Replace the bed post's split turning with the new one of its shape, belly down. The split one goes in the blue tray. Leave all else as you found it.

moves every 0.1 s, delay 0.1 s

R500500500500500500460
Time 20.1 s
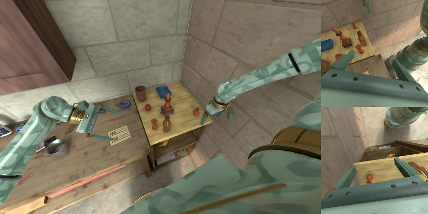C547 R571633344500600501410500457110e605521313 L450609319577563510490528405110e395587243

R501497500500504500500
R502493501501510500500
R503487503502519500500 L500499499
R505481505502530499500
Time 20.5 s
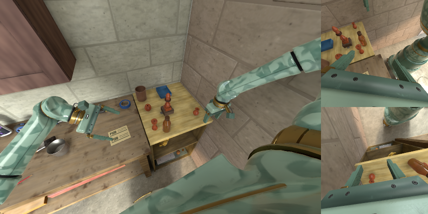C547 R572630344500600502404500472070e605518312 L450609319577563510490528405110e395587243

R507476506502538500500
R507475507503541500500
R507474507503542500500
R508474507503542501500
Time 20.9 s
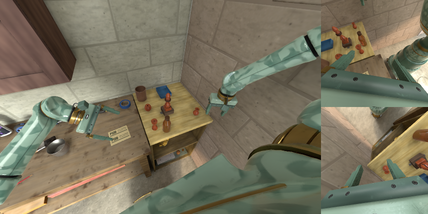C547 R575619348501600506405500532070e601507310 L450609319577563510490528405110e395587243

R508474507504542502500
R507474507504542502500
R507474507504542502500
R507474507504541503500e497483487
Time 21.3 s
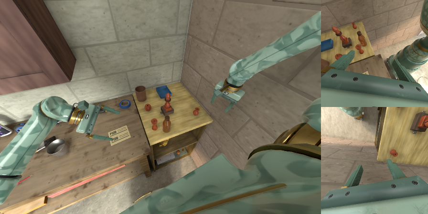C547 R579607351503599510445493583070e595495306 L450609319577563510490528405110e395587243

R507474507504541503500e510492483
R508474507505542504500e509493483
R508475507505541504500e501489486
R507476507504539504500
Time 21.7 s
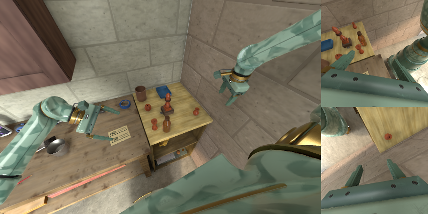C547 R582596354504599514506485599070e598490298 L450609319577563510490528405110e395587243

R505480505503531503500
R503487503503521502500
R502493502502511502500
hold
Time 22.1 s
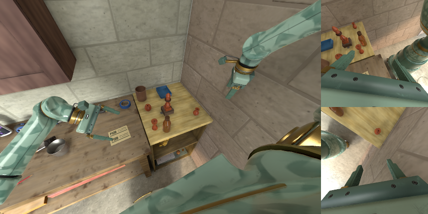C547 R584590356505598517540483590070e594485296 L451609319577563510490528405110e395587243

R500499500500501500500
R500500500
hold
B501501501
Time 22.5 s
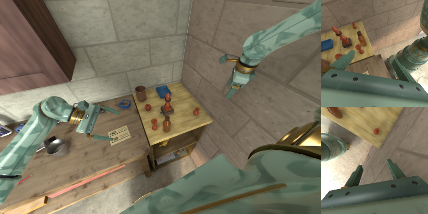C547 R584590356506598516541483590070e594485296 L451609319577563510490528405110e395587243

B505502505
B509504510
B514506515
B518508518
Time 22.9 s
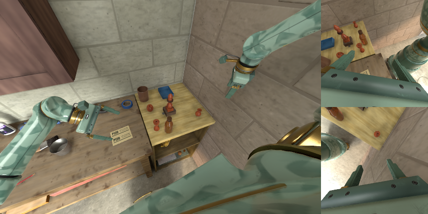C547 R584590356505598517540483590070e593485297 L450609319577563510490528405110e395587243

B521510522
B523511525
B526512527
B527512528
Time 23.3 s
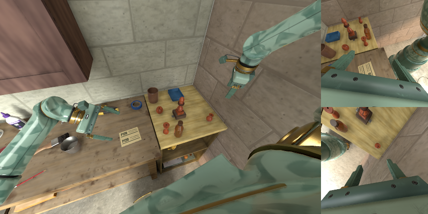C547 R584590356505598517540483590070e593485297 L450609319577563510490528405110e395587243

B527512529
B528513529
B526513527
R499499499 B524511525
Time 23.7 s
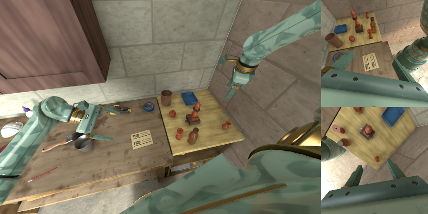C548 R584590356506598516540483590070e594485296 L450609319577563510490528405110e395587243

B521509523
B518508519
B514507515
B510505511
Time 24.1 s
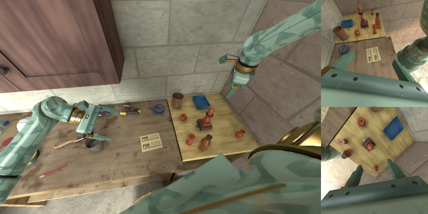C548 R584590356506598516540483590070e594485296 L450609319577563510490528405110e395587243

B506502506
hold
hold
hold
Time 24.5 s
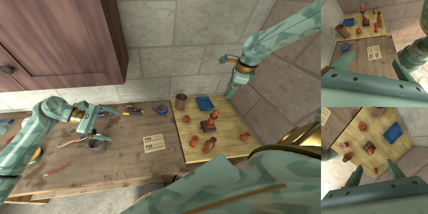C547 R584590356506598516540483590070e593485296 L450609319577563510490528405110e395587243

hold
hold
hold
hold
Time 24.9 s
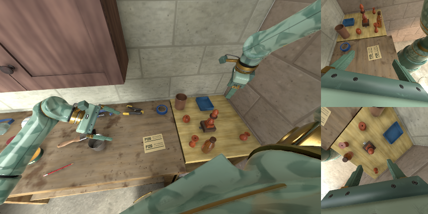C547 R584590356506598516540483590070e594485296 L451609319577563510490528405110e395587243

hold
hold
hold
R500501500 L500501500
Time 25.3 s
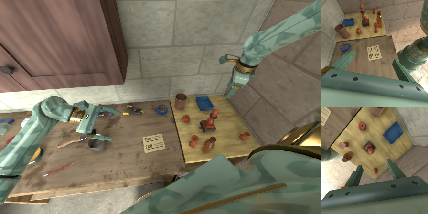C547 R584590356506598516540483590070e594485296 L450609319577563510490528405110e395587243

R500506500e499506501 L500506500e492499500
R500514500e499513501 L500514499e487502501
R500520500e498519502 L500521500e488508501
R500525500e498521504 L500525500e490512501
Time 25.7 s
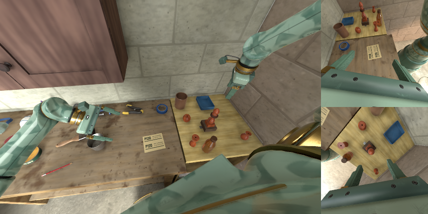C547 R584590355506598516540483590070e593485296 L451610318577563510490528404110e392583243

R500525499e498521504 L500524500e492514501
R500520499e498519502 L500520500e493515501
R500519500e498519501 L500519499e494515502
R500519500e499519501 L500519499e494516501
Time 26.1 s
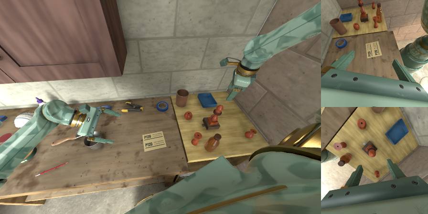C547 R585592353506598516540483590070e593485296 L452611316577563510490528404110e389581241

R500519500e499518501 L500519500e494516502
R500519499e498518501 L500519500e494516502
R500518499e498518501 L500518500e494516502
R500517499e498518500 L500517499e493515502
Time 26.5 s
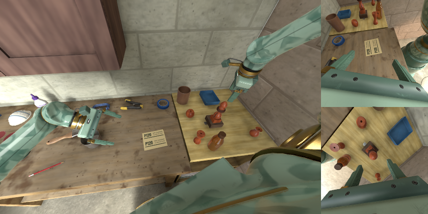C547 R586592351505598516540483590070e594484294 L453611314577563510490528405110e388579240

R501512500e499516496 L500512499e492513502
R501505499e499509496 L500505499e494505502
hold
hold
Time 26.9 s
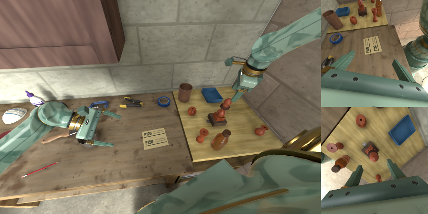C547 R587589349506598517540483590070e594483291 L454608313577563510490528405110e386576239

hold
hold
R500502501499504501496e505505502
R500504502497508502500e510510504
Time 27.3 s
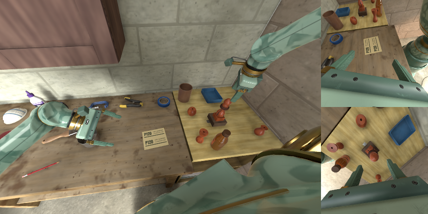C547 R587590350505599516543484589070e595484292 L454609313577563510490528405110e386577239

R500506503495511503500
R500508503495513504500
R500508503495513503500
R500508502494513503500
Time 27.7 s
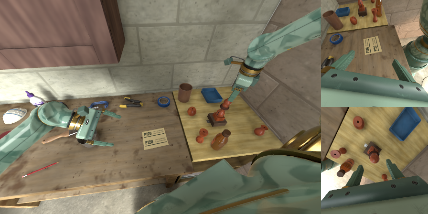C547 R587593351503600507559493580066e597488296 L454608313577563510490528405110e386577239

R500514503495513503500
R500522503496511502500
R500527501497506501500
R500529500499502500500
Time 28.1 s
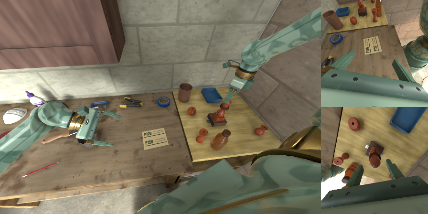C547 R587602352500600500571500570066e596494303 L454608313577563510490528405110e386577239

R500522499
R500514499
hold
hold
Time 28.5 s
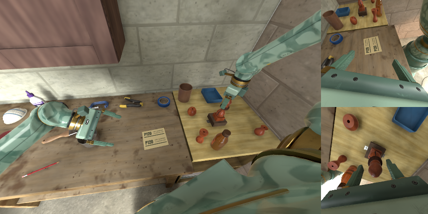C547 R587609352500600500571500570066e596498307 L454608313577563510490528405110e386577239

R500500500
hold
R500500500500500500460
R500499500500500500460
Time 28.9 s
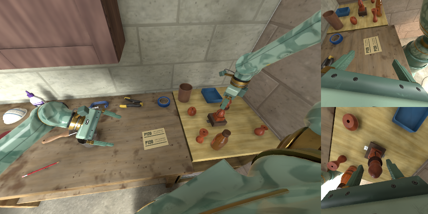C547 R587609352500600500571500570063e596498307 L454608313577563510490528405110e386577239

R500499499500500500460
R499499498500500500466
R499499499500498500500
R499499499500490500500
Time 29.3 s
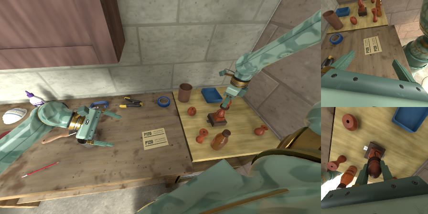C547 R587609352500600500571500571033e596498307 L454608313577563510490528405110e386577239

R500499499500478500500
R500499499500463501500
R501499499500451501500
R501498499499446501500
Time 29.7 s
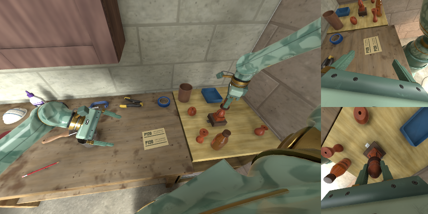C547 R587609352500600500525500597033e603502304 L454608313577563510490528405110e386577239

R501498500499446501500
R502498500499446501500
R502498501499446500500
R503498502499446500500
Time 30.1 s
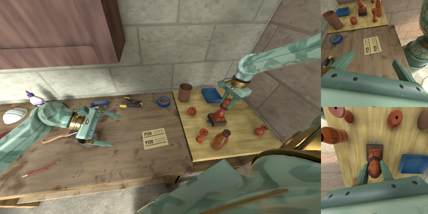C547 R587609352500600501445499584033e613511299 L454608313577563510490528405110e386577239

R503498502499446500500
R503498502499446500500
R503498503499446500500
R502498503499446499500
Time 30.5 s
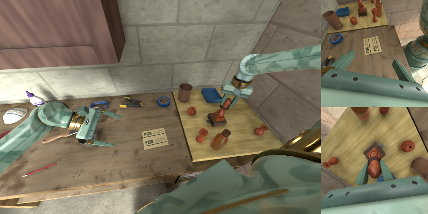C547 R587609352499600500401499516033e618519296 L454608313577563510490528405110e386577239

R502498503500446499500
R502498503500446500500
R501498503500446500500
R501498503500446500500
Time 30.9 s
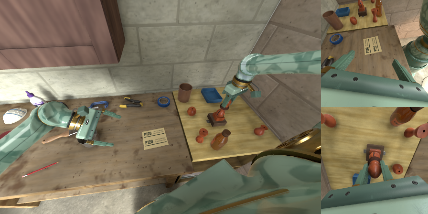C547 R587609352500600500422500438033e621525295 L454608313577563510490528405110e386577239

R500498503500446500500
R500497502500446500500
R500497501500446500500
R500498501500445500500
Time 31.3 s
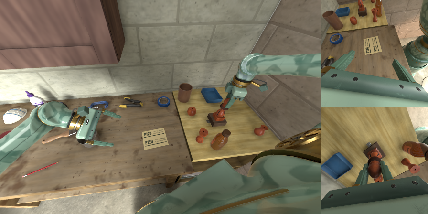C547 R587609352500600500494500400033e622528293 L453608313577563510490528405110e386577239

R499498500499446500500
R500498499499447500500
R500498499499446500500
R500498498499446500500
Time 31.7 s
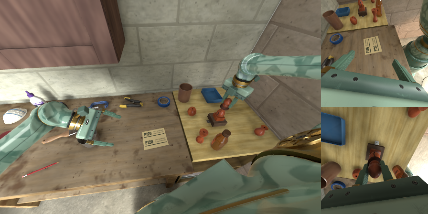C547 R587609352500600501570501428033e623530293 L454609313577563510490528405110e386577239

R501498497499446500500
R501498497499446500500
R502498497499446500500
R503498496499446500500
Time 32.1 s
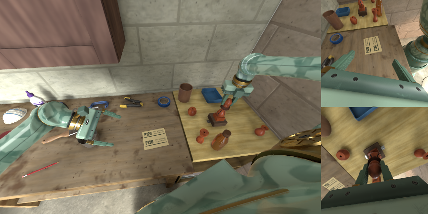C548 R587609353499600501600501503033e623531292 L454609313577563510490528404110e386577238

R504498496499448499500
R504498496499458499500
R505498497499471499500
R505498497499485499500
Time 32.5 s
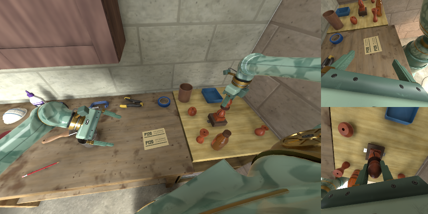C548 R586609352499600501579500562033e624532292 L454609313577563510490528404110e386577238

R506498497
hold
hold
R504499497499509499516
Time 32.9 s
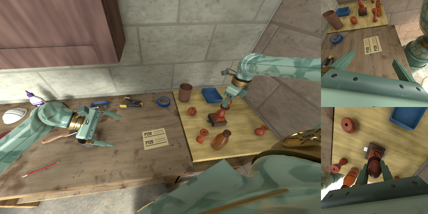C548 R586609352499600501576500565033e624532292 L454609313577563510490528404110e386577238

R502500498499521499500
R499500499500536500500
R498500500500548500500
R499500500500553500500
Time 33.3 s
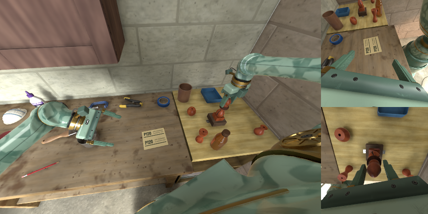C547 R586609353500600500598500520049e623533293 L454609313577563510490528405110e386577239

R500500499500554500500
R501499499500554499500
R501499499500554499500
R500500500500553500500
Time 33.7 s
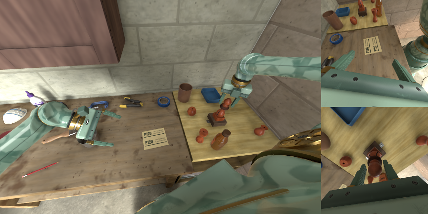C547 R586609352500600500581500441049e623531294 L454609313577563510490528405110e386577239

R500499500500553500500
R500499499500554500500
R500500499501554500500e499498501
R500500500501553500500
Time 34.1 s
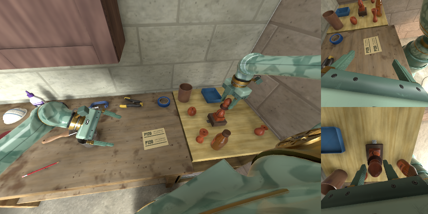C547 R586609352500600500512500401049e622530294 L454609313577563510490528405110e386577239

R500499500500554500500
R500499499500554500500
R500499499500553500500
R500499500500553500500
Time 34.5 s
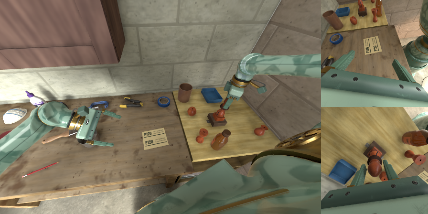C547 R587609352500600500435500424049e622527294 L454609313577563510490528405110e386577239

R500499500500554500500e498496502
R500500500500554500500
R500500500500553500500
R500499499500554499500
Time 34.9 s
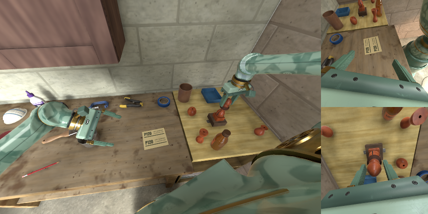C547 R587609352500600500400500496049e620525295 L454609313577563510490528405110e386577239

R500499499501554499500
R500500499501553500500e495487502
R500499500500553500500
R500499500500553500500
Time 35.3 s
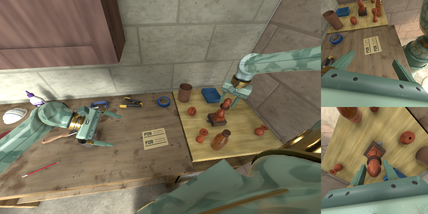C547 R587609352500600500430500571049e617519297 L454609313577563510490528405110e386577239

R500500500501553500500
R500499500501553500500
R500499499500554500500e487483506
R500500499500553500500
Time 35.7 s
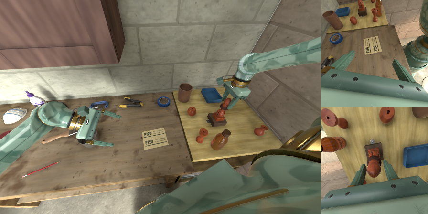C547 R587609352500600500504500600049e612510300 L454609313577563510490528405110e386577239

R500500500501551500500
R500499500501540500500e479480510
R500499499500526500500e478481510
R500499499500513500500
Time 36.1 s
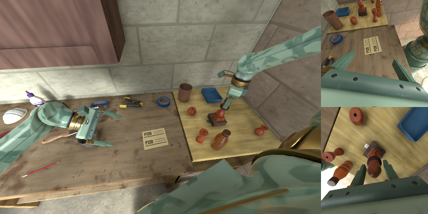C547 R587609352500600500561500579049e603502304 L453609313577563510490528405110e386577239

R500500500
hold
hold
R500499499500500500494
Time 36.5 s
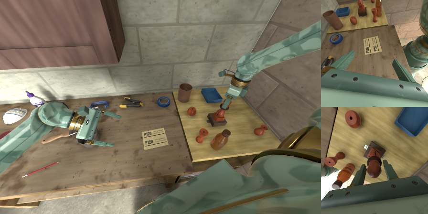C547 R587609352500600500564500577049e602502305 L454609313577563510490528405110e386577239

hold
R500500499500500500494
hold
R500500500500500500494
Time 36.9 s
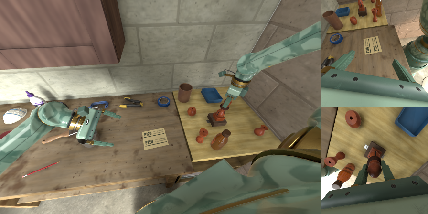C547 R587609352500600500564500577037e602502304 L454609313577563510490528405110e386577239

R500499500
R500499500500500500494
hold
R501499500500498500500
R501499500500489500500
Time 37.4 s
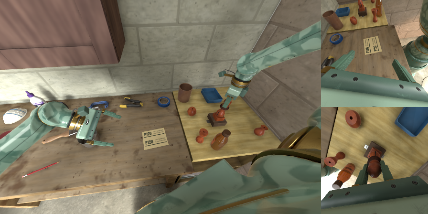C547 R587609352500600500563500578034e603502304 L454609313577563510490528405110e386577239

R501499500500478500500
R501499500500464500500
R501499500500451500500
R501499500500446500500
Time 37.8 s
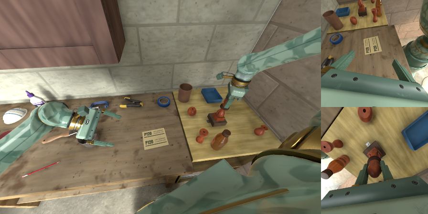C547 R587609352500600500516500599034e609507302 L454609313577563510490528405110e386577239

R501499500499446500500
R501499501499445500500
R501499501499445501500
R501499501499444500500
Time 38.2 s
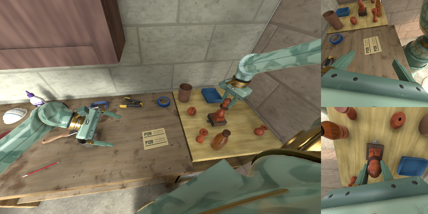C547 R587609352500600500438500579034e616515298 L454609313577563510490528405110e386577239

R501499501500444500500
R501499501500445500500
R500499502500446500500
R500499502500445500500
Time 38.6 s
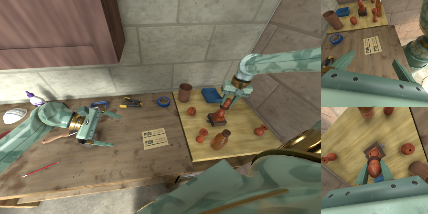C547 R587609352500600500400500506034e620522296 L453609313577563510490528405110e386577239

R500499502500445500500
R500499502499445500500
R499499502499445500500
R499499502500445501500
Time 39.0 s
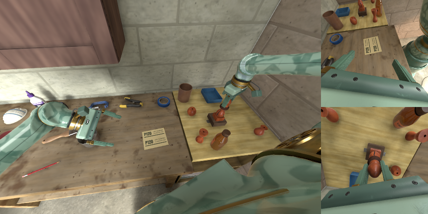C547 R587609352500600500428500431034e621527295 L453609313577563510490528405110e386577239

R499499501500445501500
R498499501499445501500
R498499501499445501500
R498499501499445501500
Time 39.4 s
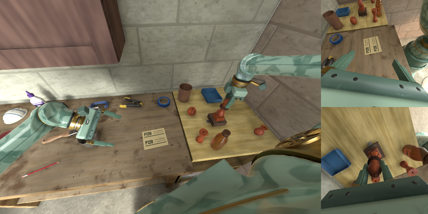C547 R587609352500600501504501400034e622529294 L453609313577563510490528405110e386577239

R498499500499445501500
R498499500499445500500
R498499500499445500500
R498499499499445500500
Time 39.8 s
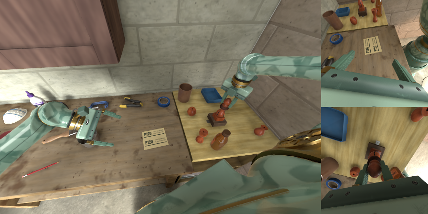C547 R586609353500600501576501435034e622531293 L453609313577563510490528405110e386577239

R498499499499445500500
R499499499499445500500
R499499499499445500500
R499499499499446500500
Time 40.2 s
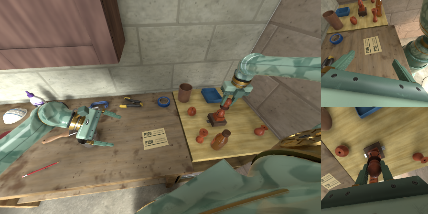C547 R586609352500600500599500514034e623532293 L453609313577563510490528405110e386577239

R499499499500448500500
R499499499500458500500
R499499499500471500500
R500499499500485500500
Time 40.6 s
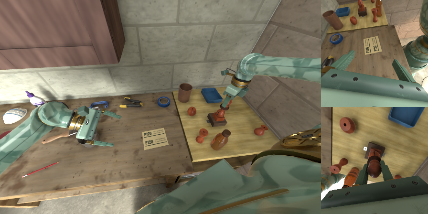C547 R586609352500600500572500570034e623533293 L453609313577563510490528405110e386577239

hold
hold
R500499500500510500515
R500499500500523500500
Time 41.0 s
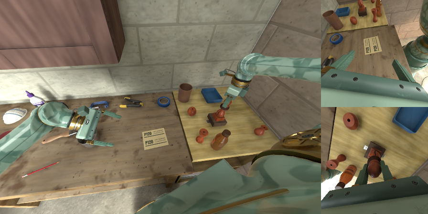C547 R586609352500600500573500568048e623533293 L454609313577563510490528405110e386577239

R500499499500537500500
R501500499500548500500
R501500500500553500500
R500499500500554499500
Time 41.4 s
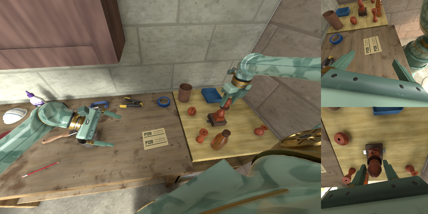C547 R586609353499600500600501508049e623532293 L454609313577563510490528405110e386577239

R500499499500555499500
R500499499501555500500
R500500500501554500500
R500500500500554500500
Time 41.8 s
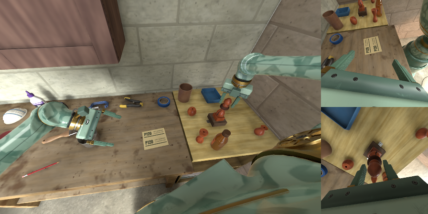C547 R586609352500600500572500431049e623530294 L454609313577563510490528405110e386577239

R500499500500554500500e500500500
R500499500500554500500
R500499499500554500500
R500499499500554499500
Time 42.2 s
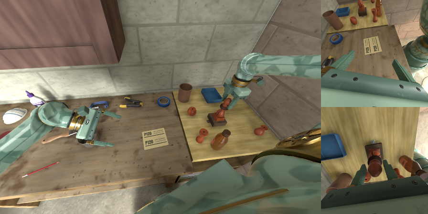C547 R587609352500600500497500400049e622529294 L454609313577563510490528405110e386577239

R500500499500554499500
R500500500500555500500
R500499500501554500500
R500499500501554500500
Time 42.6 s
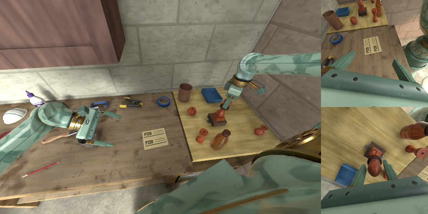C547 R587609352500600500424500435049e621526295 L454609313577563510490528405110e386577239

R500500499500554500500e497493502
R500500499500554500500
R500499500501554500500
R500499500500554500500
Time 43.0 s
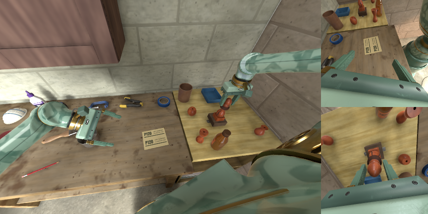C547 R587609352500600500401500513049e619521296 L454608313577563510490528405110e386577239

R500500499500554500500e493488505
R500500500501554500500
R500499500501554500500
R500499499500553500500
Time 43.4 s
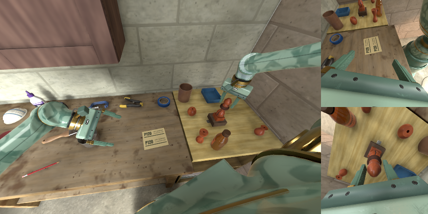C547 R587609352500600500443500582049e615514298 L454609313577563510490528405110e386577239

R499499499500554500500
R500500500501555500500
R500500500501554500500
R500499499500551500500
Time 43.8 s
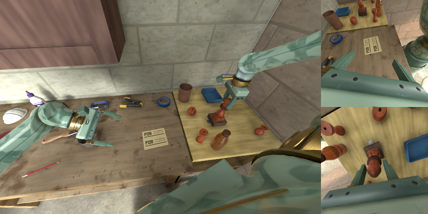C547 R587609352500600500523500597049e607505302 L454609313577563510490528405110e386577239

R500499499500541500500
R500499500500527500494
R501500500500504500500
R501500499500482500500
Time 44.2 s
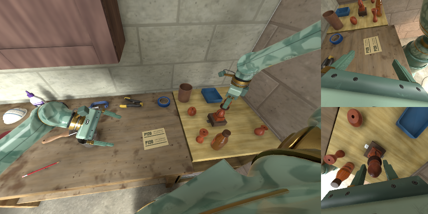C547 R588609352500600500558500581043e603502304 L454609313577563510490528405110e386577239

R500499499500464500494
R500499500500451500500
R500499500500446500494
R500499500500446501500
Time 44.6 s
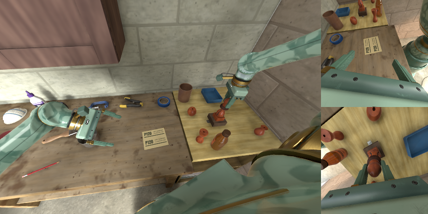C547 R587609352500600500495500600034e610508301 L454609313577563510490528405110e386577239

R500499500499446501494
R500499500500446500500
R500499500500446500500
R500499501500446500500
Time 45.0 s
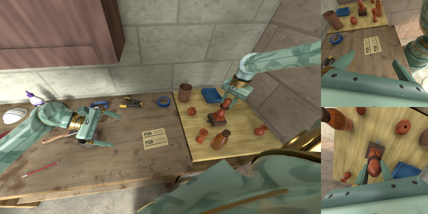C547 R587609352500600500422500563033e617517297 L454609313577563510490528405110e386577239

R500499501500446500500
R500499501499447500500
R500499501499446500500
R500499501500446500500
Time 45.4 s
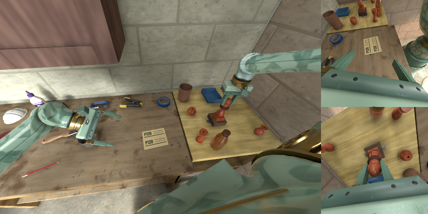C547 R587609352500600500401500485033e620524295 L453609313577563510490528405110e386577239

R500499501500446501500
R500499501499446501500
R500500501499446501500
R500500500499446501500
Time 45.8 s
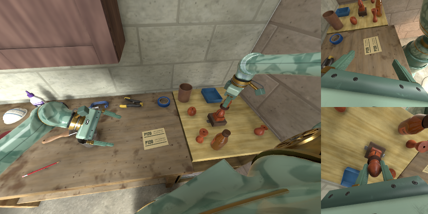C547 R587609352500600500445501416033e622527294 L454608313577563510490528405110e386577239

R499500500499446501500
R499500500499446501500
R499500500499446500500
R499500500499446500500
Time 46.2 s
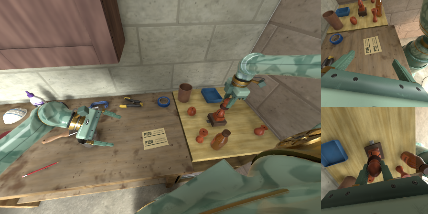C547 R586609352500600501525501403033e622529294 L453609313577563510490528405110e386577239

R499500500498446500500
R499500500498446500500
R500500500499446500500
R500500500499446500500
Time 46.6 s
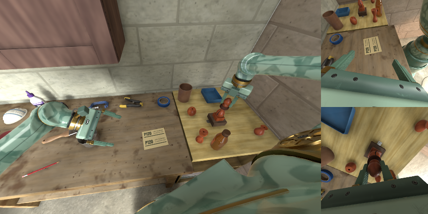C547 R586609352499600501589501454033e623531293 L454609313577563510490528405110e386577239

R500500500499446499500
R499500500499446499500
R499500500499446500500
R500500500500448500500
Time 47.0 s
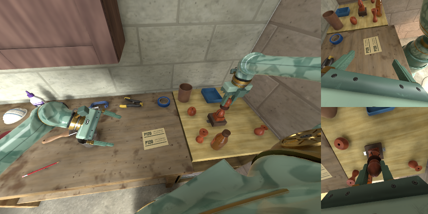C547 R586609352500600500594500534033e623532293 L453609313577563510490528405110e386577239

R500500500500459500500
R500500500500472500500
R499500500500485500500
hold
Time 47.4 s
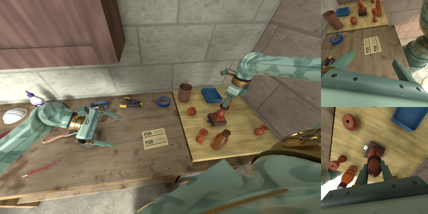C547 R586609352500600500569500573033e623533293 L454609313577563510490528405110e386577239

hold
R500500500500511500515
R500500500500524500500
R500500500500538500500
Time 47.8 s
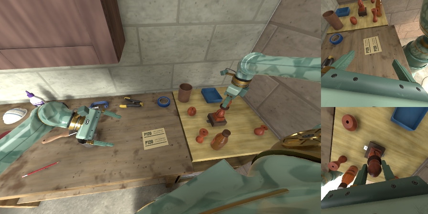C547 R586609352500600500580500560048e623533293 L454609313577563510490528405110e386577239

R500500499500549499500
R501499499500553499500
R500499499501554500500
R500500499501554500500
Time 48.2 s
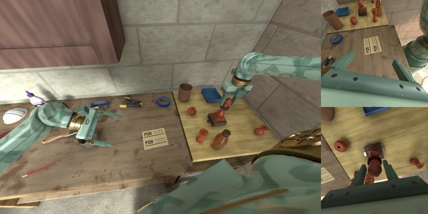C547 R586609352500600500599500486048e623531293 L454609313577563510490528405110e386577239

R500500500500554500500
R500500500500554500500
R500499500500555500500e500500500
R500499499500554500500
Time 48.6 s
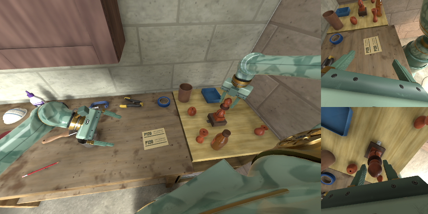C547 R586609352500600500556500417048e623530293 L454609313577563510490528405110e386577239

R500499499500554499500
R500499499500555499500
R500500500500554500500
R500500500500554500500
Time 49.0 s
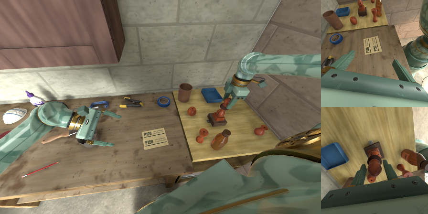C547 R587609352500600500477500403048e622528294 L454608313577563510490528405110e386577239

R500499500501554500500
R501499499501554500500e498494501
R500499499500554500500
R500500500500554500500
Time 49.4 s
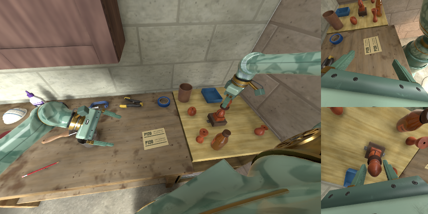C547 R587608352500600500412500452048e621525294 L454608313577563510490528405110e386577239

R500500500500555500500
R500499500500554500500
R500499499500553500500
R500500499500554500500
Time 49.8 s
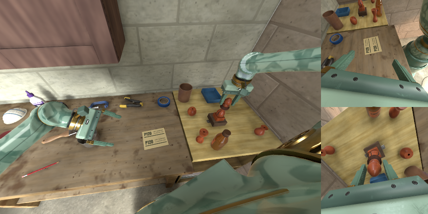C547 R587608352500600500405500533048e619520296 L454608313577563510490528405110e386577239

R500500500500554500500e492485505
R500499500501555499500
R500499499501554499500
R499500499500554500500
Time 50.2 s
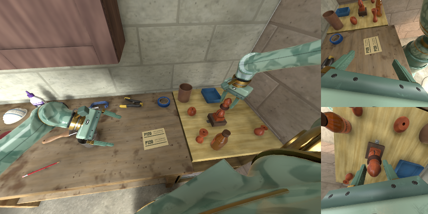C547 R587609352501600500461500592048e614512299 L453609313577563510490528405110e386577239

R500500500500554500500
R500499500501554500500
R500499500501552500500e484484506
R501499499500541500500
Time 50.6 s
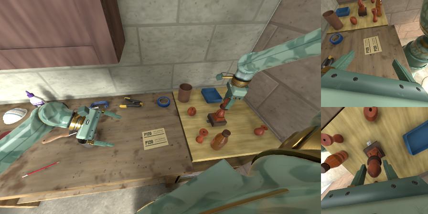C547 R587609352500600500541500591048e606504303 L454609313577563510490528405110e386577239

R501500499500526500494
R500500500500504500500
R500499499500483500494
R501499499500464500500
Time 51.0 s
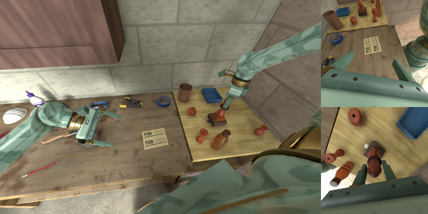C547 R587608352500600500550500586036e605503303 L454609313577563510490528405110e386577239

R501499500500451500494
R500500500500446500500
R500499500500445501494
R500499500499446501500
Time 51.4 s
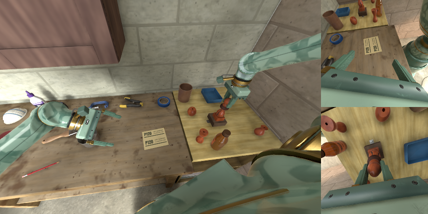C547 R587608352500600500474500597034e613511299 L454609313577563510490528405110e386577239

R500499500500446500500
R500499500500445500500
R500499500499446500500
R500499500500446501500
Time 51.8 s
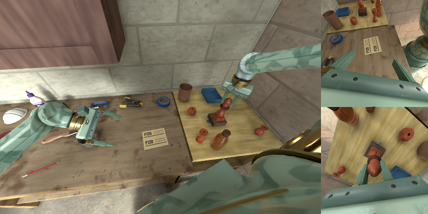C547 R587609352500600500411500545033e618519296 L454609313577563510490528405110e386577239

R500499500500446501500
R500499500499446500500
R500499500499446500500
R500500500500447501500
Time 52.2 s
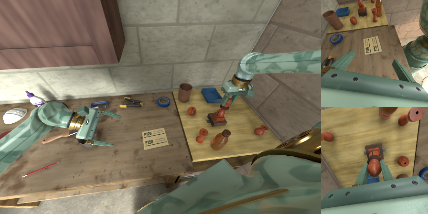C547 R587609352500600500411500455033e621525295 L454609313577563510490528405110e386577239

R500500500500446501500
R500500500499445501500
R500500500499446501500
R500500500499447500500
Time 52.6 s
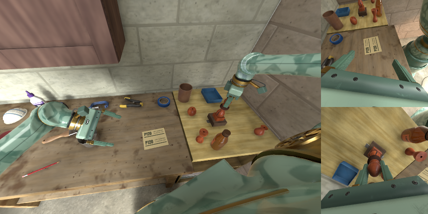C547 R587609352500600501463501407033e622528294 L454609313577563510490528405110e386577239

R500500500499446500500
R500500500499446501500
R500500500499446500500
R500500500499446500500
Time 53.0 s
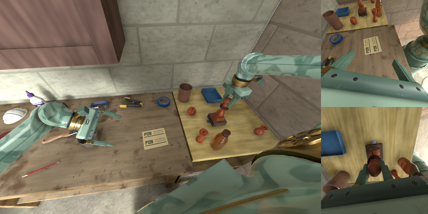C547 R586608352500600501544501410033e623530293 L454609313577563510490528405110e386577239

R500500500498445500500
R500500500499447500500
R500500500500447500500
R500500500500446501500
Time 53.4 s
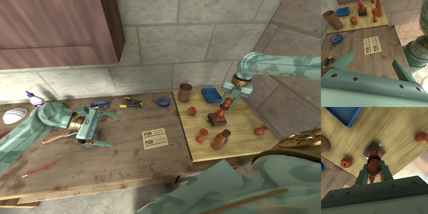C547 R586608352500600500596499472033e623532293 L454609313577563510490528405110e386577239

R500500500500446501500
R500500500500446500500
R500500500500448500500
R500500500500458501500
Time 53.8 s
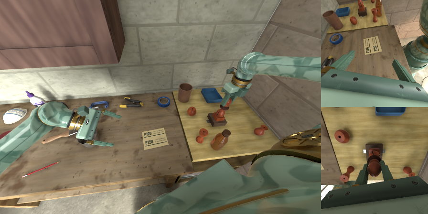C547 R586608352500600500586500552033e623533293 L454609313577563510490528405110e386577239

R500500500500472501500
R500500500500486500500
R500500500500495500500
hold
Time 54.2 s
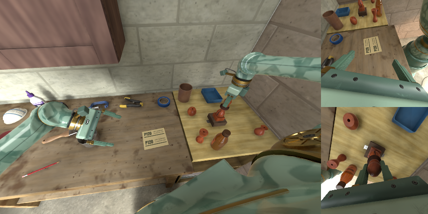C547 R586608352500600500569500573033e623533293 L454609313577563510490528405110e386577239

hold
R500500500500510500515
R500500500500521500500
R500500500500535499500
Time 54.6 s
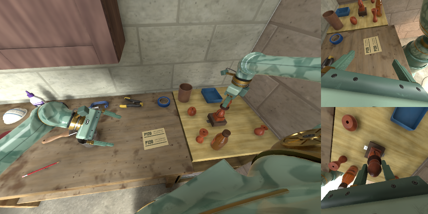C547 R586608352500600500579500561048e623533293 L454609313577563510490528405110e386577239

R500500500500548499500
R500500499501553500500
R500499499501554500500
R500499500500554500500
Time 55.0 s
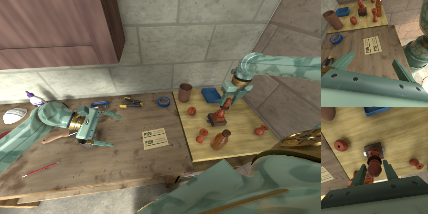C547 R586608352500600500599500488048e623531293 L454609313577563510490528405110e386577239

R500500500500554500500
R500499500500554499500
R500499499500554499500e500500500
R500500499500554500500
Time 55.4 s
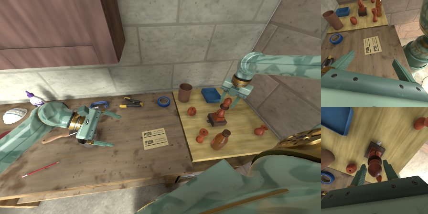C547 R586608352500600500558500419048e623531293 L454609313577563510490528405110e386577239

R500500499501555500500
R500499500501555499500
R500499500500554500500
R500499500500553500500
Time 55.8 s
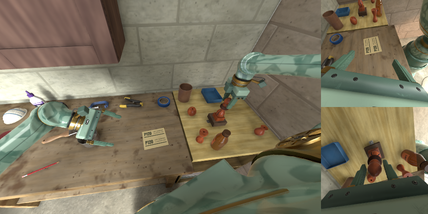C547 R587608352500600500479500402048e622528294 L454608313577563510490528405110e386577239

R500499500500554500500e499497501
R500500499500554500500
R500500499501554500500
R500499499501554500500
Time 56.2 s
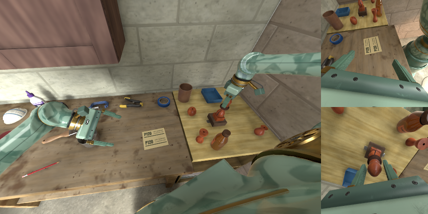C547 R587609352500600500413500450048e621526294 L453609313577563510490528405110e386577239

R500499500500554500500
R500500500500554500500e497493502
R500500499500554500500
R500499499500554500500
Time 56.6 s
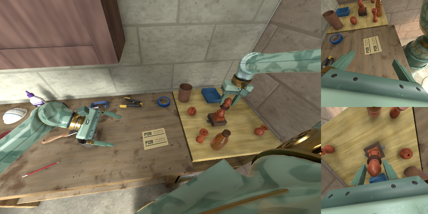C547 R587608352500600500405500531048e619521295 L454609313577563510490528405110e386577239

R500499500500552500500
R500499500500540500500
R500500500500525500494
R500499500500504500500
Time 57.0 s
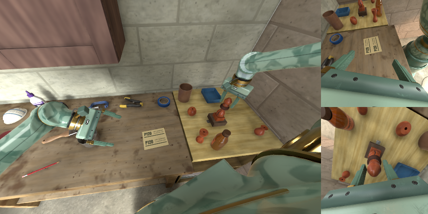C547 R587608352500600500440500580042e616516297 L454609313577563510490528405110e386577239

R500498500500485500494
R500498499500467500500
R500498499500455500494
R500499499500450500500
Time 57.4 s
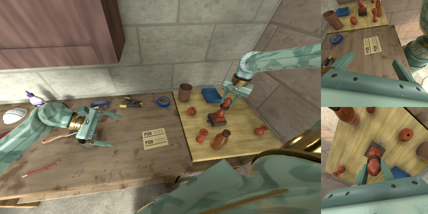C547 R587608352500600500411500546034e619519296 L454609313577563510490528405110e386577239

R500499500500449500494
R500499500500448500500
R500500500499448500500
R500500500499448500500
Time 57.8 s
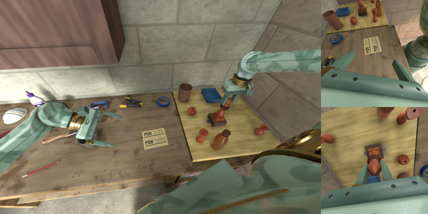C547 R587608352500600500405500469033e621525295 L454608313577563510490528405110e386577239

R500500500500449501500
R500499500500449501500
R500499500500449500500
R500500500500448500500
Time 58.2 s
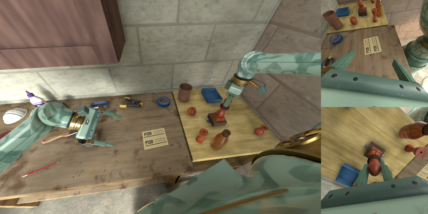C547 R586608352500600500455500411033e622528294 L454609313577563510490528405110e386577239

R500500500500449500500
R500500500500449500500
R500499500500449501500
R500499500500449501500
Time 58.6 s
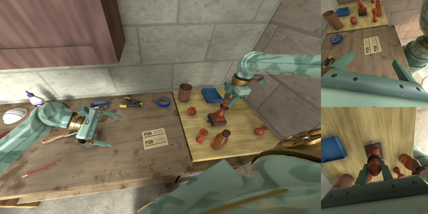C547 R586608352500600499532499405033e623530293 L454609313577563510490528405110e386577239

R500499500500449500500
R500500500500448500500
R499500500500448501500
R499500500500449501500
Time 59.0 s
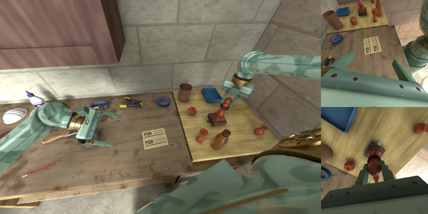C547 R586608352500600499590500456033e623532293 L454609313577563510490528405110e386577239

R499499500500449501500
R499499500500449501500
R499499500500449501500
R499499500500448500500
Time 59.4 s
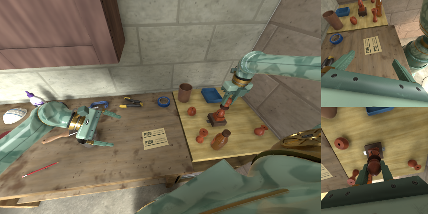C547 R586608352500600499595500533033e623533293 L453609313577563510490528405110e386577239

R499500500500451500500
R499500500500462501500
R499499500500475501500
R499499500500487501500
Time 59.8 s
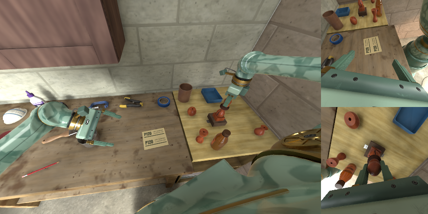C547 R586608352500600500560500580033e623533293 L453608313577563510490528405110e386577239

hold
hold
R499498500
R499497500
R499497500
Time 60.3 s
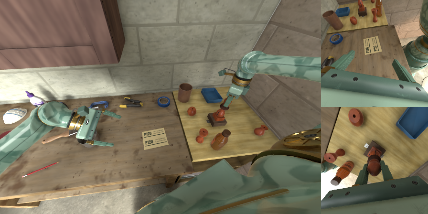C547 R586607352500600500557500582033e623533293 L453609313577563510490528405110e386577239

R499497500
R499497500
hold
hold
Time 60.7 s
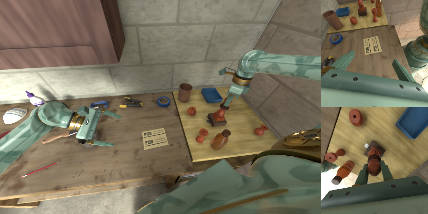C547 R586606352500600500557500582033e623533293 L454609313577563510490528405110e386577239

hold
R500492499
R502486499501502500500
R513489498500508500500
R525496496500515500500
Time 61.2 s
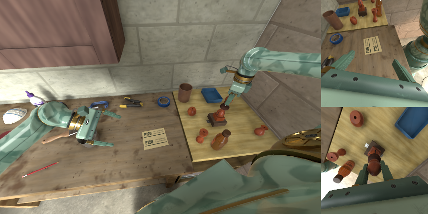C547 R587603352500600500560500580034e624529291 L454609313577563510490528405110e386577239

R537506494500521500500
R544515493500525500504
R543523493500525500504
R540529494501523499500
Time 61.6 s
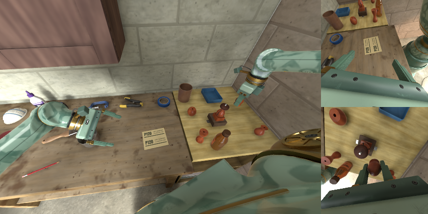C547 R604608350499600500583501556033e625523286 L454609313577563510490528405110e386577239

R532537496501518499500
R523544497500513499500
R514548498500508499500
R508549498501504500500
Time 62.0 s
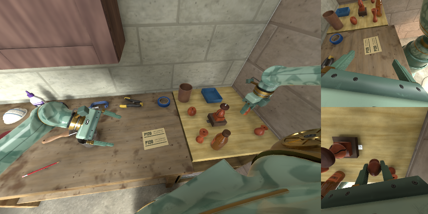C547 R617625348500600499594500534033e625530289 L454609313577563510490528405110e386577239

R504541499501502500500
R501531499
R499521499
R499513499
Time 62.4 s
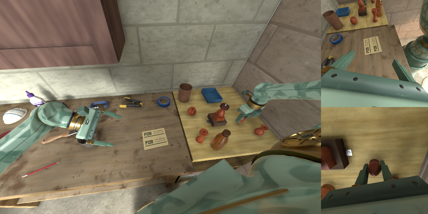C547 R618642348500600500595500531033e624539293 L454608313577563510490528405110e386577239

hold
R500501500
hold
hold
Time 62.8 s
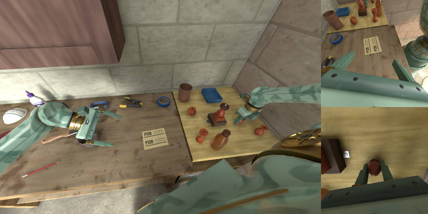C547 R618644348500600500595500531033e623540293 L454609313577563510490528405110e386577239

R500500500500500500517
hold
hold
hold
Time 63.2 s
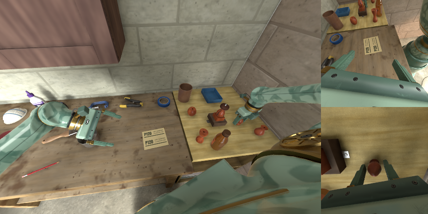C547 R618644348500600500595500531050e623540293 L454609313577563510490528405110e386577239

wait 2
R500492499
R499482499
R498468500
R498457500500501500500
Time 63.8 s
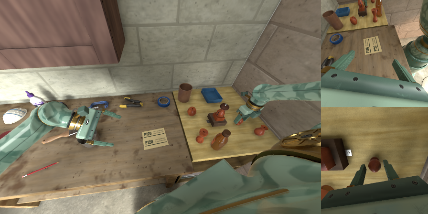C547 R618637348500600500595500531050e624535291 L454609313577563510490528405110e386577239

R496451500501502500500
R494450500501503500500
R489450500502506499500
R483453500504509499514
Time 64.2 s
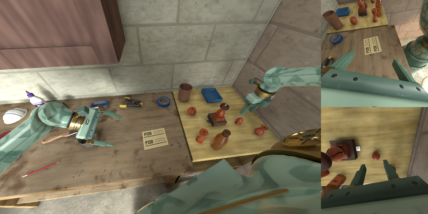C547 R615615348501600503597498526050e624521285 L454609313577563510490528405110e386577239

R474462500507514499500
R465473500509519499500
R457486501512523500500e494485499
R454496502514525500500e495493506
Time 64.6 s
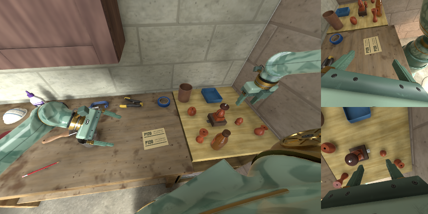C547 R601602348506598516600495498064e622511282 L454609313577563510490528405110e386577239

R457504503513523501500e496503513
R466512505511519503500e499514516
R481520507507512502500e502523516
R495524508503505501500
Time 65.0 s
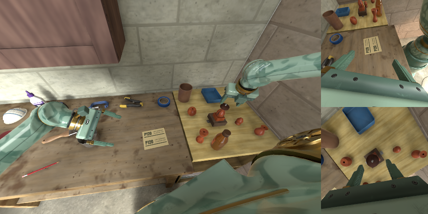C547 R586607350510595530595499470064e622516288 L454609313577563510490528405110e386577239

R501522507
R502515505
R501507502
hold
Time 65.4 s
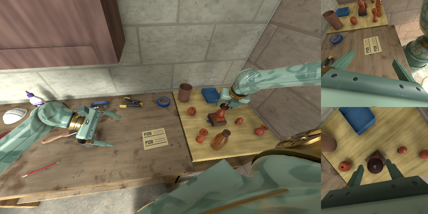C547 R586614353510595530595500469064e622522291 L454609313577563510490528405110e386577239

hold
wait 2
R500500499500500500460
R500500499500500500460
R499499500500500501460
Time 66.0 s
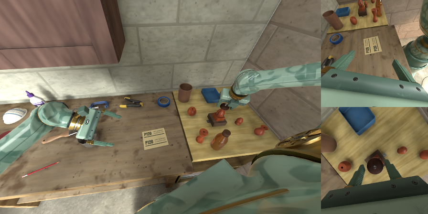C547 R586614353510595530595500469044e622522291 L454609313577563510490528405110e386577239

R500499500500500500490
R500496500500500500490
R499489499500500500490
R500480499
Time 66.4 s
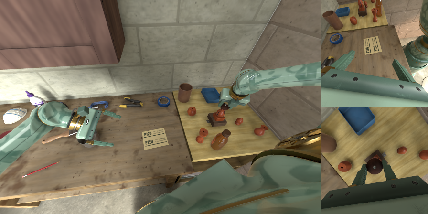C547 R586613353510595530595500469044e622521290 L454609313577563510490528405110e386577239

R500473499500501500500
R505476492500503500500
R513488481500506500500
R521501472500509500500
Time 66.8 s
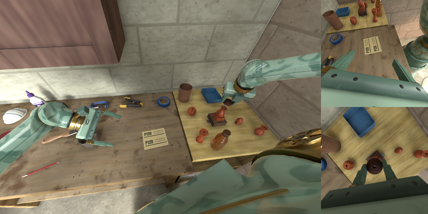C547 R588603350511595530594500466044e621511285 L454609313577563510490528405110e386577239

R526512466500512500500
R527521465500513500500
R525528467500511500500
R521535473500509499500
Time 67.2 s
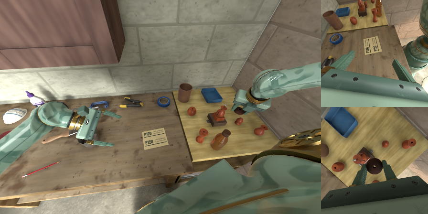C547 R599610336515595528587501450044e621506279 L454609313577563510490528405110e386577239

R516542479499507499500e510527506
R511547486499505500500
R507548491500503500500
R504543494501502499500
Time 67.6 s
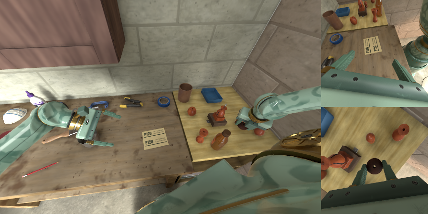C547 R605630328518595526581500442044e625520284 L454608313577563510490528405110e386577239

R502533497
R501523499500500500500
R500515499
R499508500
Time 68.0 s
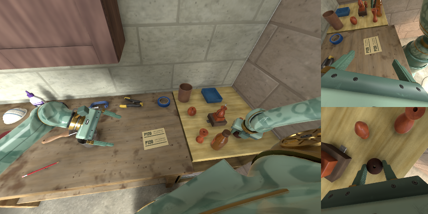C547 R606643327519595526581500441044e625530288 L454608313577563510490528405110e386577239

hold
R500500500500500500517
hold
hold
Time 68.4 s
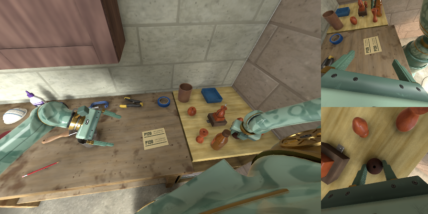C547 R606645327519595526581500441060e625531288 L454608313577563510490528405110e386577239

hold
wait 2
R499493498
R497483496
R494470496
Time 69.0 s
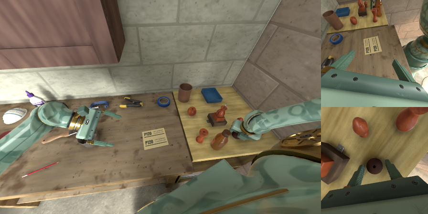C547 R605643326519595526581500441061e625527287 L454608313577563510490528405110e386577239

R490460496500499500500
R487456501500496500500e497468484
R484456508500494500493e496472485
R480459518501492500500
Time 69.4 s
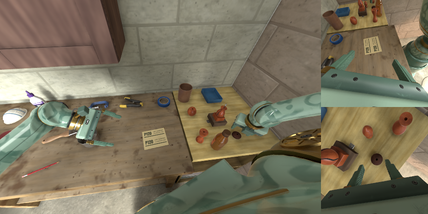C547 R601625326518595527583500444059e624514281 L454608313577563510490528405110e386577239

R477464526501490500500
R476470533501488500500
R477477537501488499500
R482492537502489499500e503520515
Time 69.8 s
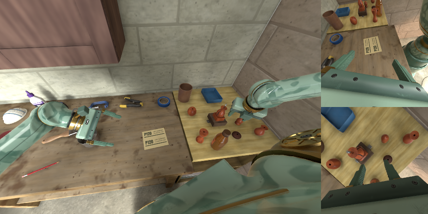C547 R591610339514594531591500458054e622512283 L454608313577563510490528405110e386577239

R487507533502491500500e505530516
R495521526501495500500
R501529518
R503525511
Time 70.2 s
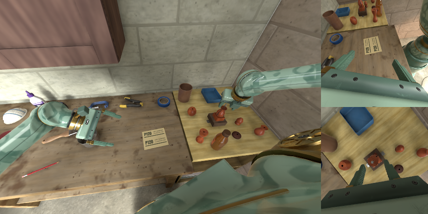C547 R586615352512594533595500468054e623526290 L454608313577563510490528405110e386577239

R502517505
R501508502
R501502500
hold
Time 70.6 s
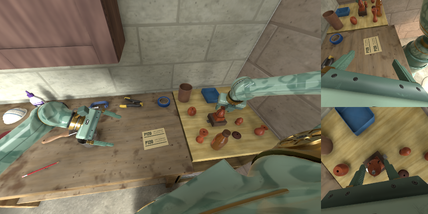C547 R587621354512593534595500468054e623530292 L454608313577563510490528405110e386577239

hold
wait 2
R500500500500500500460
R500500500500500500460
R500499499500500500460
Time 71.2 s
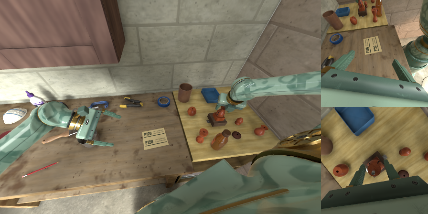C547 R587621354512593534595500468032e623530292 L454608313577563510490528405110e386577239

R500499499500500500490
R500495500500500500490
R500488500500500500490
R500478499
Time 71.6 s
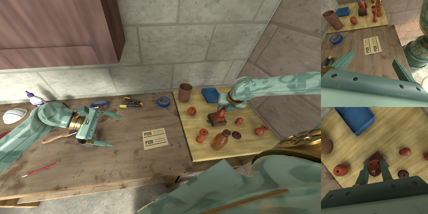C547 R587620354512593534595500468031e623528291 L454608313577563510490528405110e386577239

R500469499
R500463499
R499461499
R499464501
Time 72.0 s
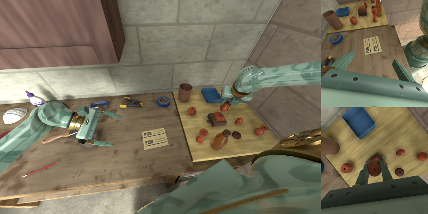C547 R587606354512593534595500468031e623517287 L454608313577563510490528405110e386577239

R500470503e500488491
R502482512500499500500
R505497526
R507510538501499500500
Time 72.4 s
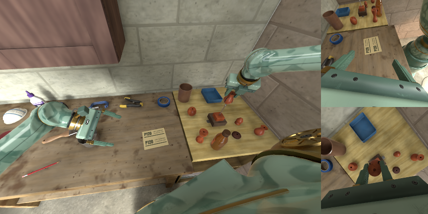C547 R588595358511593534595500469031e623518288 L454609313577563510490528405110e386577239

R508518545501498500500
R509522546
R510524545
R510525544502499500500e483567521
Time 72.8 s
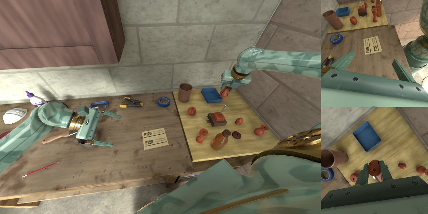C547 R591603377510594533596500470031e621545298 L454609313577563510490528405110e386577239

R509526544e474556523
R509526544
R508526542501499500500
R506521535
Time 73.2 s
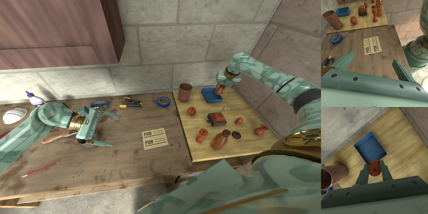C547 R595615397509594534596501472031e607565309 L453609313577563510490528405110e386577239

R504514524
R503507513
R501502505
hold
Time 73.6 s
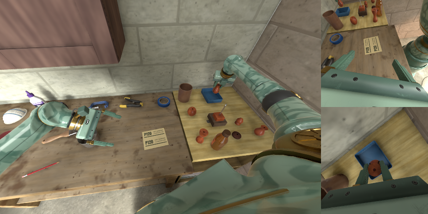C547 R596620406509593534596501473031e599568314 L454609313577563510490528405110e386577239

hold
hold
R497503503
R494508506
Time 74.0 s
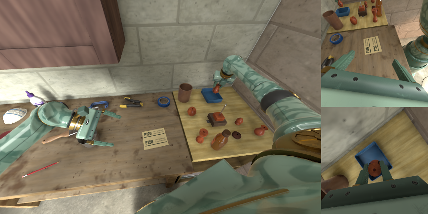C547 R596621407509593535596501473031e598569315 L453609313577563510490528405110e386577239

R495518504
R498526502
R500526500
R500521499
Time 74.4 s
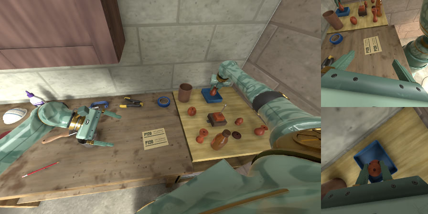C547 R594631408509593535596501473031e593572316 L454609313577563510490528405110e386577239

R501515499
R500509500
R500504500
R500504499500500500518
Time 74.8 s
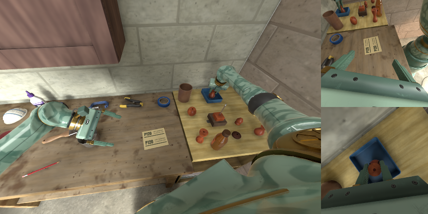C547 R594635409510593535596500473031e592573317 L454609313577563510490528405110e386577239

hold
hold
hold
hold
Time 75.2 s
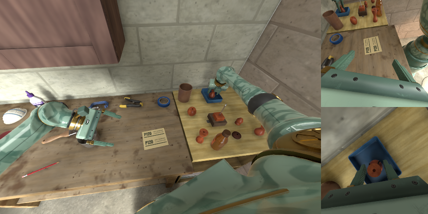C547 R594636408510593535596500473049e592574317 L454609313577563510490528405110e386577239

hold
hold
R499492497
R499482493
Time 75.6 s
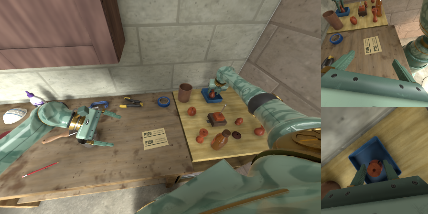C547 R594635407510593535596500473049e593573316 L454609313577563510490528405110e386577239

R502473483500502500500
R506469471500504500517
R511473461500506499500
R516481455500507499500
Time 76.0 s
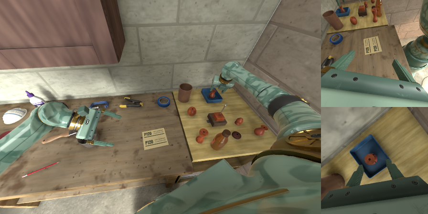C547 R597623396513593535594500467066e609567306 L454609313577563510490528405110e386577239

R519489453500509500500
R520494453500510500500
R520497452499509499500e514416488
R521499451499509499500e500420493
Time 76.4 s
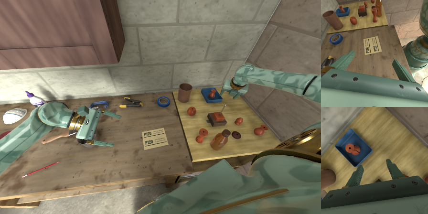C547 R606620375519592534589499454066e622538296 L453609313577563510490528405110e386577239

R524499451500511500500e494434491
R525499451501511500500
R526499450501511499500
R526499451501511499500
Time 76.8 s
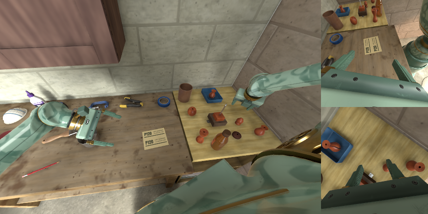C547 R617620354525591532581499441066e619514291 L454608313577563510490528405110e386577239

R526499451501511499500
R526501451501510499500
R526504454502510499500
R525508459502509499500
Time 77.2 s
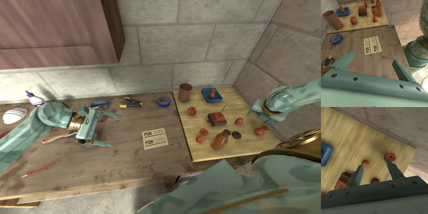C547 R628621333530590530570500429066e620507283 L454608313577563510490528405110e386577239

R520511473501506499500
R513511488500504499500
R506507496
hold
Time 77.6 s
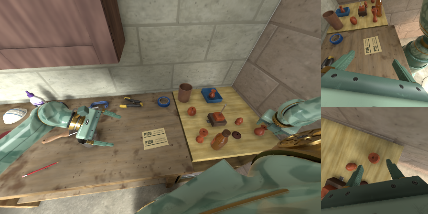C547 R634625325533590529565500424066e622509279 L454608313577563510490528405110e386577239

R500500500
hold
hold
R500505501
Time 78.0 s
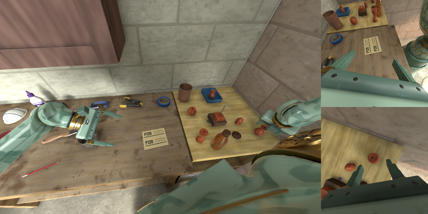C547 R634625325533590529565500424066e622509280 L454608313577563510490528405110e386577239

R501513503
R504523506
R507530508
R509530508
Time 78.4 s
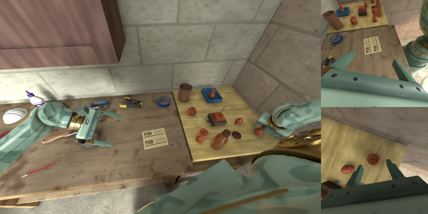C547 R636635328533590529566500424066e624518284 L454608313577563510490528405110e386577239

R509526507
R507518505
R504511503
R502505502
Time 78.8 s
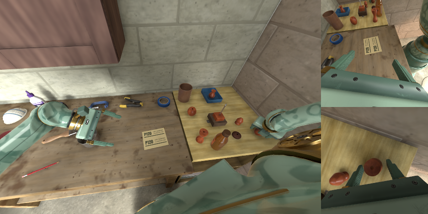C547 R638644331533590529566500425066e625527287 L454608313577563510490528405110e386577239

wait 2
R500500499
hold
R500499500500500500460
R500499500500500500460
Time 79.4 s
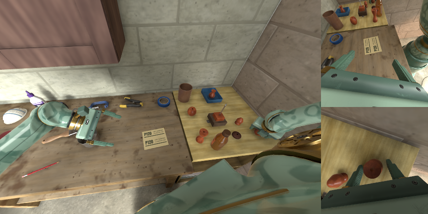C547 R639644331533590529566500425063e625527287 L454608313577563510490528405110e386577239

R500500499500500500460
R500500499500500500490
R500498500500500500490
R499492500500500500490
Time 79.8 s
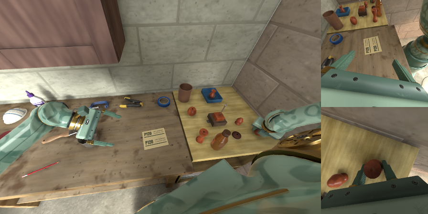C547 R639644331533590529566500425043e625527287 L454608313577563510490528405110e386577239

R496484501500499500500e500488494
R485474504500495501500e499480491
R473466508499491501500e496475492
R465465510499488501500
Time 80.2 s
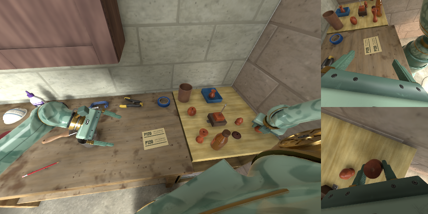C547 R632633333531590531571500429043e624519284 L453609313577563510490528405110e386577239

R461467511499487501500
R459469512500487500500
R457470513500486500500
R457470513500486501500
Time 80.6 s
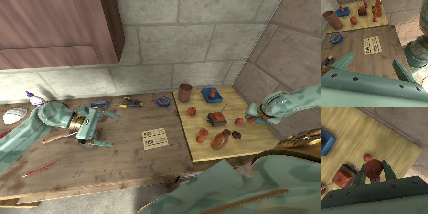C547 R614619338524590536584500445043e621509283 L454609313577563510490528405110e386577239

R458471512500486501500
R459471512500486500500e493486499
R462473511501487500500e493489500
R471480508501491500500e494491501
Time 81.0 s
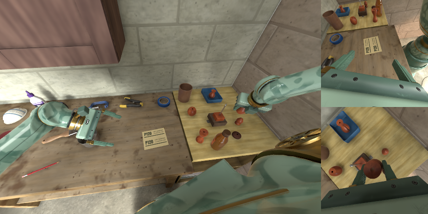C547 R597606343516590540593500464043e617502283 L454609313577563510490528405110e386577239

R482488505500494500500
R492494503
hold
hold
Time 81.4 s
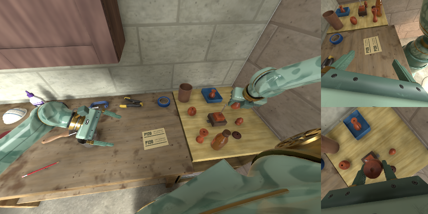C547 R592603345514590541595499469043e615500284 L454608313577563510490528405110e386577239

hold
hold
R498501504
R495502508
R492502513
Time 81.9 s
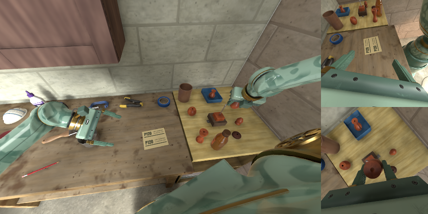C547 R591603347514590541595499468043e616501285 L454608313577563510490528405110e386577239

R489503517
R491503515
R494502510
R497503505501500501500
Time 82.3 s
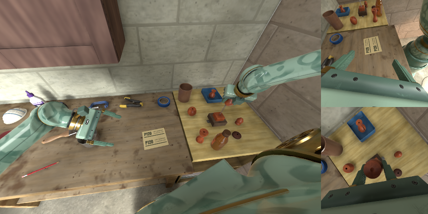C547 R587605353514590541595499468043e616506291 L454608313577563510490528405110e386577239

R499505501
R500505499
R500505499
R500503500
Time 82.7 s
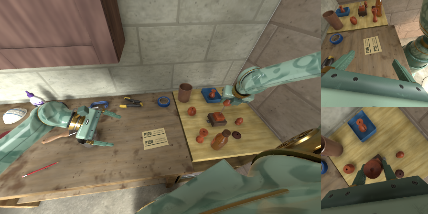C547 R587607353514590542595500468043e617509291 L454608313577563510490528405110e386577239

hold
hold
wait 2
R500506499
R500513499
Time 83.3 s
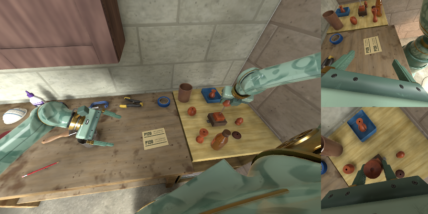C547 R587608353514590542595500468043e617510292 L454608313577563510490528405110e386577239

R500520500
R500527500
R500527500
R500526499
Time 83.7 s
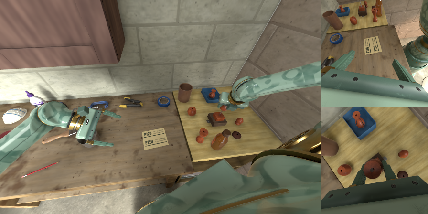C547 R587619353514590542595500468043e619520295 L454608313577563510490528405110e386577239

R500523499
R501520500
R500515500
R500509499
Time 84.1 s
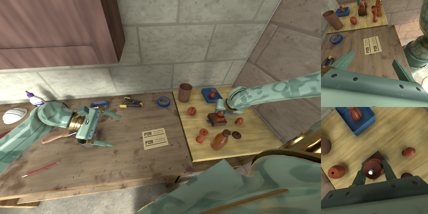C547 R587628353514590542595500468043e621530296 L454608313577563510490528405110e386577239

R500504499
R500501499500500500517
hold
hold
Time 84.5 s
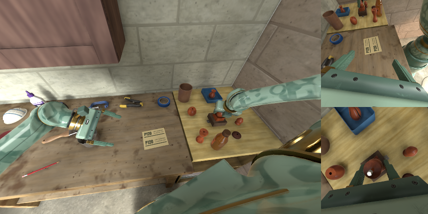C547 R587629353514590542595500468060e621531296 L454608313577563510490528405110e386577239

hold
hold
hold
R499494497
R499487493
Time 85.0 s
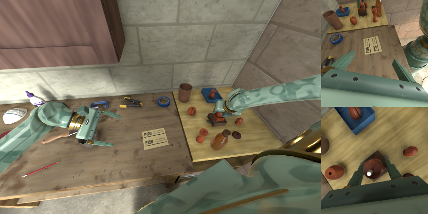C547 R587628353514590542595500468060e621530296 L454608313577563510490528405110e386577239

R499478485499501500500e497472495
R500471477498503501506
R506473469497506501500
R513480461496509502500
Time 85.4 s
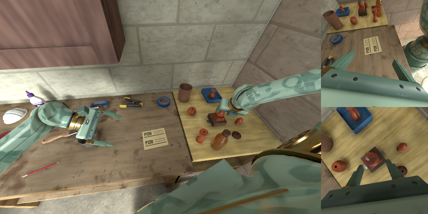C547 R588618343515591539593500464066e619514292 L454609313577563510490528405110e386577239

R519489458495512503500
R523499458495513503500
R524512465495512502500
R523524474496511502500
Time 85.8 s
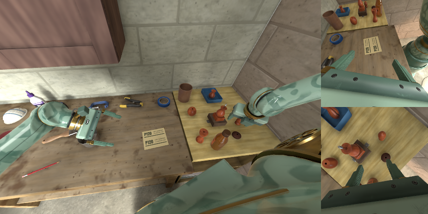C547 R597617326517594530585501448066e617504286 L454609313577563510490528405110e386577239

R519533487497508501500
R515536497498504500500
R509528501
R505517502499501500500
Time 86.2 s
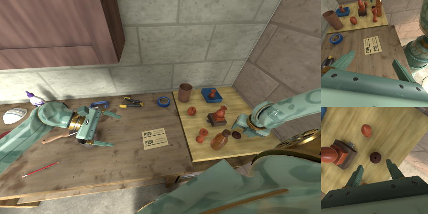C547 R603632323518595525581501442066e621515288 L453609313577563510490528405110e386577239

R502507501
hold
hold
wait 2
R501505501
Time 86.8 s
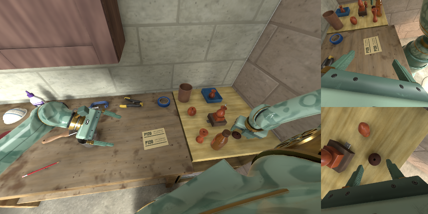C547 R603634324518595525581500441066e621517289 L454609313577563510490528405110e386577239

R503512503
R504519504
R505521505
R504518504
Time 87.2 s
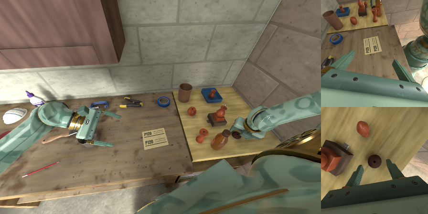C547 R605640325518595525581500441066e623524291 L454609313577563510490528405110e386577239

R502512503
R501506501
hold
hold
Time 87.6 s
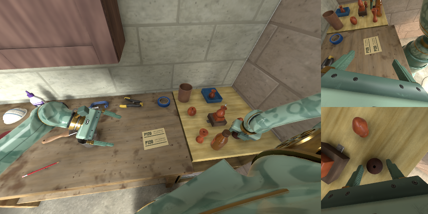C547 R606645326518595525581500441066e623528292 L454609313577563510490528405110e386577239

hold
hold
R499499500501500500460
R499499500500500500460
R500500500500500500460
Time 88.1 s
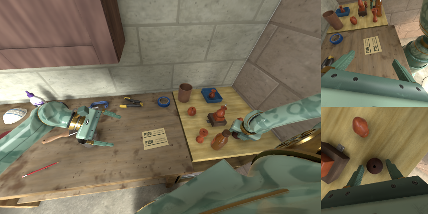C547 R605645326518595525581500441044e623528292 L454609313577563510490528405110e386577239

R501500500500500500490
R500499499500500500490
R500492500500500500490
R499483501
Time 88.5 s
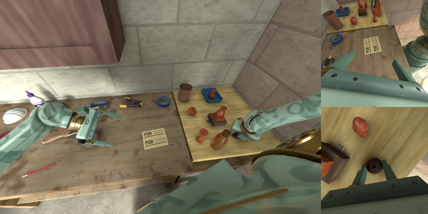C547 R605643326518595525581500441043e623526291 L454609313577563510490528405110e386577239

R498469502500499500500e497473492
R495459504500497500500
R490454508500495500500
R485455513499493500500
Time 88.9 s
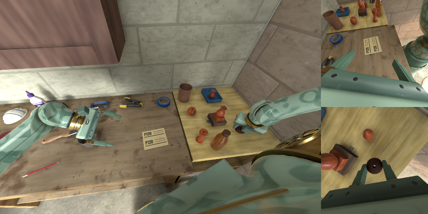C547 R603627329517595526583500445043e620512288 L454609313577563510490528405110e386577239

R479458520499491500500
R474463525500488501500
R473468527500487501500e483480505
R474473526500488500500e485485506
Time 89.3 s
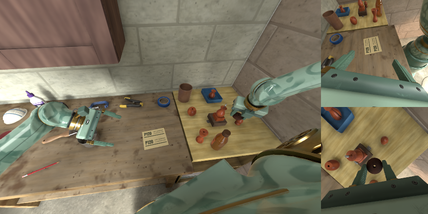C547 R593610339513595528591500459043e612498289 L454609313577563510490528405110e386577239

R481480520500491500500
R488488512500494501500
R495494506501497501500
hold
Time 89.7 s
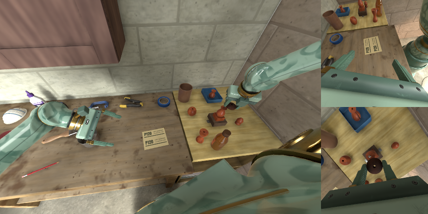C547 R587604345510595529595500468043e608495291 L454608313577563510490528405110e386577239

hold
R500500499
R499500500
R499501506
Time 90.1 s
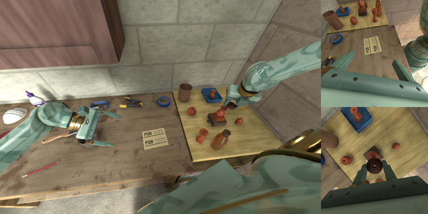C547 R587604345509595530595501468043e608495291 L454608313577563510490528405110e386577239

R499502513
R499503516
R499504515
R499504508
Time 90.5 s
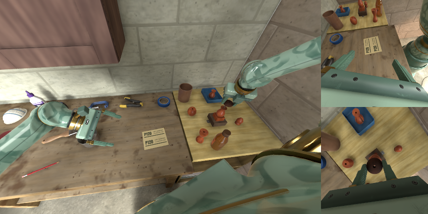C547 R587605352510595529595500468043e608499295 L454608313577563510490528405110e386577239

R500505502
R500506500
R500506499
R500507499
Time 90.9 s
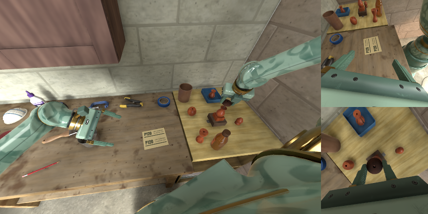C547 R587606353510595531595500468043e608500297 L454608313577563510490528405110e386577239

hold
hold
R500501499
R500496498
R498493492
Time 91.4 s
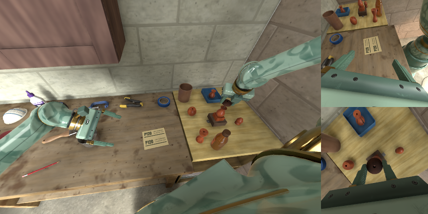C547 R587606352510595530595500468043e608499295 L454609313577563510490528405110e386577239

R495492485
R495495483
R496498486
R498499492
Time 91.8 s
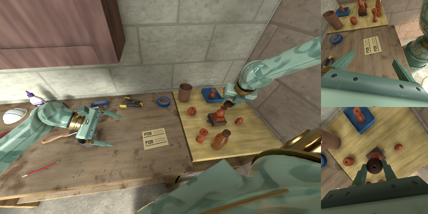C547 R585604347509595530595501468043e607496293 L454608313577563510490528405110e386577239

hold
hold
hold
R502501507
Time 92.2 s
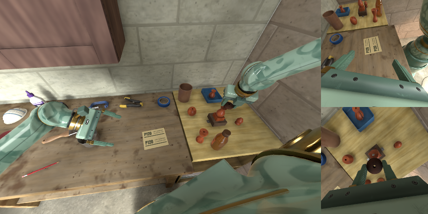C547 R584603345509595530595500468043e607495292 L454608313577563510490528405110e386577239

R505503513499500499500
R506504516
R505503515500500499500
R503504509
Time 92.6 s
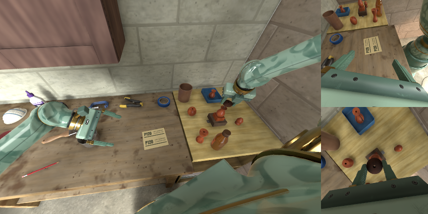C547 R587605351511595528595499468043e607498296 L454608313577563510490528405110e386577239

R501505503
R500506499
R500506499
hold
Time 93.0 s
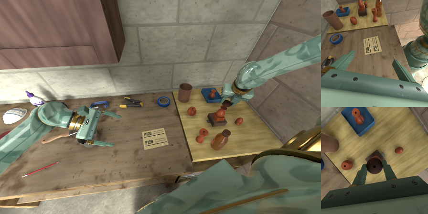C547 R587608352511595529595499468043e608501297 L454608313577563510490528405110e386577239

hold
hold
hold
R500504500
R500508500
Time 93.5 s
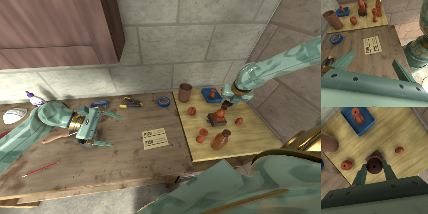C547 R587609352511595529595499468043e608501298 L454608313577563510490528405110e386577239

R500510500
R500511499
R500509499
R500507499
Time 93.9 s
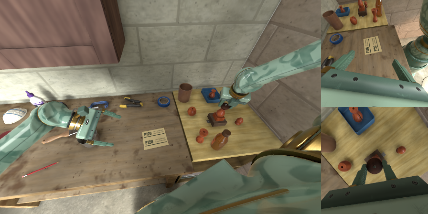C547 R587613352511595529595499468043e609505300 L454608313577563510490528405110e386577239

hold
R500503500500500500517
hold
R500501500
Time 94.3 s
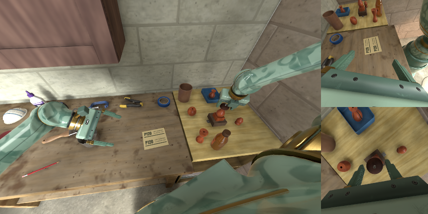C547 R587615352511595529595499468061e610507300 L454609313577563510490528405110e386577239

hold
hold
hold
hold
R499492497
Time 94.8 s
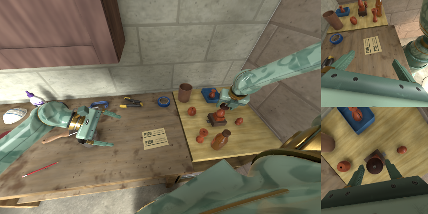C547 R587614352511595529595499468061e610506300 L454608313577563510490528405110e386577239

R499484495500499500500
R503475492498497500500
R509471490496494499496
R523479492492487499500
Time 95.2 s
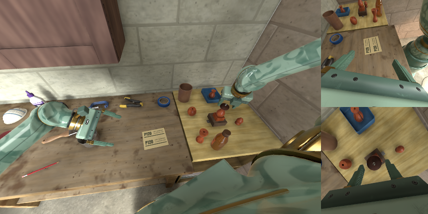C547 R588606350510596528596498472061e607496294 L454608313577563510490528405110e386577239

R537492495488480499500
R545504498486477500500
R547513499486476501500
R541524499488478502500
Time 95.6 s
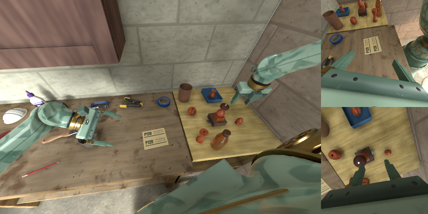C547 R604605348505599513600495502057e616504288 L453608313577563510490528405110e386577239

R533533499491481502500
R524540500494486501500
R515542500497492500500
R507533499499497500500
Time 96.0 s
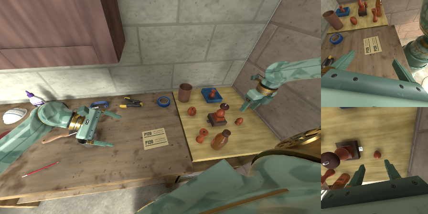C547 R617620348500600501596500527057e622522291 L454608313577563510490528405110e386577239

R503521499500499499500
R501510499
hold
R500500500500500500500
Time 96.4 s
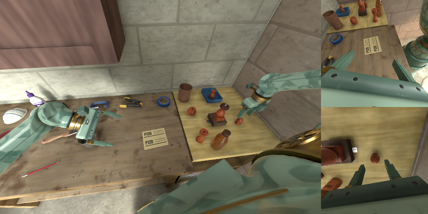C547 R618628348500600500596500529057e623526292 L454608313577563510490528405110e386577239

hold
hold
R500504500
R500511499
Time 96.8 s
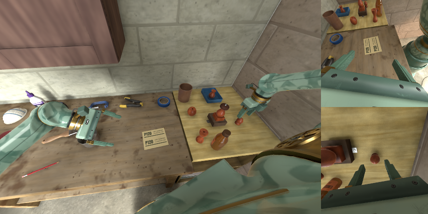C547 R618629348500600500596500529057e623527292 L454608313577563510490528405110e386577239

R501520499
R502526499
R501526499
R501522499
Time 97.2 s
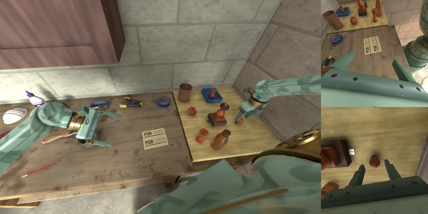C547 R618638347500600500596500529057e623535294 L454608313577563510490528405110e386577239

R501516499
R500511500
R500506500
hold
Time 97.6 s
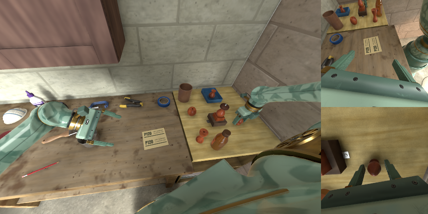C547 R618645348500600500596500529057e623540295 L454608313577563510490528405110e386577239

hold
hold
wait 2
R500498499
hold
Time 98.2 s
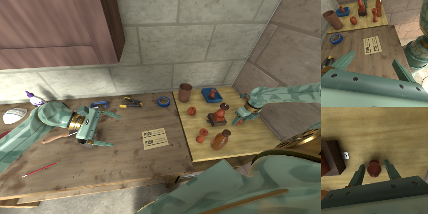C547 R618645347500600500596500529057e623539294 L454608313577563510490528405110e386577239

hold
R500500500
hold
R500500500500500500460
R500499500500500500460
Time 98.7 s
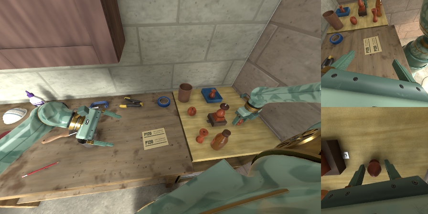C547 R618645347500600500596500529057e623540294 L454608313577563510490528405110e386577239

R500499500500500500460
R500499500500500500490
R500499499500500500490
R500493499500500500490
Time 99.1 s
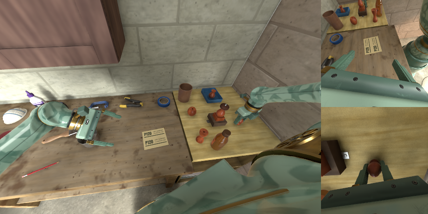C547 R618645347500600500596500529033e623539294 L454608313577563510490528405110e386577239

R500484500
R499471500
R498459499500499500500
R495453500500498500500
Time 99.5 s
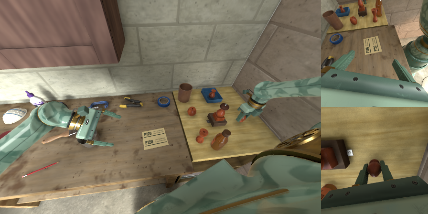C547 R618633347501600500596499529033e623529293 L454608313577563510490528405110e386577239

R493451500500497501500e495463493
R490451500499494501500e497469489
R486454501499492500500e502482484
R481463501499489500500e504494487
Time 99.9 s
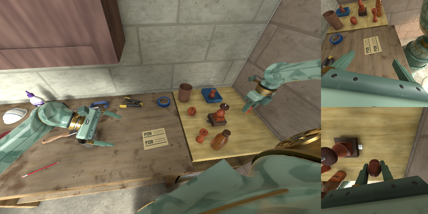C547 R614612348501600500593499537033e622516288 L454609313577563510490528405110e386577239

R476475502499485501500e502499494
R473486503500483500500e500502501
R472495503500483500500
R472497503500483501500
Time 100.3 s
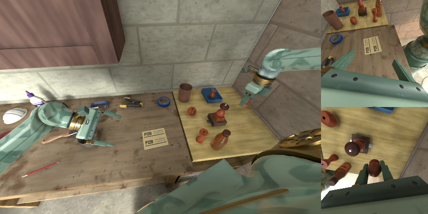C547 R603604349501600500581499559033e623517287 L454609313577563510490528405110e386577239

R473498502500484501500
R479498502500488500500
R485499501500491500500
R492499501
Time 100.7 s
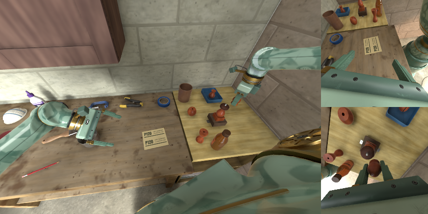C547 R593603350500600500568500573033e623521289 L454609313577563510490528405110e386577239

hold
hold
hold
R495501501
R489503503
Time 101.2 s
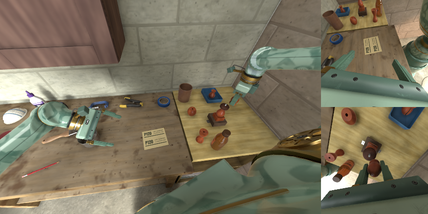C547 R592603351500600500568500574033e622522290 L454609313577563510490528405110e386577239

R487505503
R488504503
R493504502
R498504500
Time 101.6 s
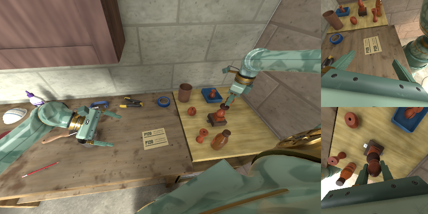C547 R587605352500600500568500574033e622527293 L454609313577563510490528405110e386577239

R500505499
R500505499
R500505500
R500504500
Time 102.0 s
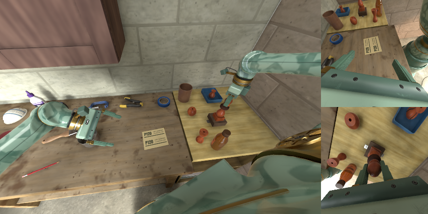C547 R587608352500600500568500574033e622528293 L454609313577563510490528405110e386577239

hold
hold
R501500499500510500504
R501501499500522500500
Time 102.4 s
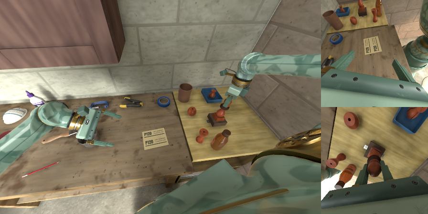C547 R587608352500600500569500572033e622529293 L454609313577563510490528405110e386577239

R501501499500537500500
R501501500500549500500
R501501500500554500500
R501501500500554499500
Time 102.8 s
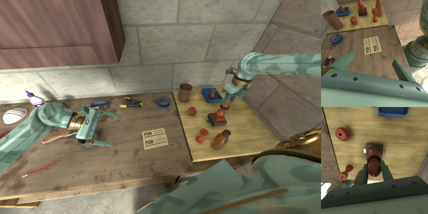C547 R587608352500600500598500520033e622527294 L454609313577563510490528405110e386577239

R501501500500555499500
R501501499501555499500
R501501499501555499500
R501501499500554499500
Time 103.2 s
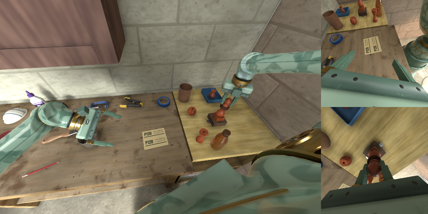C547 R587608352500600500580500441033e620522295 L454609313577563510490528405110e386577239

R501501499500554499500
R501501499500554499500
R501501499500555499500
R501501499500554499500
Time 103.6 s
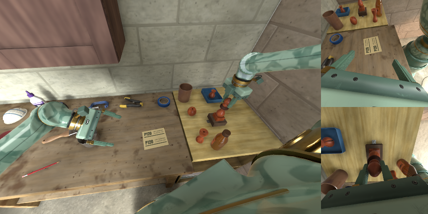C547 R587608352500600500510500401033e616516297 L454609313577563510490528405110e386577239

R501501499500554499500
R501501499500555499500
R501501499500555499500
R501501499500554499500
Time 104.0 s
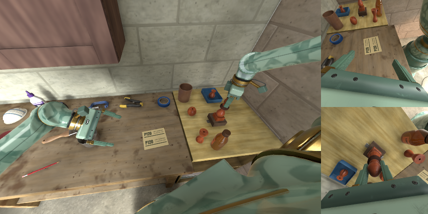C547 R587608352500600500433499426033e610508301 L454609313577563510490528405110e386577239

R500501499500554499500
R500502499500555499500
R500502499500554499500
R501502499500554499500e482489508
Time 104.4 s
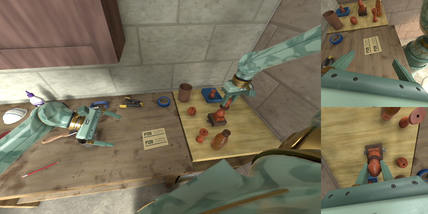C547 R587608352499600500400499500033e602501304 L454609313577563510490528405110e386577239

R501502499500555499500e491495505
R501502499500555499500e495498503
R501502499500554499500e499501502
R501502499499554499500e500501501
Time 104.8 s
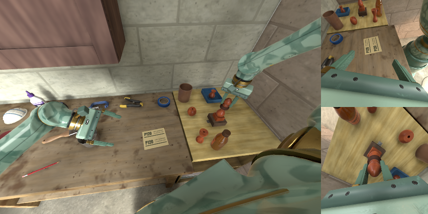C547 R588608352499600501433499575033e600499305 L454609313577563510490528405110e386577239

R501502499499553499500e497500503
R501502499499554499500e498501502
R501502499499555499500e498500502
R500502499499552499500
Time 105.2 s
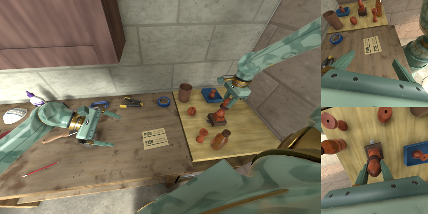C547 R588608352499600501510499599033e599499305 L454609313577563510490528405110e386577239

R500502499499541499500
R500502499499528500500
R500502499499515500500
hold
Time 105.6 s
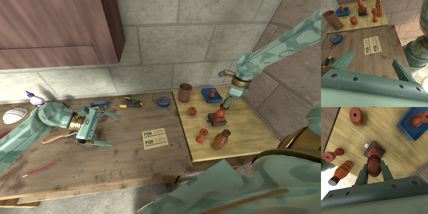C547 R588608352500600500561500579033e594496308 L454609313577563510490528405110e386577239

hold
R500501500500489500515
R499499500499477500500
R499498500499462500500
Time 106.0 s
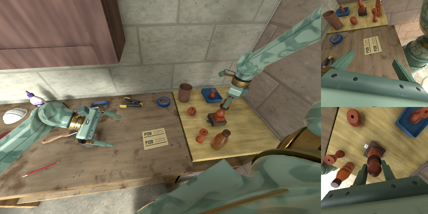C547 R588609352500600500553500585048e596497307 L454609313577563510490528405110e386577239

R500499499500451500500
R500499499500446501500
R500499500499446501500
R501500500499447500500
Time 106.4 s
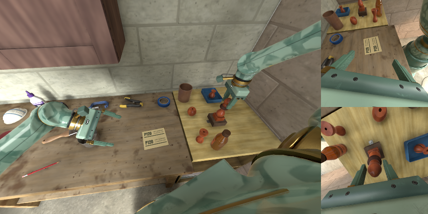C547 R587608352500600500481500598048e607505302 L454609313577563510490528405110e386577239

R500500500500447500500
R500499500500446500500
R500500499500446500500
R500500499500446500500
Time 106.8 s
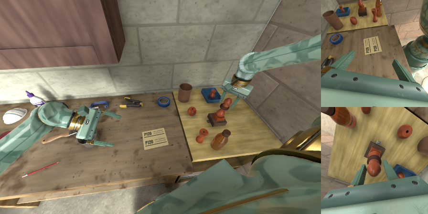C547 R587608352500600500415500552048e615514298 L454609313577563510490528405110e386577239

R500500500499447500500
R500500500499446500500
R500500499500446500500
R500499499500446500500
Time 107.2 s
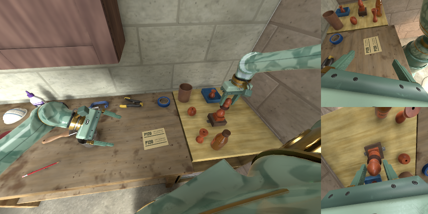C547 R587609352500600500404500473048e619521296 L454609313577563510490528405110e386577239

R500499500499446500500
R500500500499447500500
R500500499500446501500
R500500499500446500500
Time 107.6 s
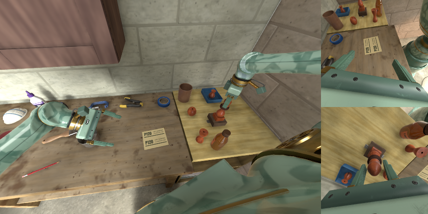C547 R586608352500600500455500411048e621526294 L454609313577563510490528405110e386577239

R500500499500446500500
R500500500500446500500
R500500500500446500500
R500500499499446500500
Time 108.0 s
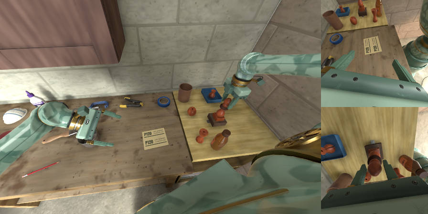C547 R586609352500600500536500407048e622529294 L454609313577563510490528405110e386577239

R500499499499445500500
R500499500500445501500
R500500500500446501500
R500500500500447500500
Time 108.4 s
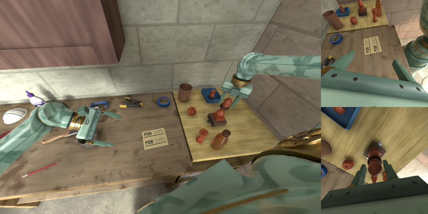C547 R586609352500600500594500465048e623531293 L454609313577563510490528405110e386577239

R500500500500447500500
R500500499500445500500
R500499499500448500500
R500499499500459500500
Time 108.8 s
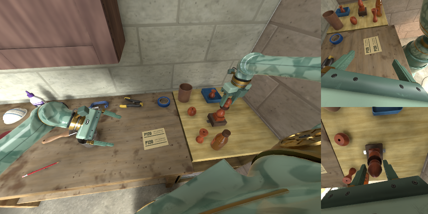C547 R586609352500600500589500545048e623532293 L454609313577563510490528405110e386577239

R500500500500473500494
R500500500500496500500
R500500500500517500494
R500499500500536500500
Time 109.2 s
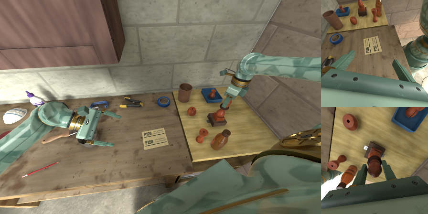C547 R586609352500600500575500566037e623532293 L454609313577563510490528405110e386577239

R500499500500549500494
R500499499500554500500
R499499499500555500494
R499499499500555500500
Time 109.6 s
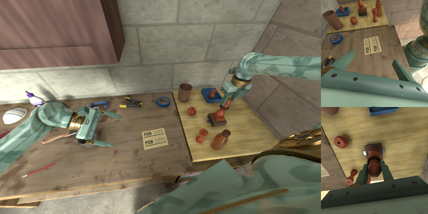C547 R586609353500600500600500498034e623531293 L453609313577563510490528405110e386577239

R499499499501554500500
R499499499501554499500
R498499499500554499500
R498499499500555500500
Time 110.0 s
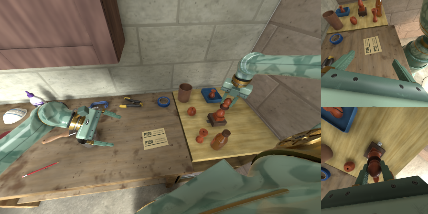C547 R587609353500600500566500425033e622529294 L453609313577563510490528405110e386577239

R498499499500554500500
R498499499500554500500e499498501
R498499500500555500500
R497499500500555499500
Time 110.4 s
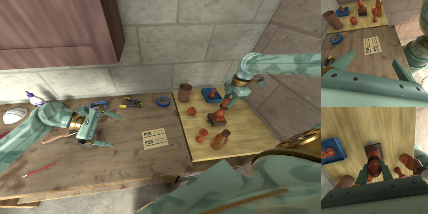C547 R587609352500600500489500401033e621527294 L453609313577563510490528405110e386577239

R497499501501554499500
R497499501501554500500
R498499501501554500500
R498499502501554499500
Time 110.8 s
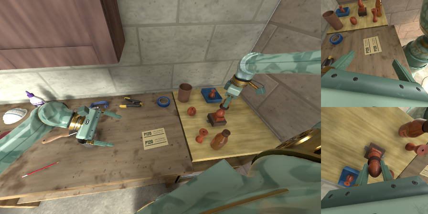C547 R587609352500600499419499441033e620523296 L453609313577563510490528405110e386577239

R498499502501555499500
R498499502502555499500
R499499502501554499500
R499499502501554499500e489484506
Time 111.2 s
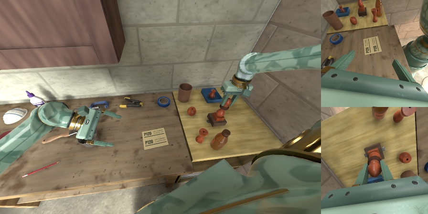C547 R587609352499600499402499521033e616516298 L453609313577563510490528405110e386577239

R500499502500554499500
R500499502500554499500
R500499502500554498500
R500499502500555498500
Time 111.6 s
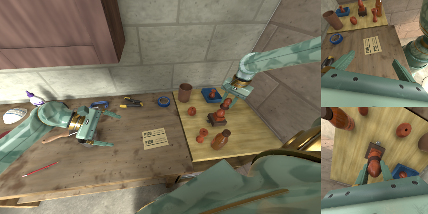C547 R587608352499600500449499586033e610508301 L454608313577563510490528405110e386577239

R500500501500554499500
R500500501500554499500
R501500500500553499500
R501500500500542499500
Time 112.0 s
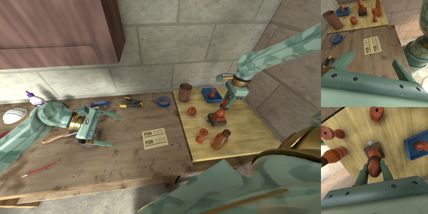C547 R587608352500600500530500596033e600500305 L454608313577563510490528405110e386577239

R500500500500528499500
R500500500500515500500
hold
hold
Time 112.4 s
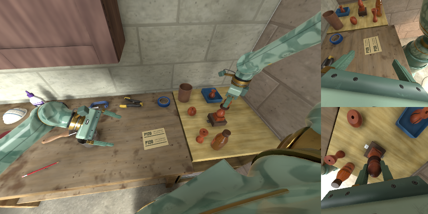C547 R587608352500600500562500578033e596498307 L454608313577563510490528405110e386577239

R501500499500489500515
R501500499500477500500
R500499499500463500500
R500499500500451500500
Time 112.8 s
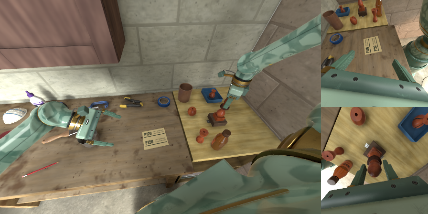C547 R588608352500600500542500591048e601500304 L454608313577563510490528405110e386577239

R500499500500446500500
R501500500499446500500
R500500499499446500500
R500500500500447500500
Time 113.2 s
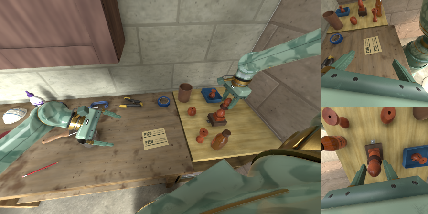C547 R587608352500600500461500592048e611509300 L454608313577563510490528405110e386577239

R500500500500447501500
R500499499499446501500
R500499499500446500500
R500500499500446500500
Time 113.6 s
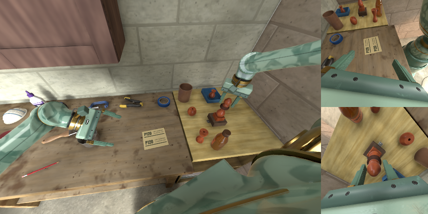C547 R587608352500600500406500534048e617518297 L454608313577563510490528405110e386577239

R500500499500446500500
R500500500500447500500
R500500500500446500500
R500500500499446500500
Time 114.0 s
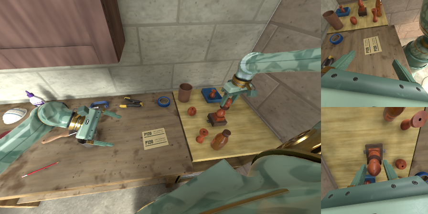C547 R587609352500600500412500453048e621524295 L454608313577563510490528405110e386577239

R500500499499446500500
R500499499500447500500
R500499500500446500500
R500500500500446500500
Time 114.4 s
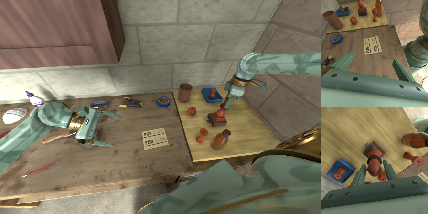C547 R586608352500600500475500403048e622528294 L454608313577563510490528405110e386577239

R500500500500446500500
R500500499500446500500
R500499499500446501500
R500499499499446501500
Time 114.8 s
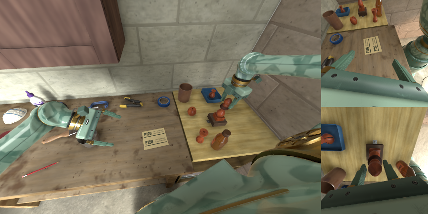C547 R586609352500600500555500416048e623530293 L454608313577563510490528405110e386577239

R500500500500446500500
R500500500500446500500
R500500500500446500500
R500500499500445500500
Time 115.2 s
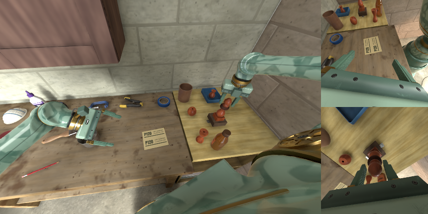C547 R586609352500600500599500484048e623532293 L454608313577563510490528405110e386577239

R500499499500445501500
R500500500499448500500
R500500500500459500500
R500499500500473500494
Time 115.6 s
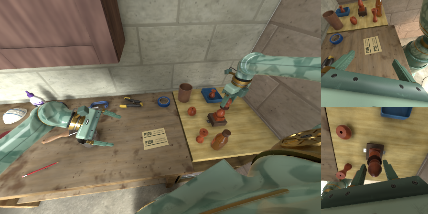C547 R586609352500600500580500560048e623533293 L454608313577563510490528405110e386577239

R500499499500496500500
R500500499500517500494
R500500500500536500494
R500499500500549500494
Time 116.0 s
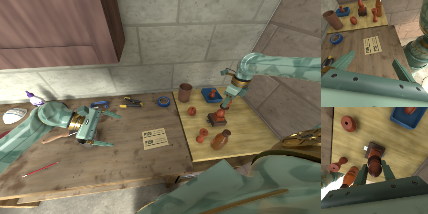C547 R586609352500600500583500556037e623533293 L454608313577563510490528405110e386577239

R500499499500554500494
R499499499501554499500
R499499499501554499494
R499499498500555500500
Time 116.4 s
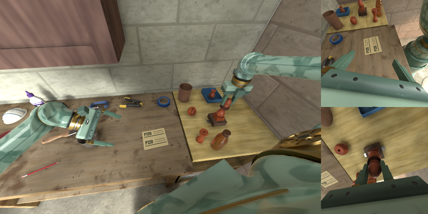C547 R586609353500600500598500478034e622531293 L453608313577563510490528405110e386577239

R498499498500554500500
R498499499500554500500
R498499499500554500500
R498499499501554499500
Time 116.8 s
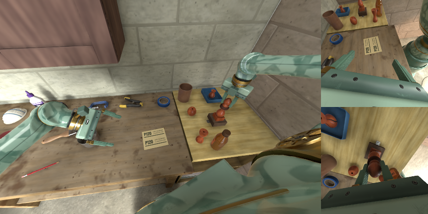C547 R587609352500600500550500413033e622529294 L453608313577563510490528405110e386577239

R498499499501555499500e499497501
R497499500500555500500
R497499500501555500500
R497499501501555500500
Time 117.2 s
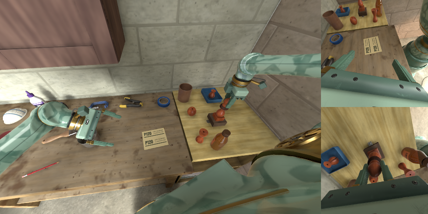C547 R587609352500600499469500405033e621527295 L453609313577563510490528405110e386577239

R497499501501554500500
R498499501501554500500
R498499502501555499500
R498499502501555499500
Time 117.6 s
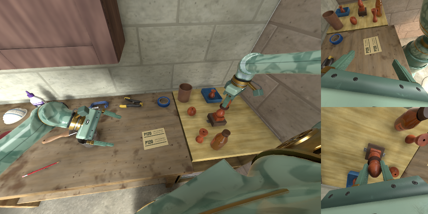C547 R587609352499600499409499459033e619523296 L453609313577563510490528405110e386577239

R498499502501555499500e494487503
R499499502501554498500
R499499502501555498500
R500499502501555498500
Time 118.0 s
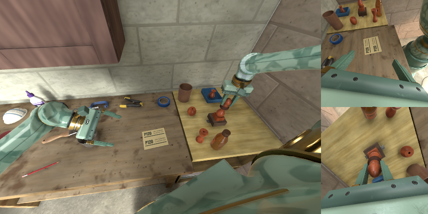C547 R587609352499600499409499541033e616516298 L454608313577563510490528405110e386577239

R500499502500554499500
R500499502500554499500
R500499502500554499500
R500499501500554499500
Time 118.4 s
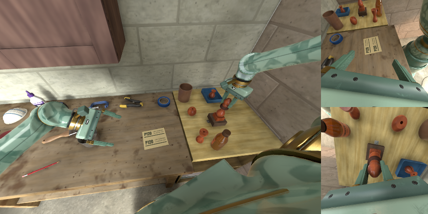C547 R587609352499600500469500595033e609507301 L454608313577563510490528405110e386577239

R501499501500554499500
R501500500500552499500
R501500500500541499500
R501500500499529499500
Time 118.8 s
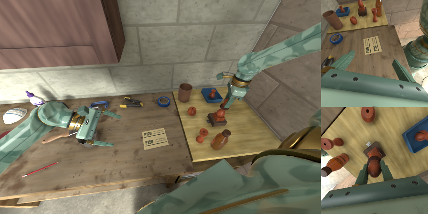C547 R587609352499600500546500589033e601500305 L454608313577563510490528405110e386577239

R500500499500515499500
hold
hold
hold
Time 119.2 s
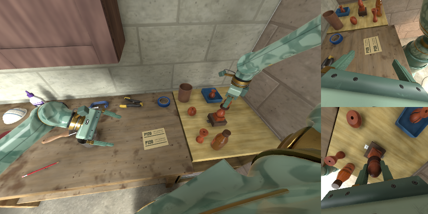C547 R587609352500600500562500578033e598499306 L454608313577563510490528405110e386577239

R501499499500489499515
R501499499500477500500
R500499499500463500500
R500500500500451500500
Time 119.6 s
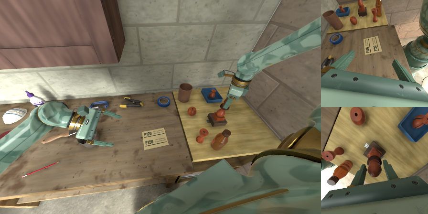C547 R587609352500600500541500591048e603502304 L454608313577563510490528405110e386577239

R500500500500447500500
R501499500500446500500
R500499500499446500500
R500500500499446500500
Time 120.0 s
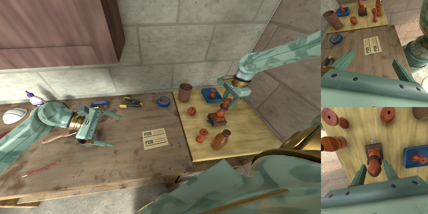C547 R587609352500600500462500592048e612510300 L454608313577563510490528405110e386577239

R500500500500446500500
R500499500500447500500
R500500499500446500500
R500500499500446500500
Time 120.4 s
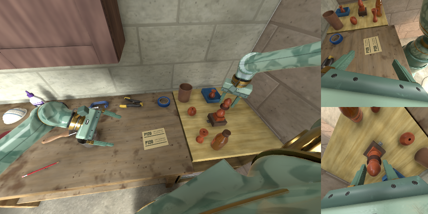C547 R587609352500600500406500534048e618519297 L454608313577563510490528405110e386577239

R500500499499446500500
R500500499499447500500
R500500499499446500500
R500499500500446500500
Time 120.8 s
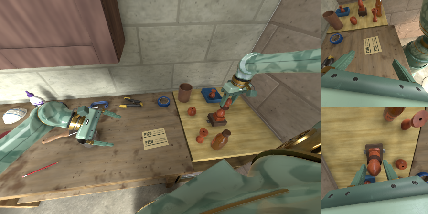C547 R587609352500600500412500453048e621525295 L454608313577563510490528405110e386577239

R500499500500446500500
R500500499500446500500
R500500499499446500500
R500500500499445500500
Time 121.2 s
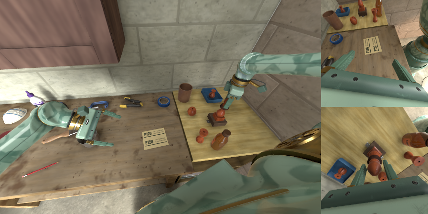C547 R586609352500600500475500403048e622529294 L454608313577563510490528405110e386577239

R500500500500446501500
R500500499500446501500
R500499499500446500500
R500499500500447500500
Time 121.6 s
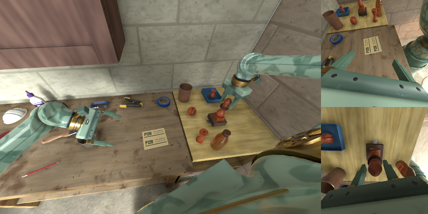C547 R586609352500600500555500417048e623530294 L454608313577563510490528405110e386577239

R500500500500446500500
R500500500500446500500
R500500499500446500500
R500500499499446500500
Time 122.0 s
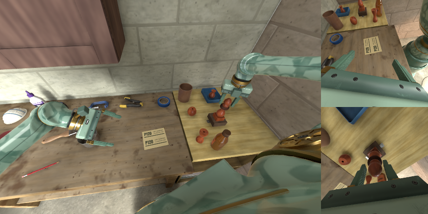C547 R586609352500600500599500484048e623532293 L454608313577563510490528405110e386577239

R500499500499445501500
R500500500500447501500
R500500500500458500500
R500499499500474500494
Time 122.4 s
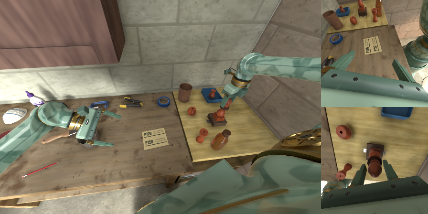C547 R586609352500600500580500560048e623533293 L454608313577563510490528405110e386577239

R500499499500496500500
R500499500500517500494
R500500500500536500500
R500500499500549500494
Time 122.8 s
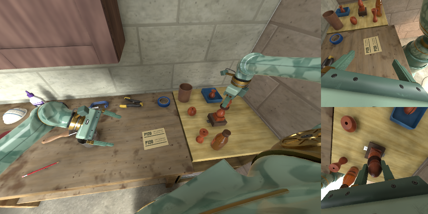C547 R586609352500600500583500556037e623533293 L454608313577563510490528405110e386577239

R500499499501554500500
R499499499501554500494
R499499499500554500500
R499499499500554500500
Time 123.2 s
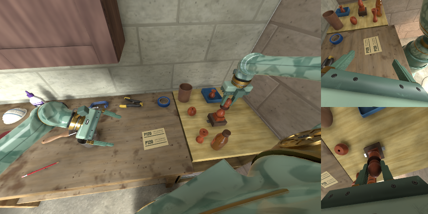C547 R586609352500600500598500478033e623531293 L454608313577563510490528405110e386577239

R499499499500554499500
R498499499500555499500
R498499499500555499500e500499500
R498499499500555500500
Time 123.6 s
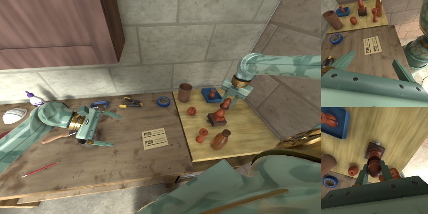C547 R587609352500600500550500413033e622530294 L453608313577563510490528405110e386577239

R498499499500555500500
R498499500500554500500
R498499500500554499500
R498499501500555499500e499497501
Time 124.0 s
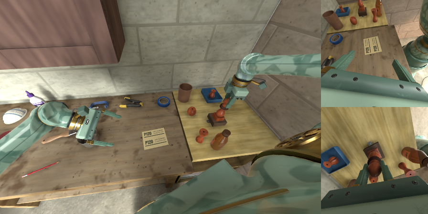C547 R587609352500600500469500405033e621527295 L453608313577563510490528405110e386577239

R498499501501555500500
R498499501501554500500
R498499502501554499500
R498499502501555499500
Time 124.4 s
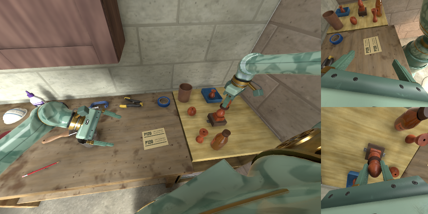C547 R587609352499600499409499459033e620524296 L453608313577563510490528405110e386577239

R499499502501555499500e495489503
R499499502501555498500
R499499502501556498500
R499499501501557499500
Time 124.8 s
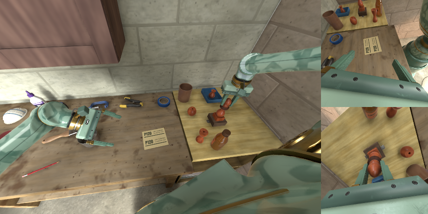C547 R587609352500600500408500539034e617518297 L454608313577563510490528405110e386577239

R498499500501556500500
R498499500501556500500
R498500500500558500500
R499500501500557500500
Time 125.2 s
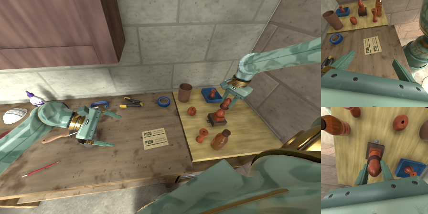C547 R587609352500600500466500594034e611509301 L454608313577563510490528405110e386577239

R500500501500556500500
R500500500501555500500
R500500500501544500500
R501500500500531500500e490493505
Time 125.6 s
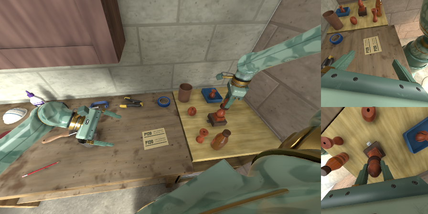C547 R587609352500600500544500590034e602501304 L454608313577563510490528405110e386577239

R501500499500516500500
R501501499500507500500
hold
hold
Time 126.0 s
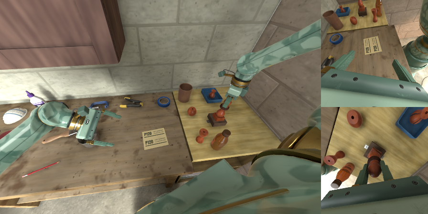C547 R587609352500600500561500579033e601501305 L454609313577563510490528405110e386577239

R501500499500492500515
R501500499500481500500
R501500499499466500500
R500499499499453500500
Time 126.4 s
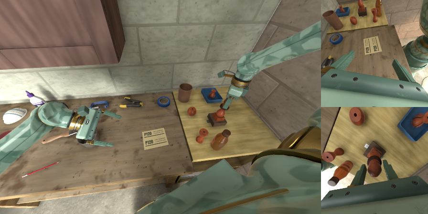C547 R587609352500600500544500590048e605504303 L454609313577563510490528405110e386577239

R500499500500448500500
R500500500500448501500
R500500500500449501500
R501500500500448500500
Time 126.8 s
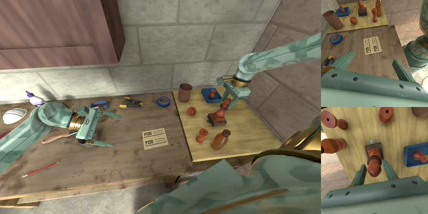C547 R587609352499600500468500595048e614512299 L454609313577563510490528405110e386577239

R500500499500448500500
R500499499500449500500
R500499500500448500500
R500500500499448500500
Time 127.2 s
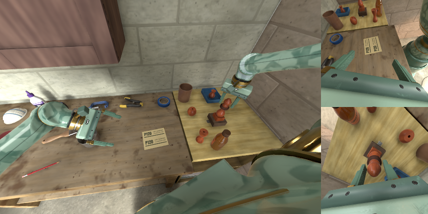C547 R587609352500600500409500542048e618520296 L454609313577563510490528405110e386577239

R500500499499449500500
R500500499500448500500
R500500500500448500500
R500500500500448500500
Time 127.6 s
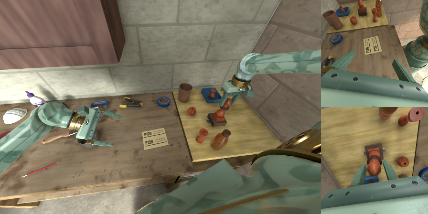C547 R587609352500600500407500464048e621526295 L454609313577563510490528405110e386577239

R500500499500448500500
R500499499500449500500
R500499499499448500500
R500500500499448500500
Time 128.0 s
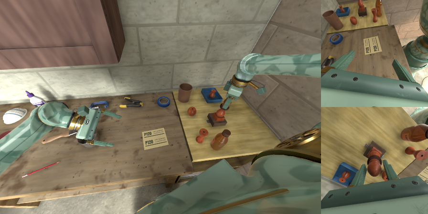C547 R586609352500600500461500408048e622529294 L454609313577563510490528405110e386577239

R500500500500448500500
R500500500500448500500
R500499499500448500500
R500500499500450501500
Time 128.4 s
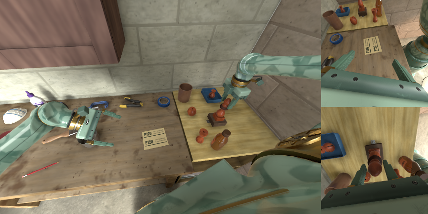C547 R586609352500600500539500408048e622531294 L454609313577563510490528405110e386577239

R500500500500461501500
R500500500500476500494
R500499500500496500500
R500499499500515500494
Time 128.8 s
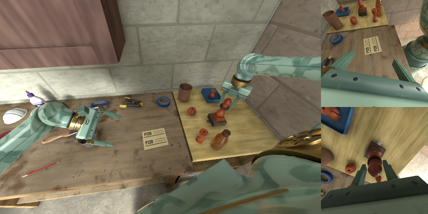C547 R586609352500600500578500437042e623531294 L454609313577563510490528405110e386577239

R500499499500532500500
R500500500500545499494
R500500500500551499500
R500500500501551500500
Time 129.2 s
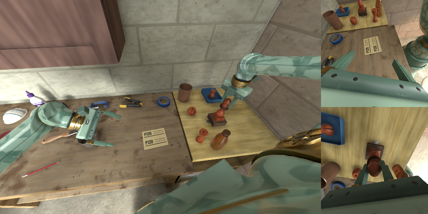C547 R586609352500600500535499406035e622530294 L454609313577563510490528405110e386577239

R500500500501552500500
R500500500500552500494
R500500500500552500500
R500500500500553500500e499497501
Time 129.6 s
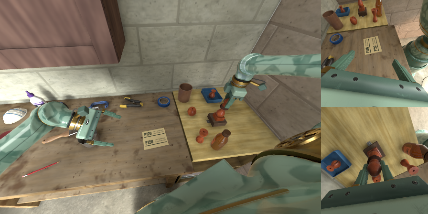C547 R586609352500600500460500408034e621527295 L454609313577563510490528405110e386577239

R500500500500553500500
R500500499500553500500
R500500499500553500500
R500500499500553500500
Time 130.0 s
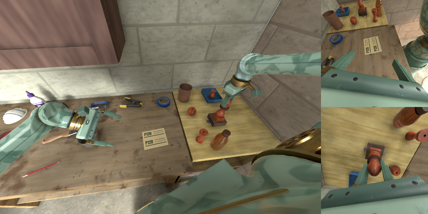C547 R587609352500600500407500463034e620525295 L453609313577563510490528405110e386577239

R500500499500553500500
R499500499501553499500e495489503
R499500500501553499500
R499500500500552500500
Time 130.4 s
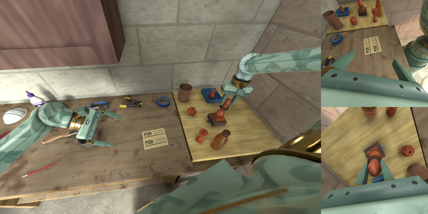C547 R587609352500600500408500540034e618519297 L453609313577563510490528405110e386577239

R499500500500552500500
R499500500501554500500
R500500500501554500500
R500500500500552500500
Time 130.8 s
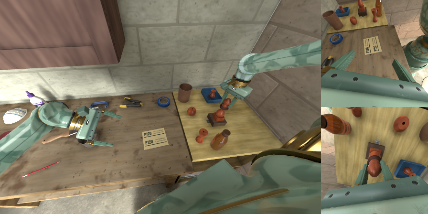C547 R587609352500600500463500593034e613512300 L453609313577563510490528405110e386577239

R500501500500553499500
R500501500500550499500
R501501500500539500500
R501501500500527500500
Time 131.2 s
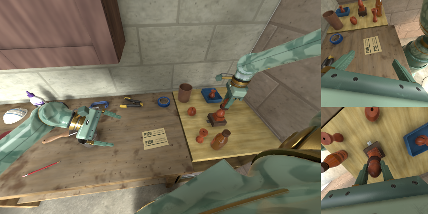C547 R587609352500600500534500594034e606504303 L454609313577563510490528405110e386577239

R501501499500515500500
hold
R501501499500502500504
hold
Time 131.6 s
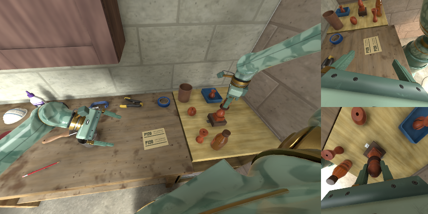C547 R587609352500600500551500586033e604503304 L454609313577563510490528405110e386577239

hold
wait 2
R501501499500520500500
R501501499500536500500e477486510
R501501499500527500500
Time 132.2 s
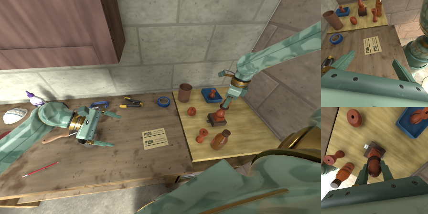C547 R587609352500600500571500570034e599500306 L453609313577563510490528405110e386577239

hold
R501501499500503500500
hold
R500501499500500500515
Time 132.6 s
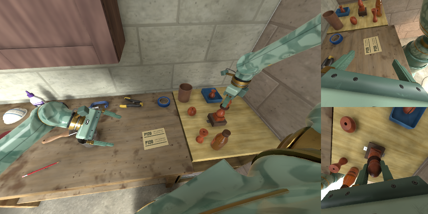C547 R587609352500600500577500564033e598499306 L454609313577563510490528405110e386577239

R501501499500493500500
R501501499500483500500
R500499500500469500500
R500499499499457500500
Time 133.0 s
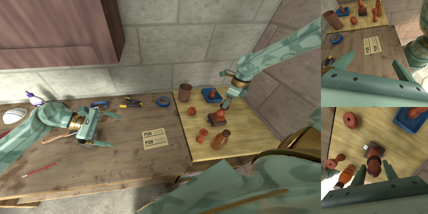C547 R588609352500600500556500583048e602501305 L454609313577563510490528405110e386577239

R500499500499453500500
R500500500500454500500
R500500500500464500500
R500499499500479500494
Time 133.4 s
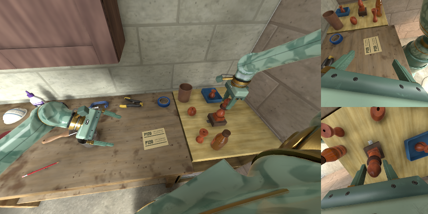C547 R587609352500600500494500600048e609508301 L453609313577563510490528405110e386577239

R500499499500506500500
R500500499500529500494
R500500500500538500500
R500500500500537500494
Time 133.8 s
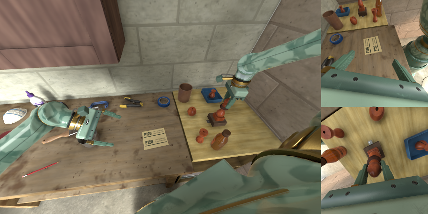C547 R587609352500600500524500597036e606505303 L454609313577563510490528405110e386577239

R500500500500523500500
R500500500500509500500
hold
R501500500500500500494
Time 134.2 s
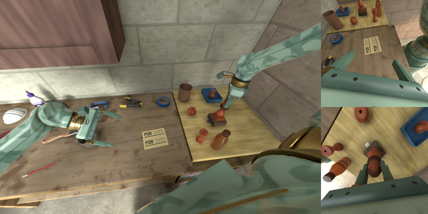C547 R587609352500600500543500590034e604503304 L454609313577563510490528405110e386577239

hold
R501500500500503500500
R501500500500515500500
R500500500501528500500
R500500500501535500500
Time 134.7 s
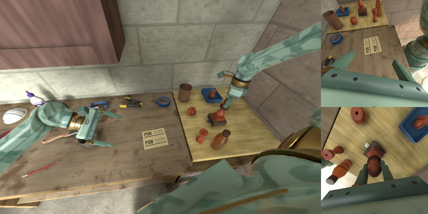C547 R587609352500600500560500580034e601501305 L454609313577563510490528405110e386577239

R500500500500534500500e477487510
R500500500500521500500
R500500500500509500500
R501500499
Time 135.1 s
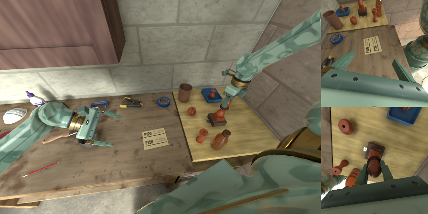C547 R588609352500600500582500557034e595498308 L454609313577563510490528405110e386577239

hold
R501500499500502500537
hold
hold
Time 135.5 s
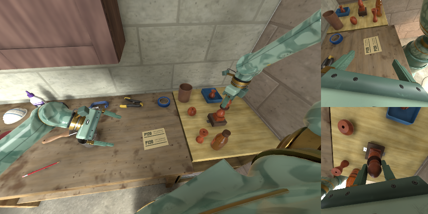C547 R588610352500600500583500556070e595498308 L454609313577563510490528405110e386577239

hold
R499498500
R499492500
R500483499
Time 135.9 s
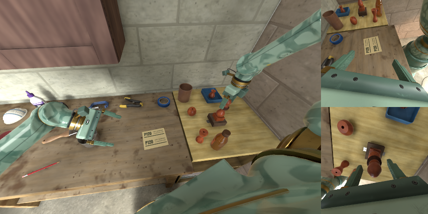C547 R588608352500600500583500556071e595497307 L454609313577563510490528405110e386577239

R502472497501499500500
R503464495502497501500
R506466488506493502500
R510473481509490504500
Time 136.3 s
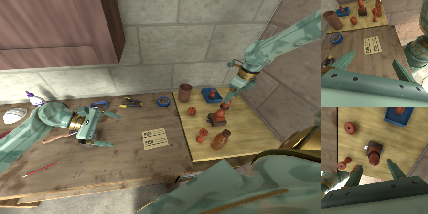C547 R589595349498600505580498560071e598489296 L454609313577563510490528405110e386577239

R512480477511488504500
R513485477512488504500
R512486478512488503500
R511487478511489502500
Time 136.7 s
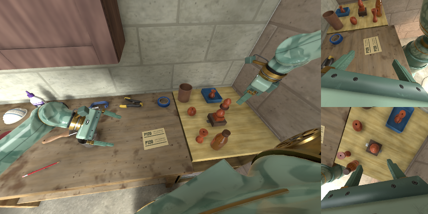C547 R594587340490597522568491573071e608486273 L453609313577563510490528405110e386577239

R508490482509491502500
R506493488506494501500
R503496494503497500500
R501499498501499500500
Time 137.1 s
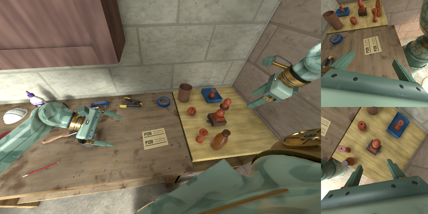C547 R596584334485594531560484578071e612488260 L453609313577563510490528405110e386577239

R500500500
hold
hold
hold
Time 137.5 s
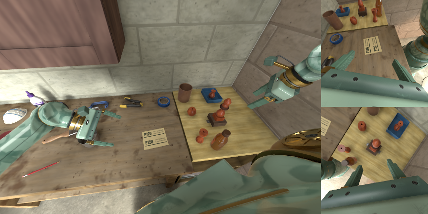C547 R596584334485594531560484578071e612488260 L453609313577563510490528405110e386577239

hold
hold
hold
hold
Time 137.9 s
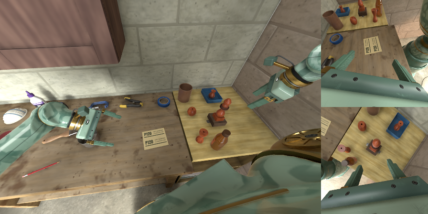C547 R596584334485594531560484578071e612488260 L453609313577563510490528405110e386577239

done
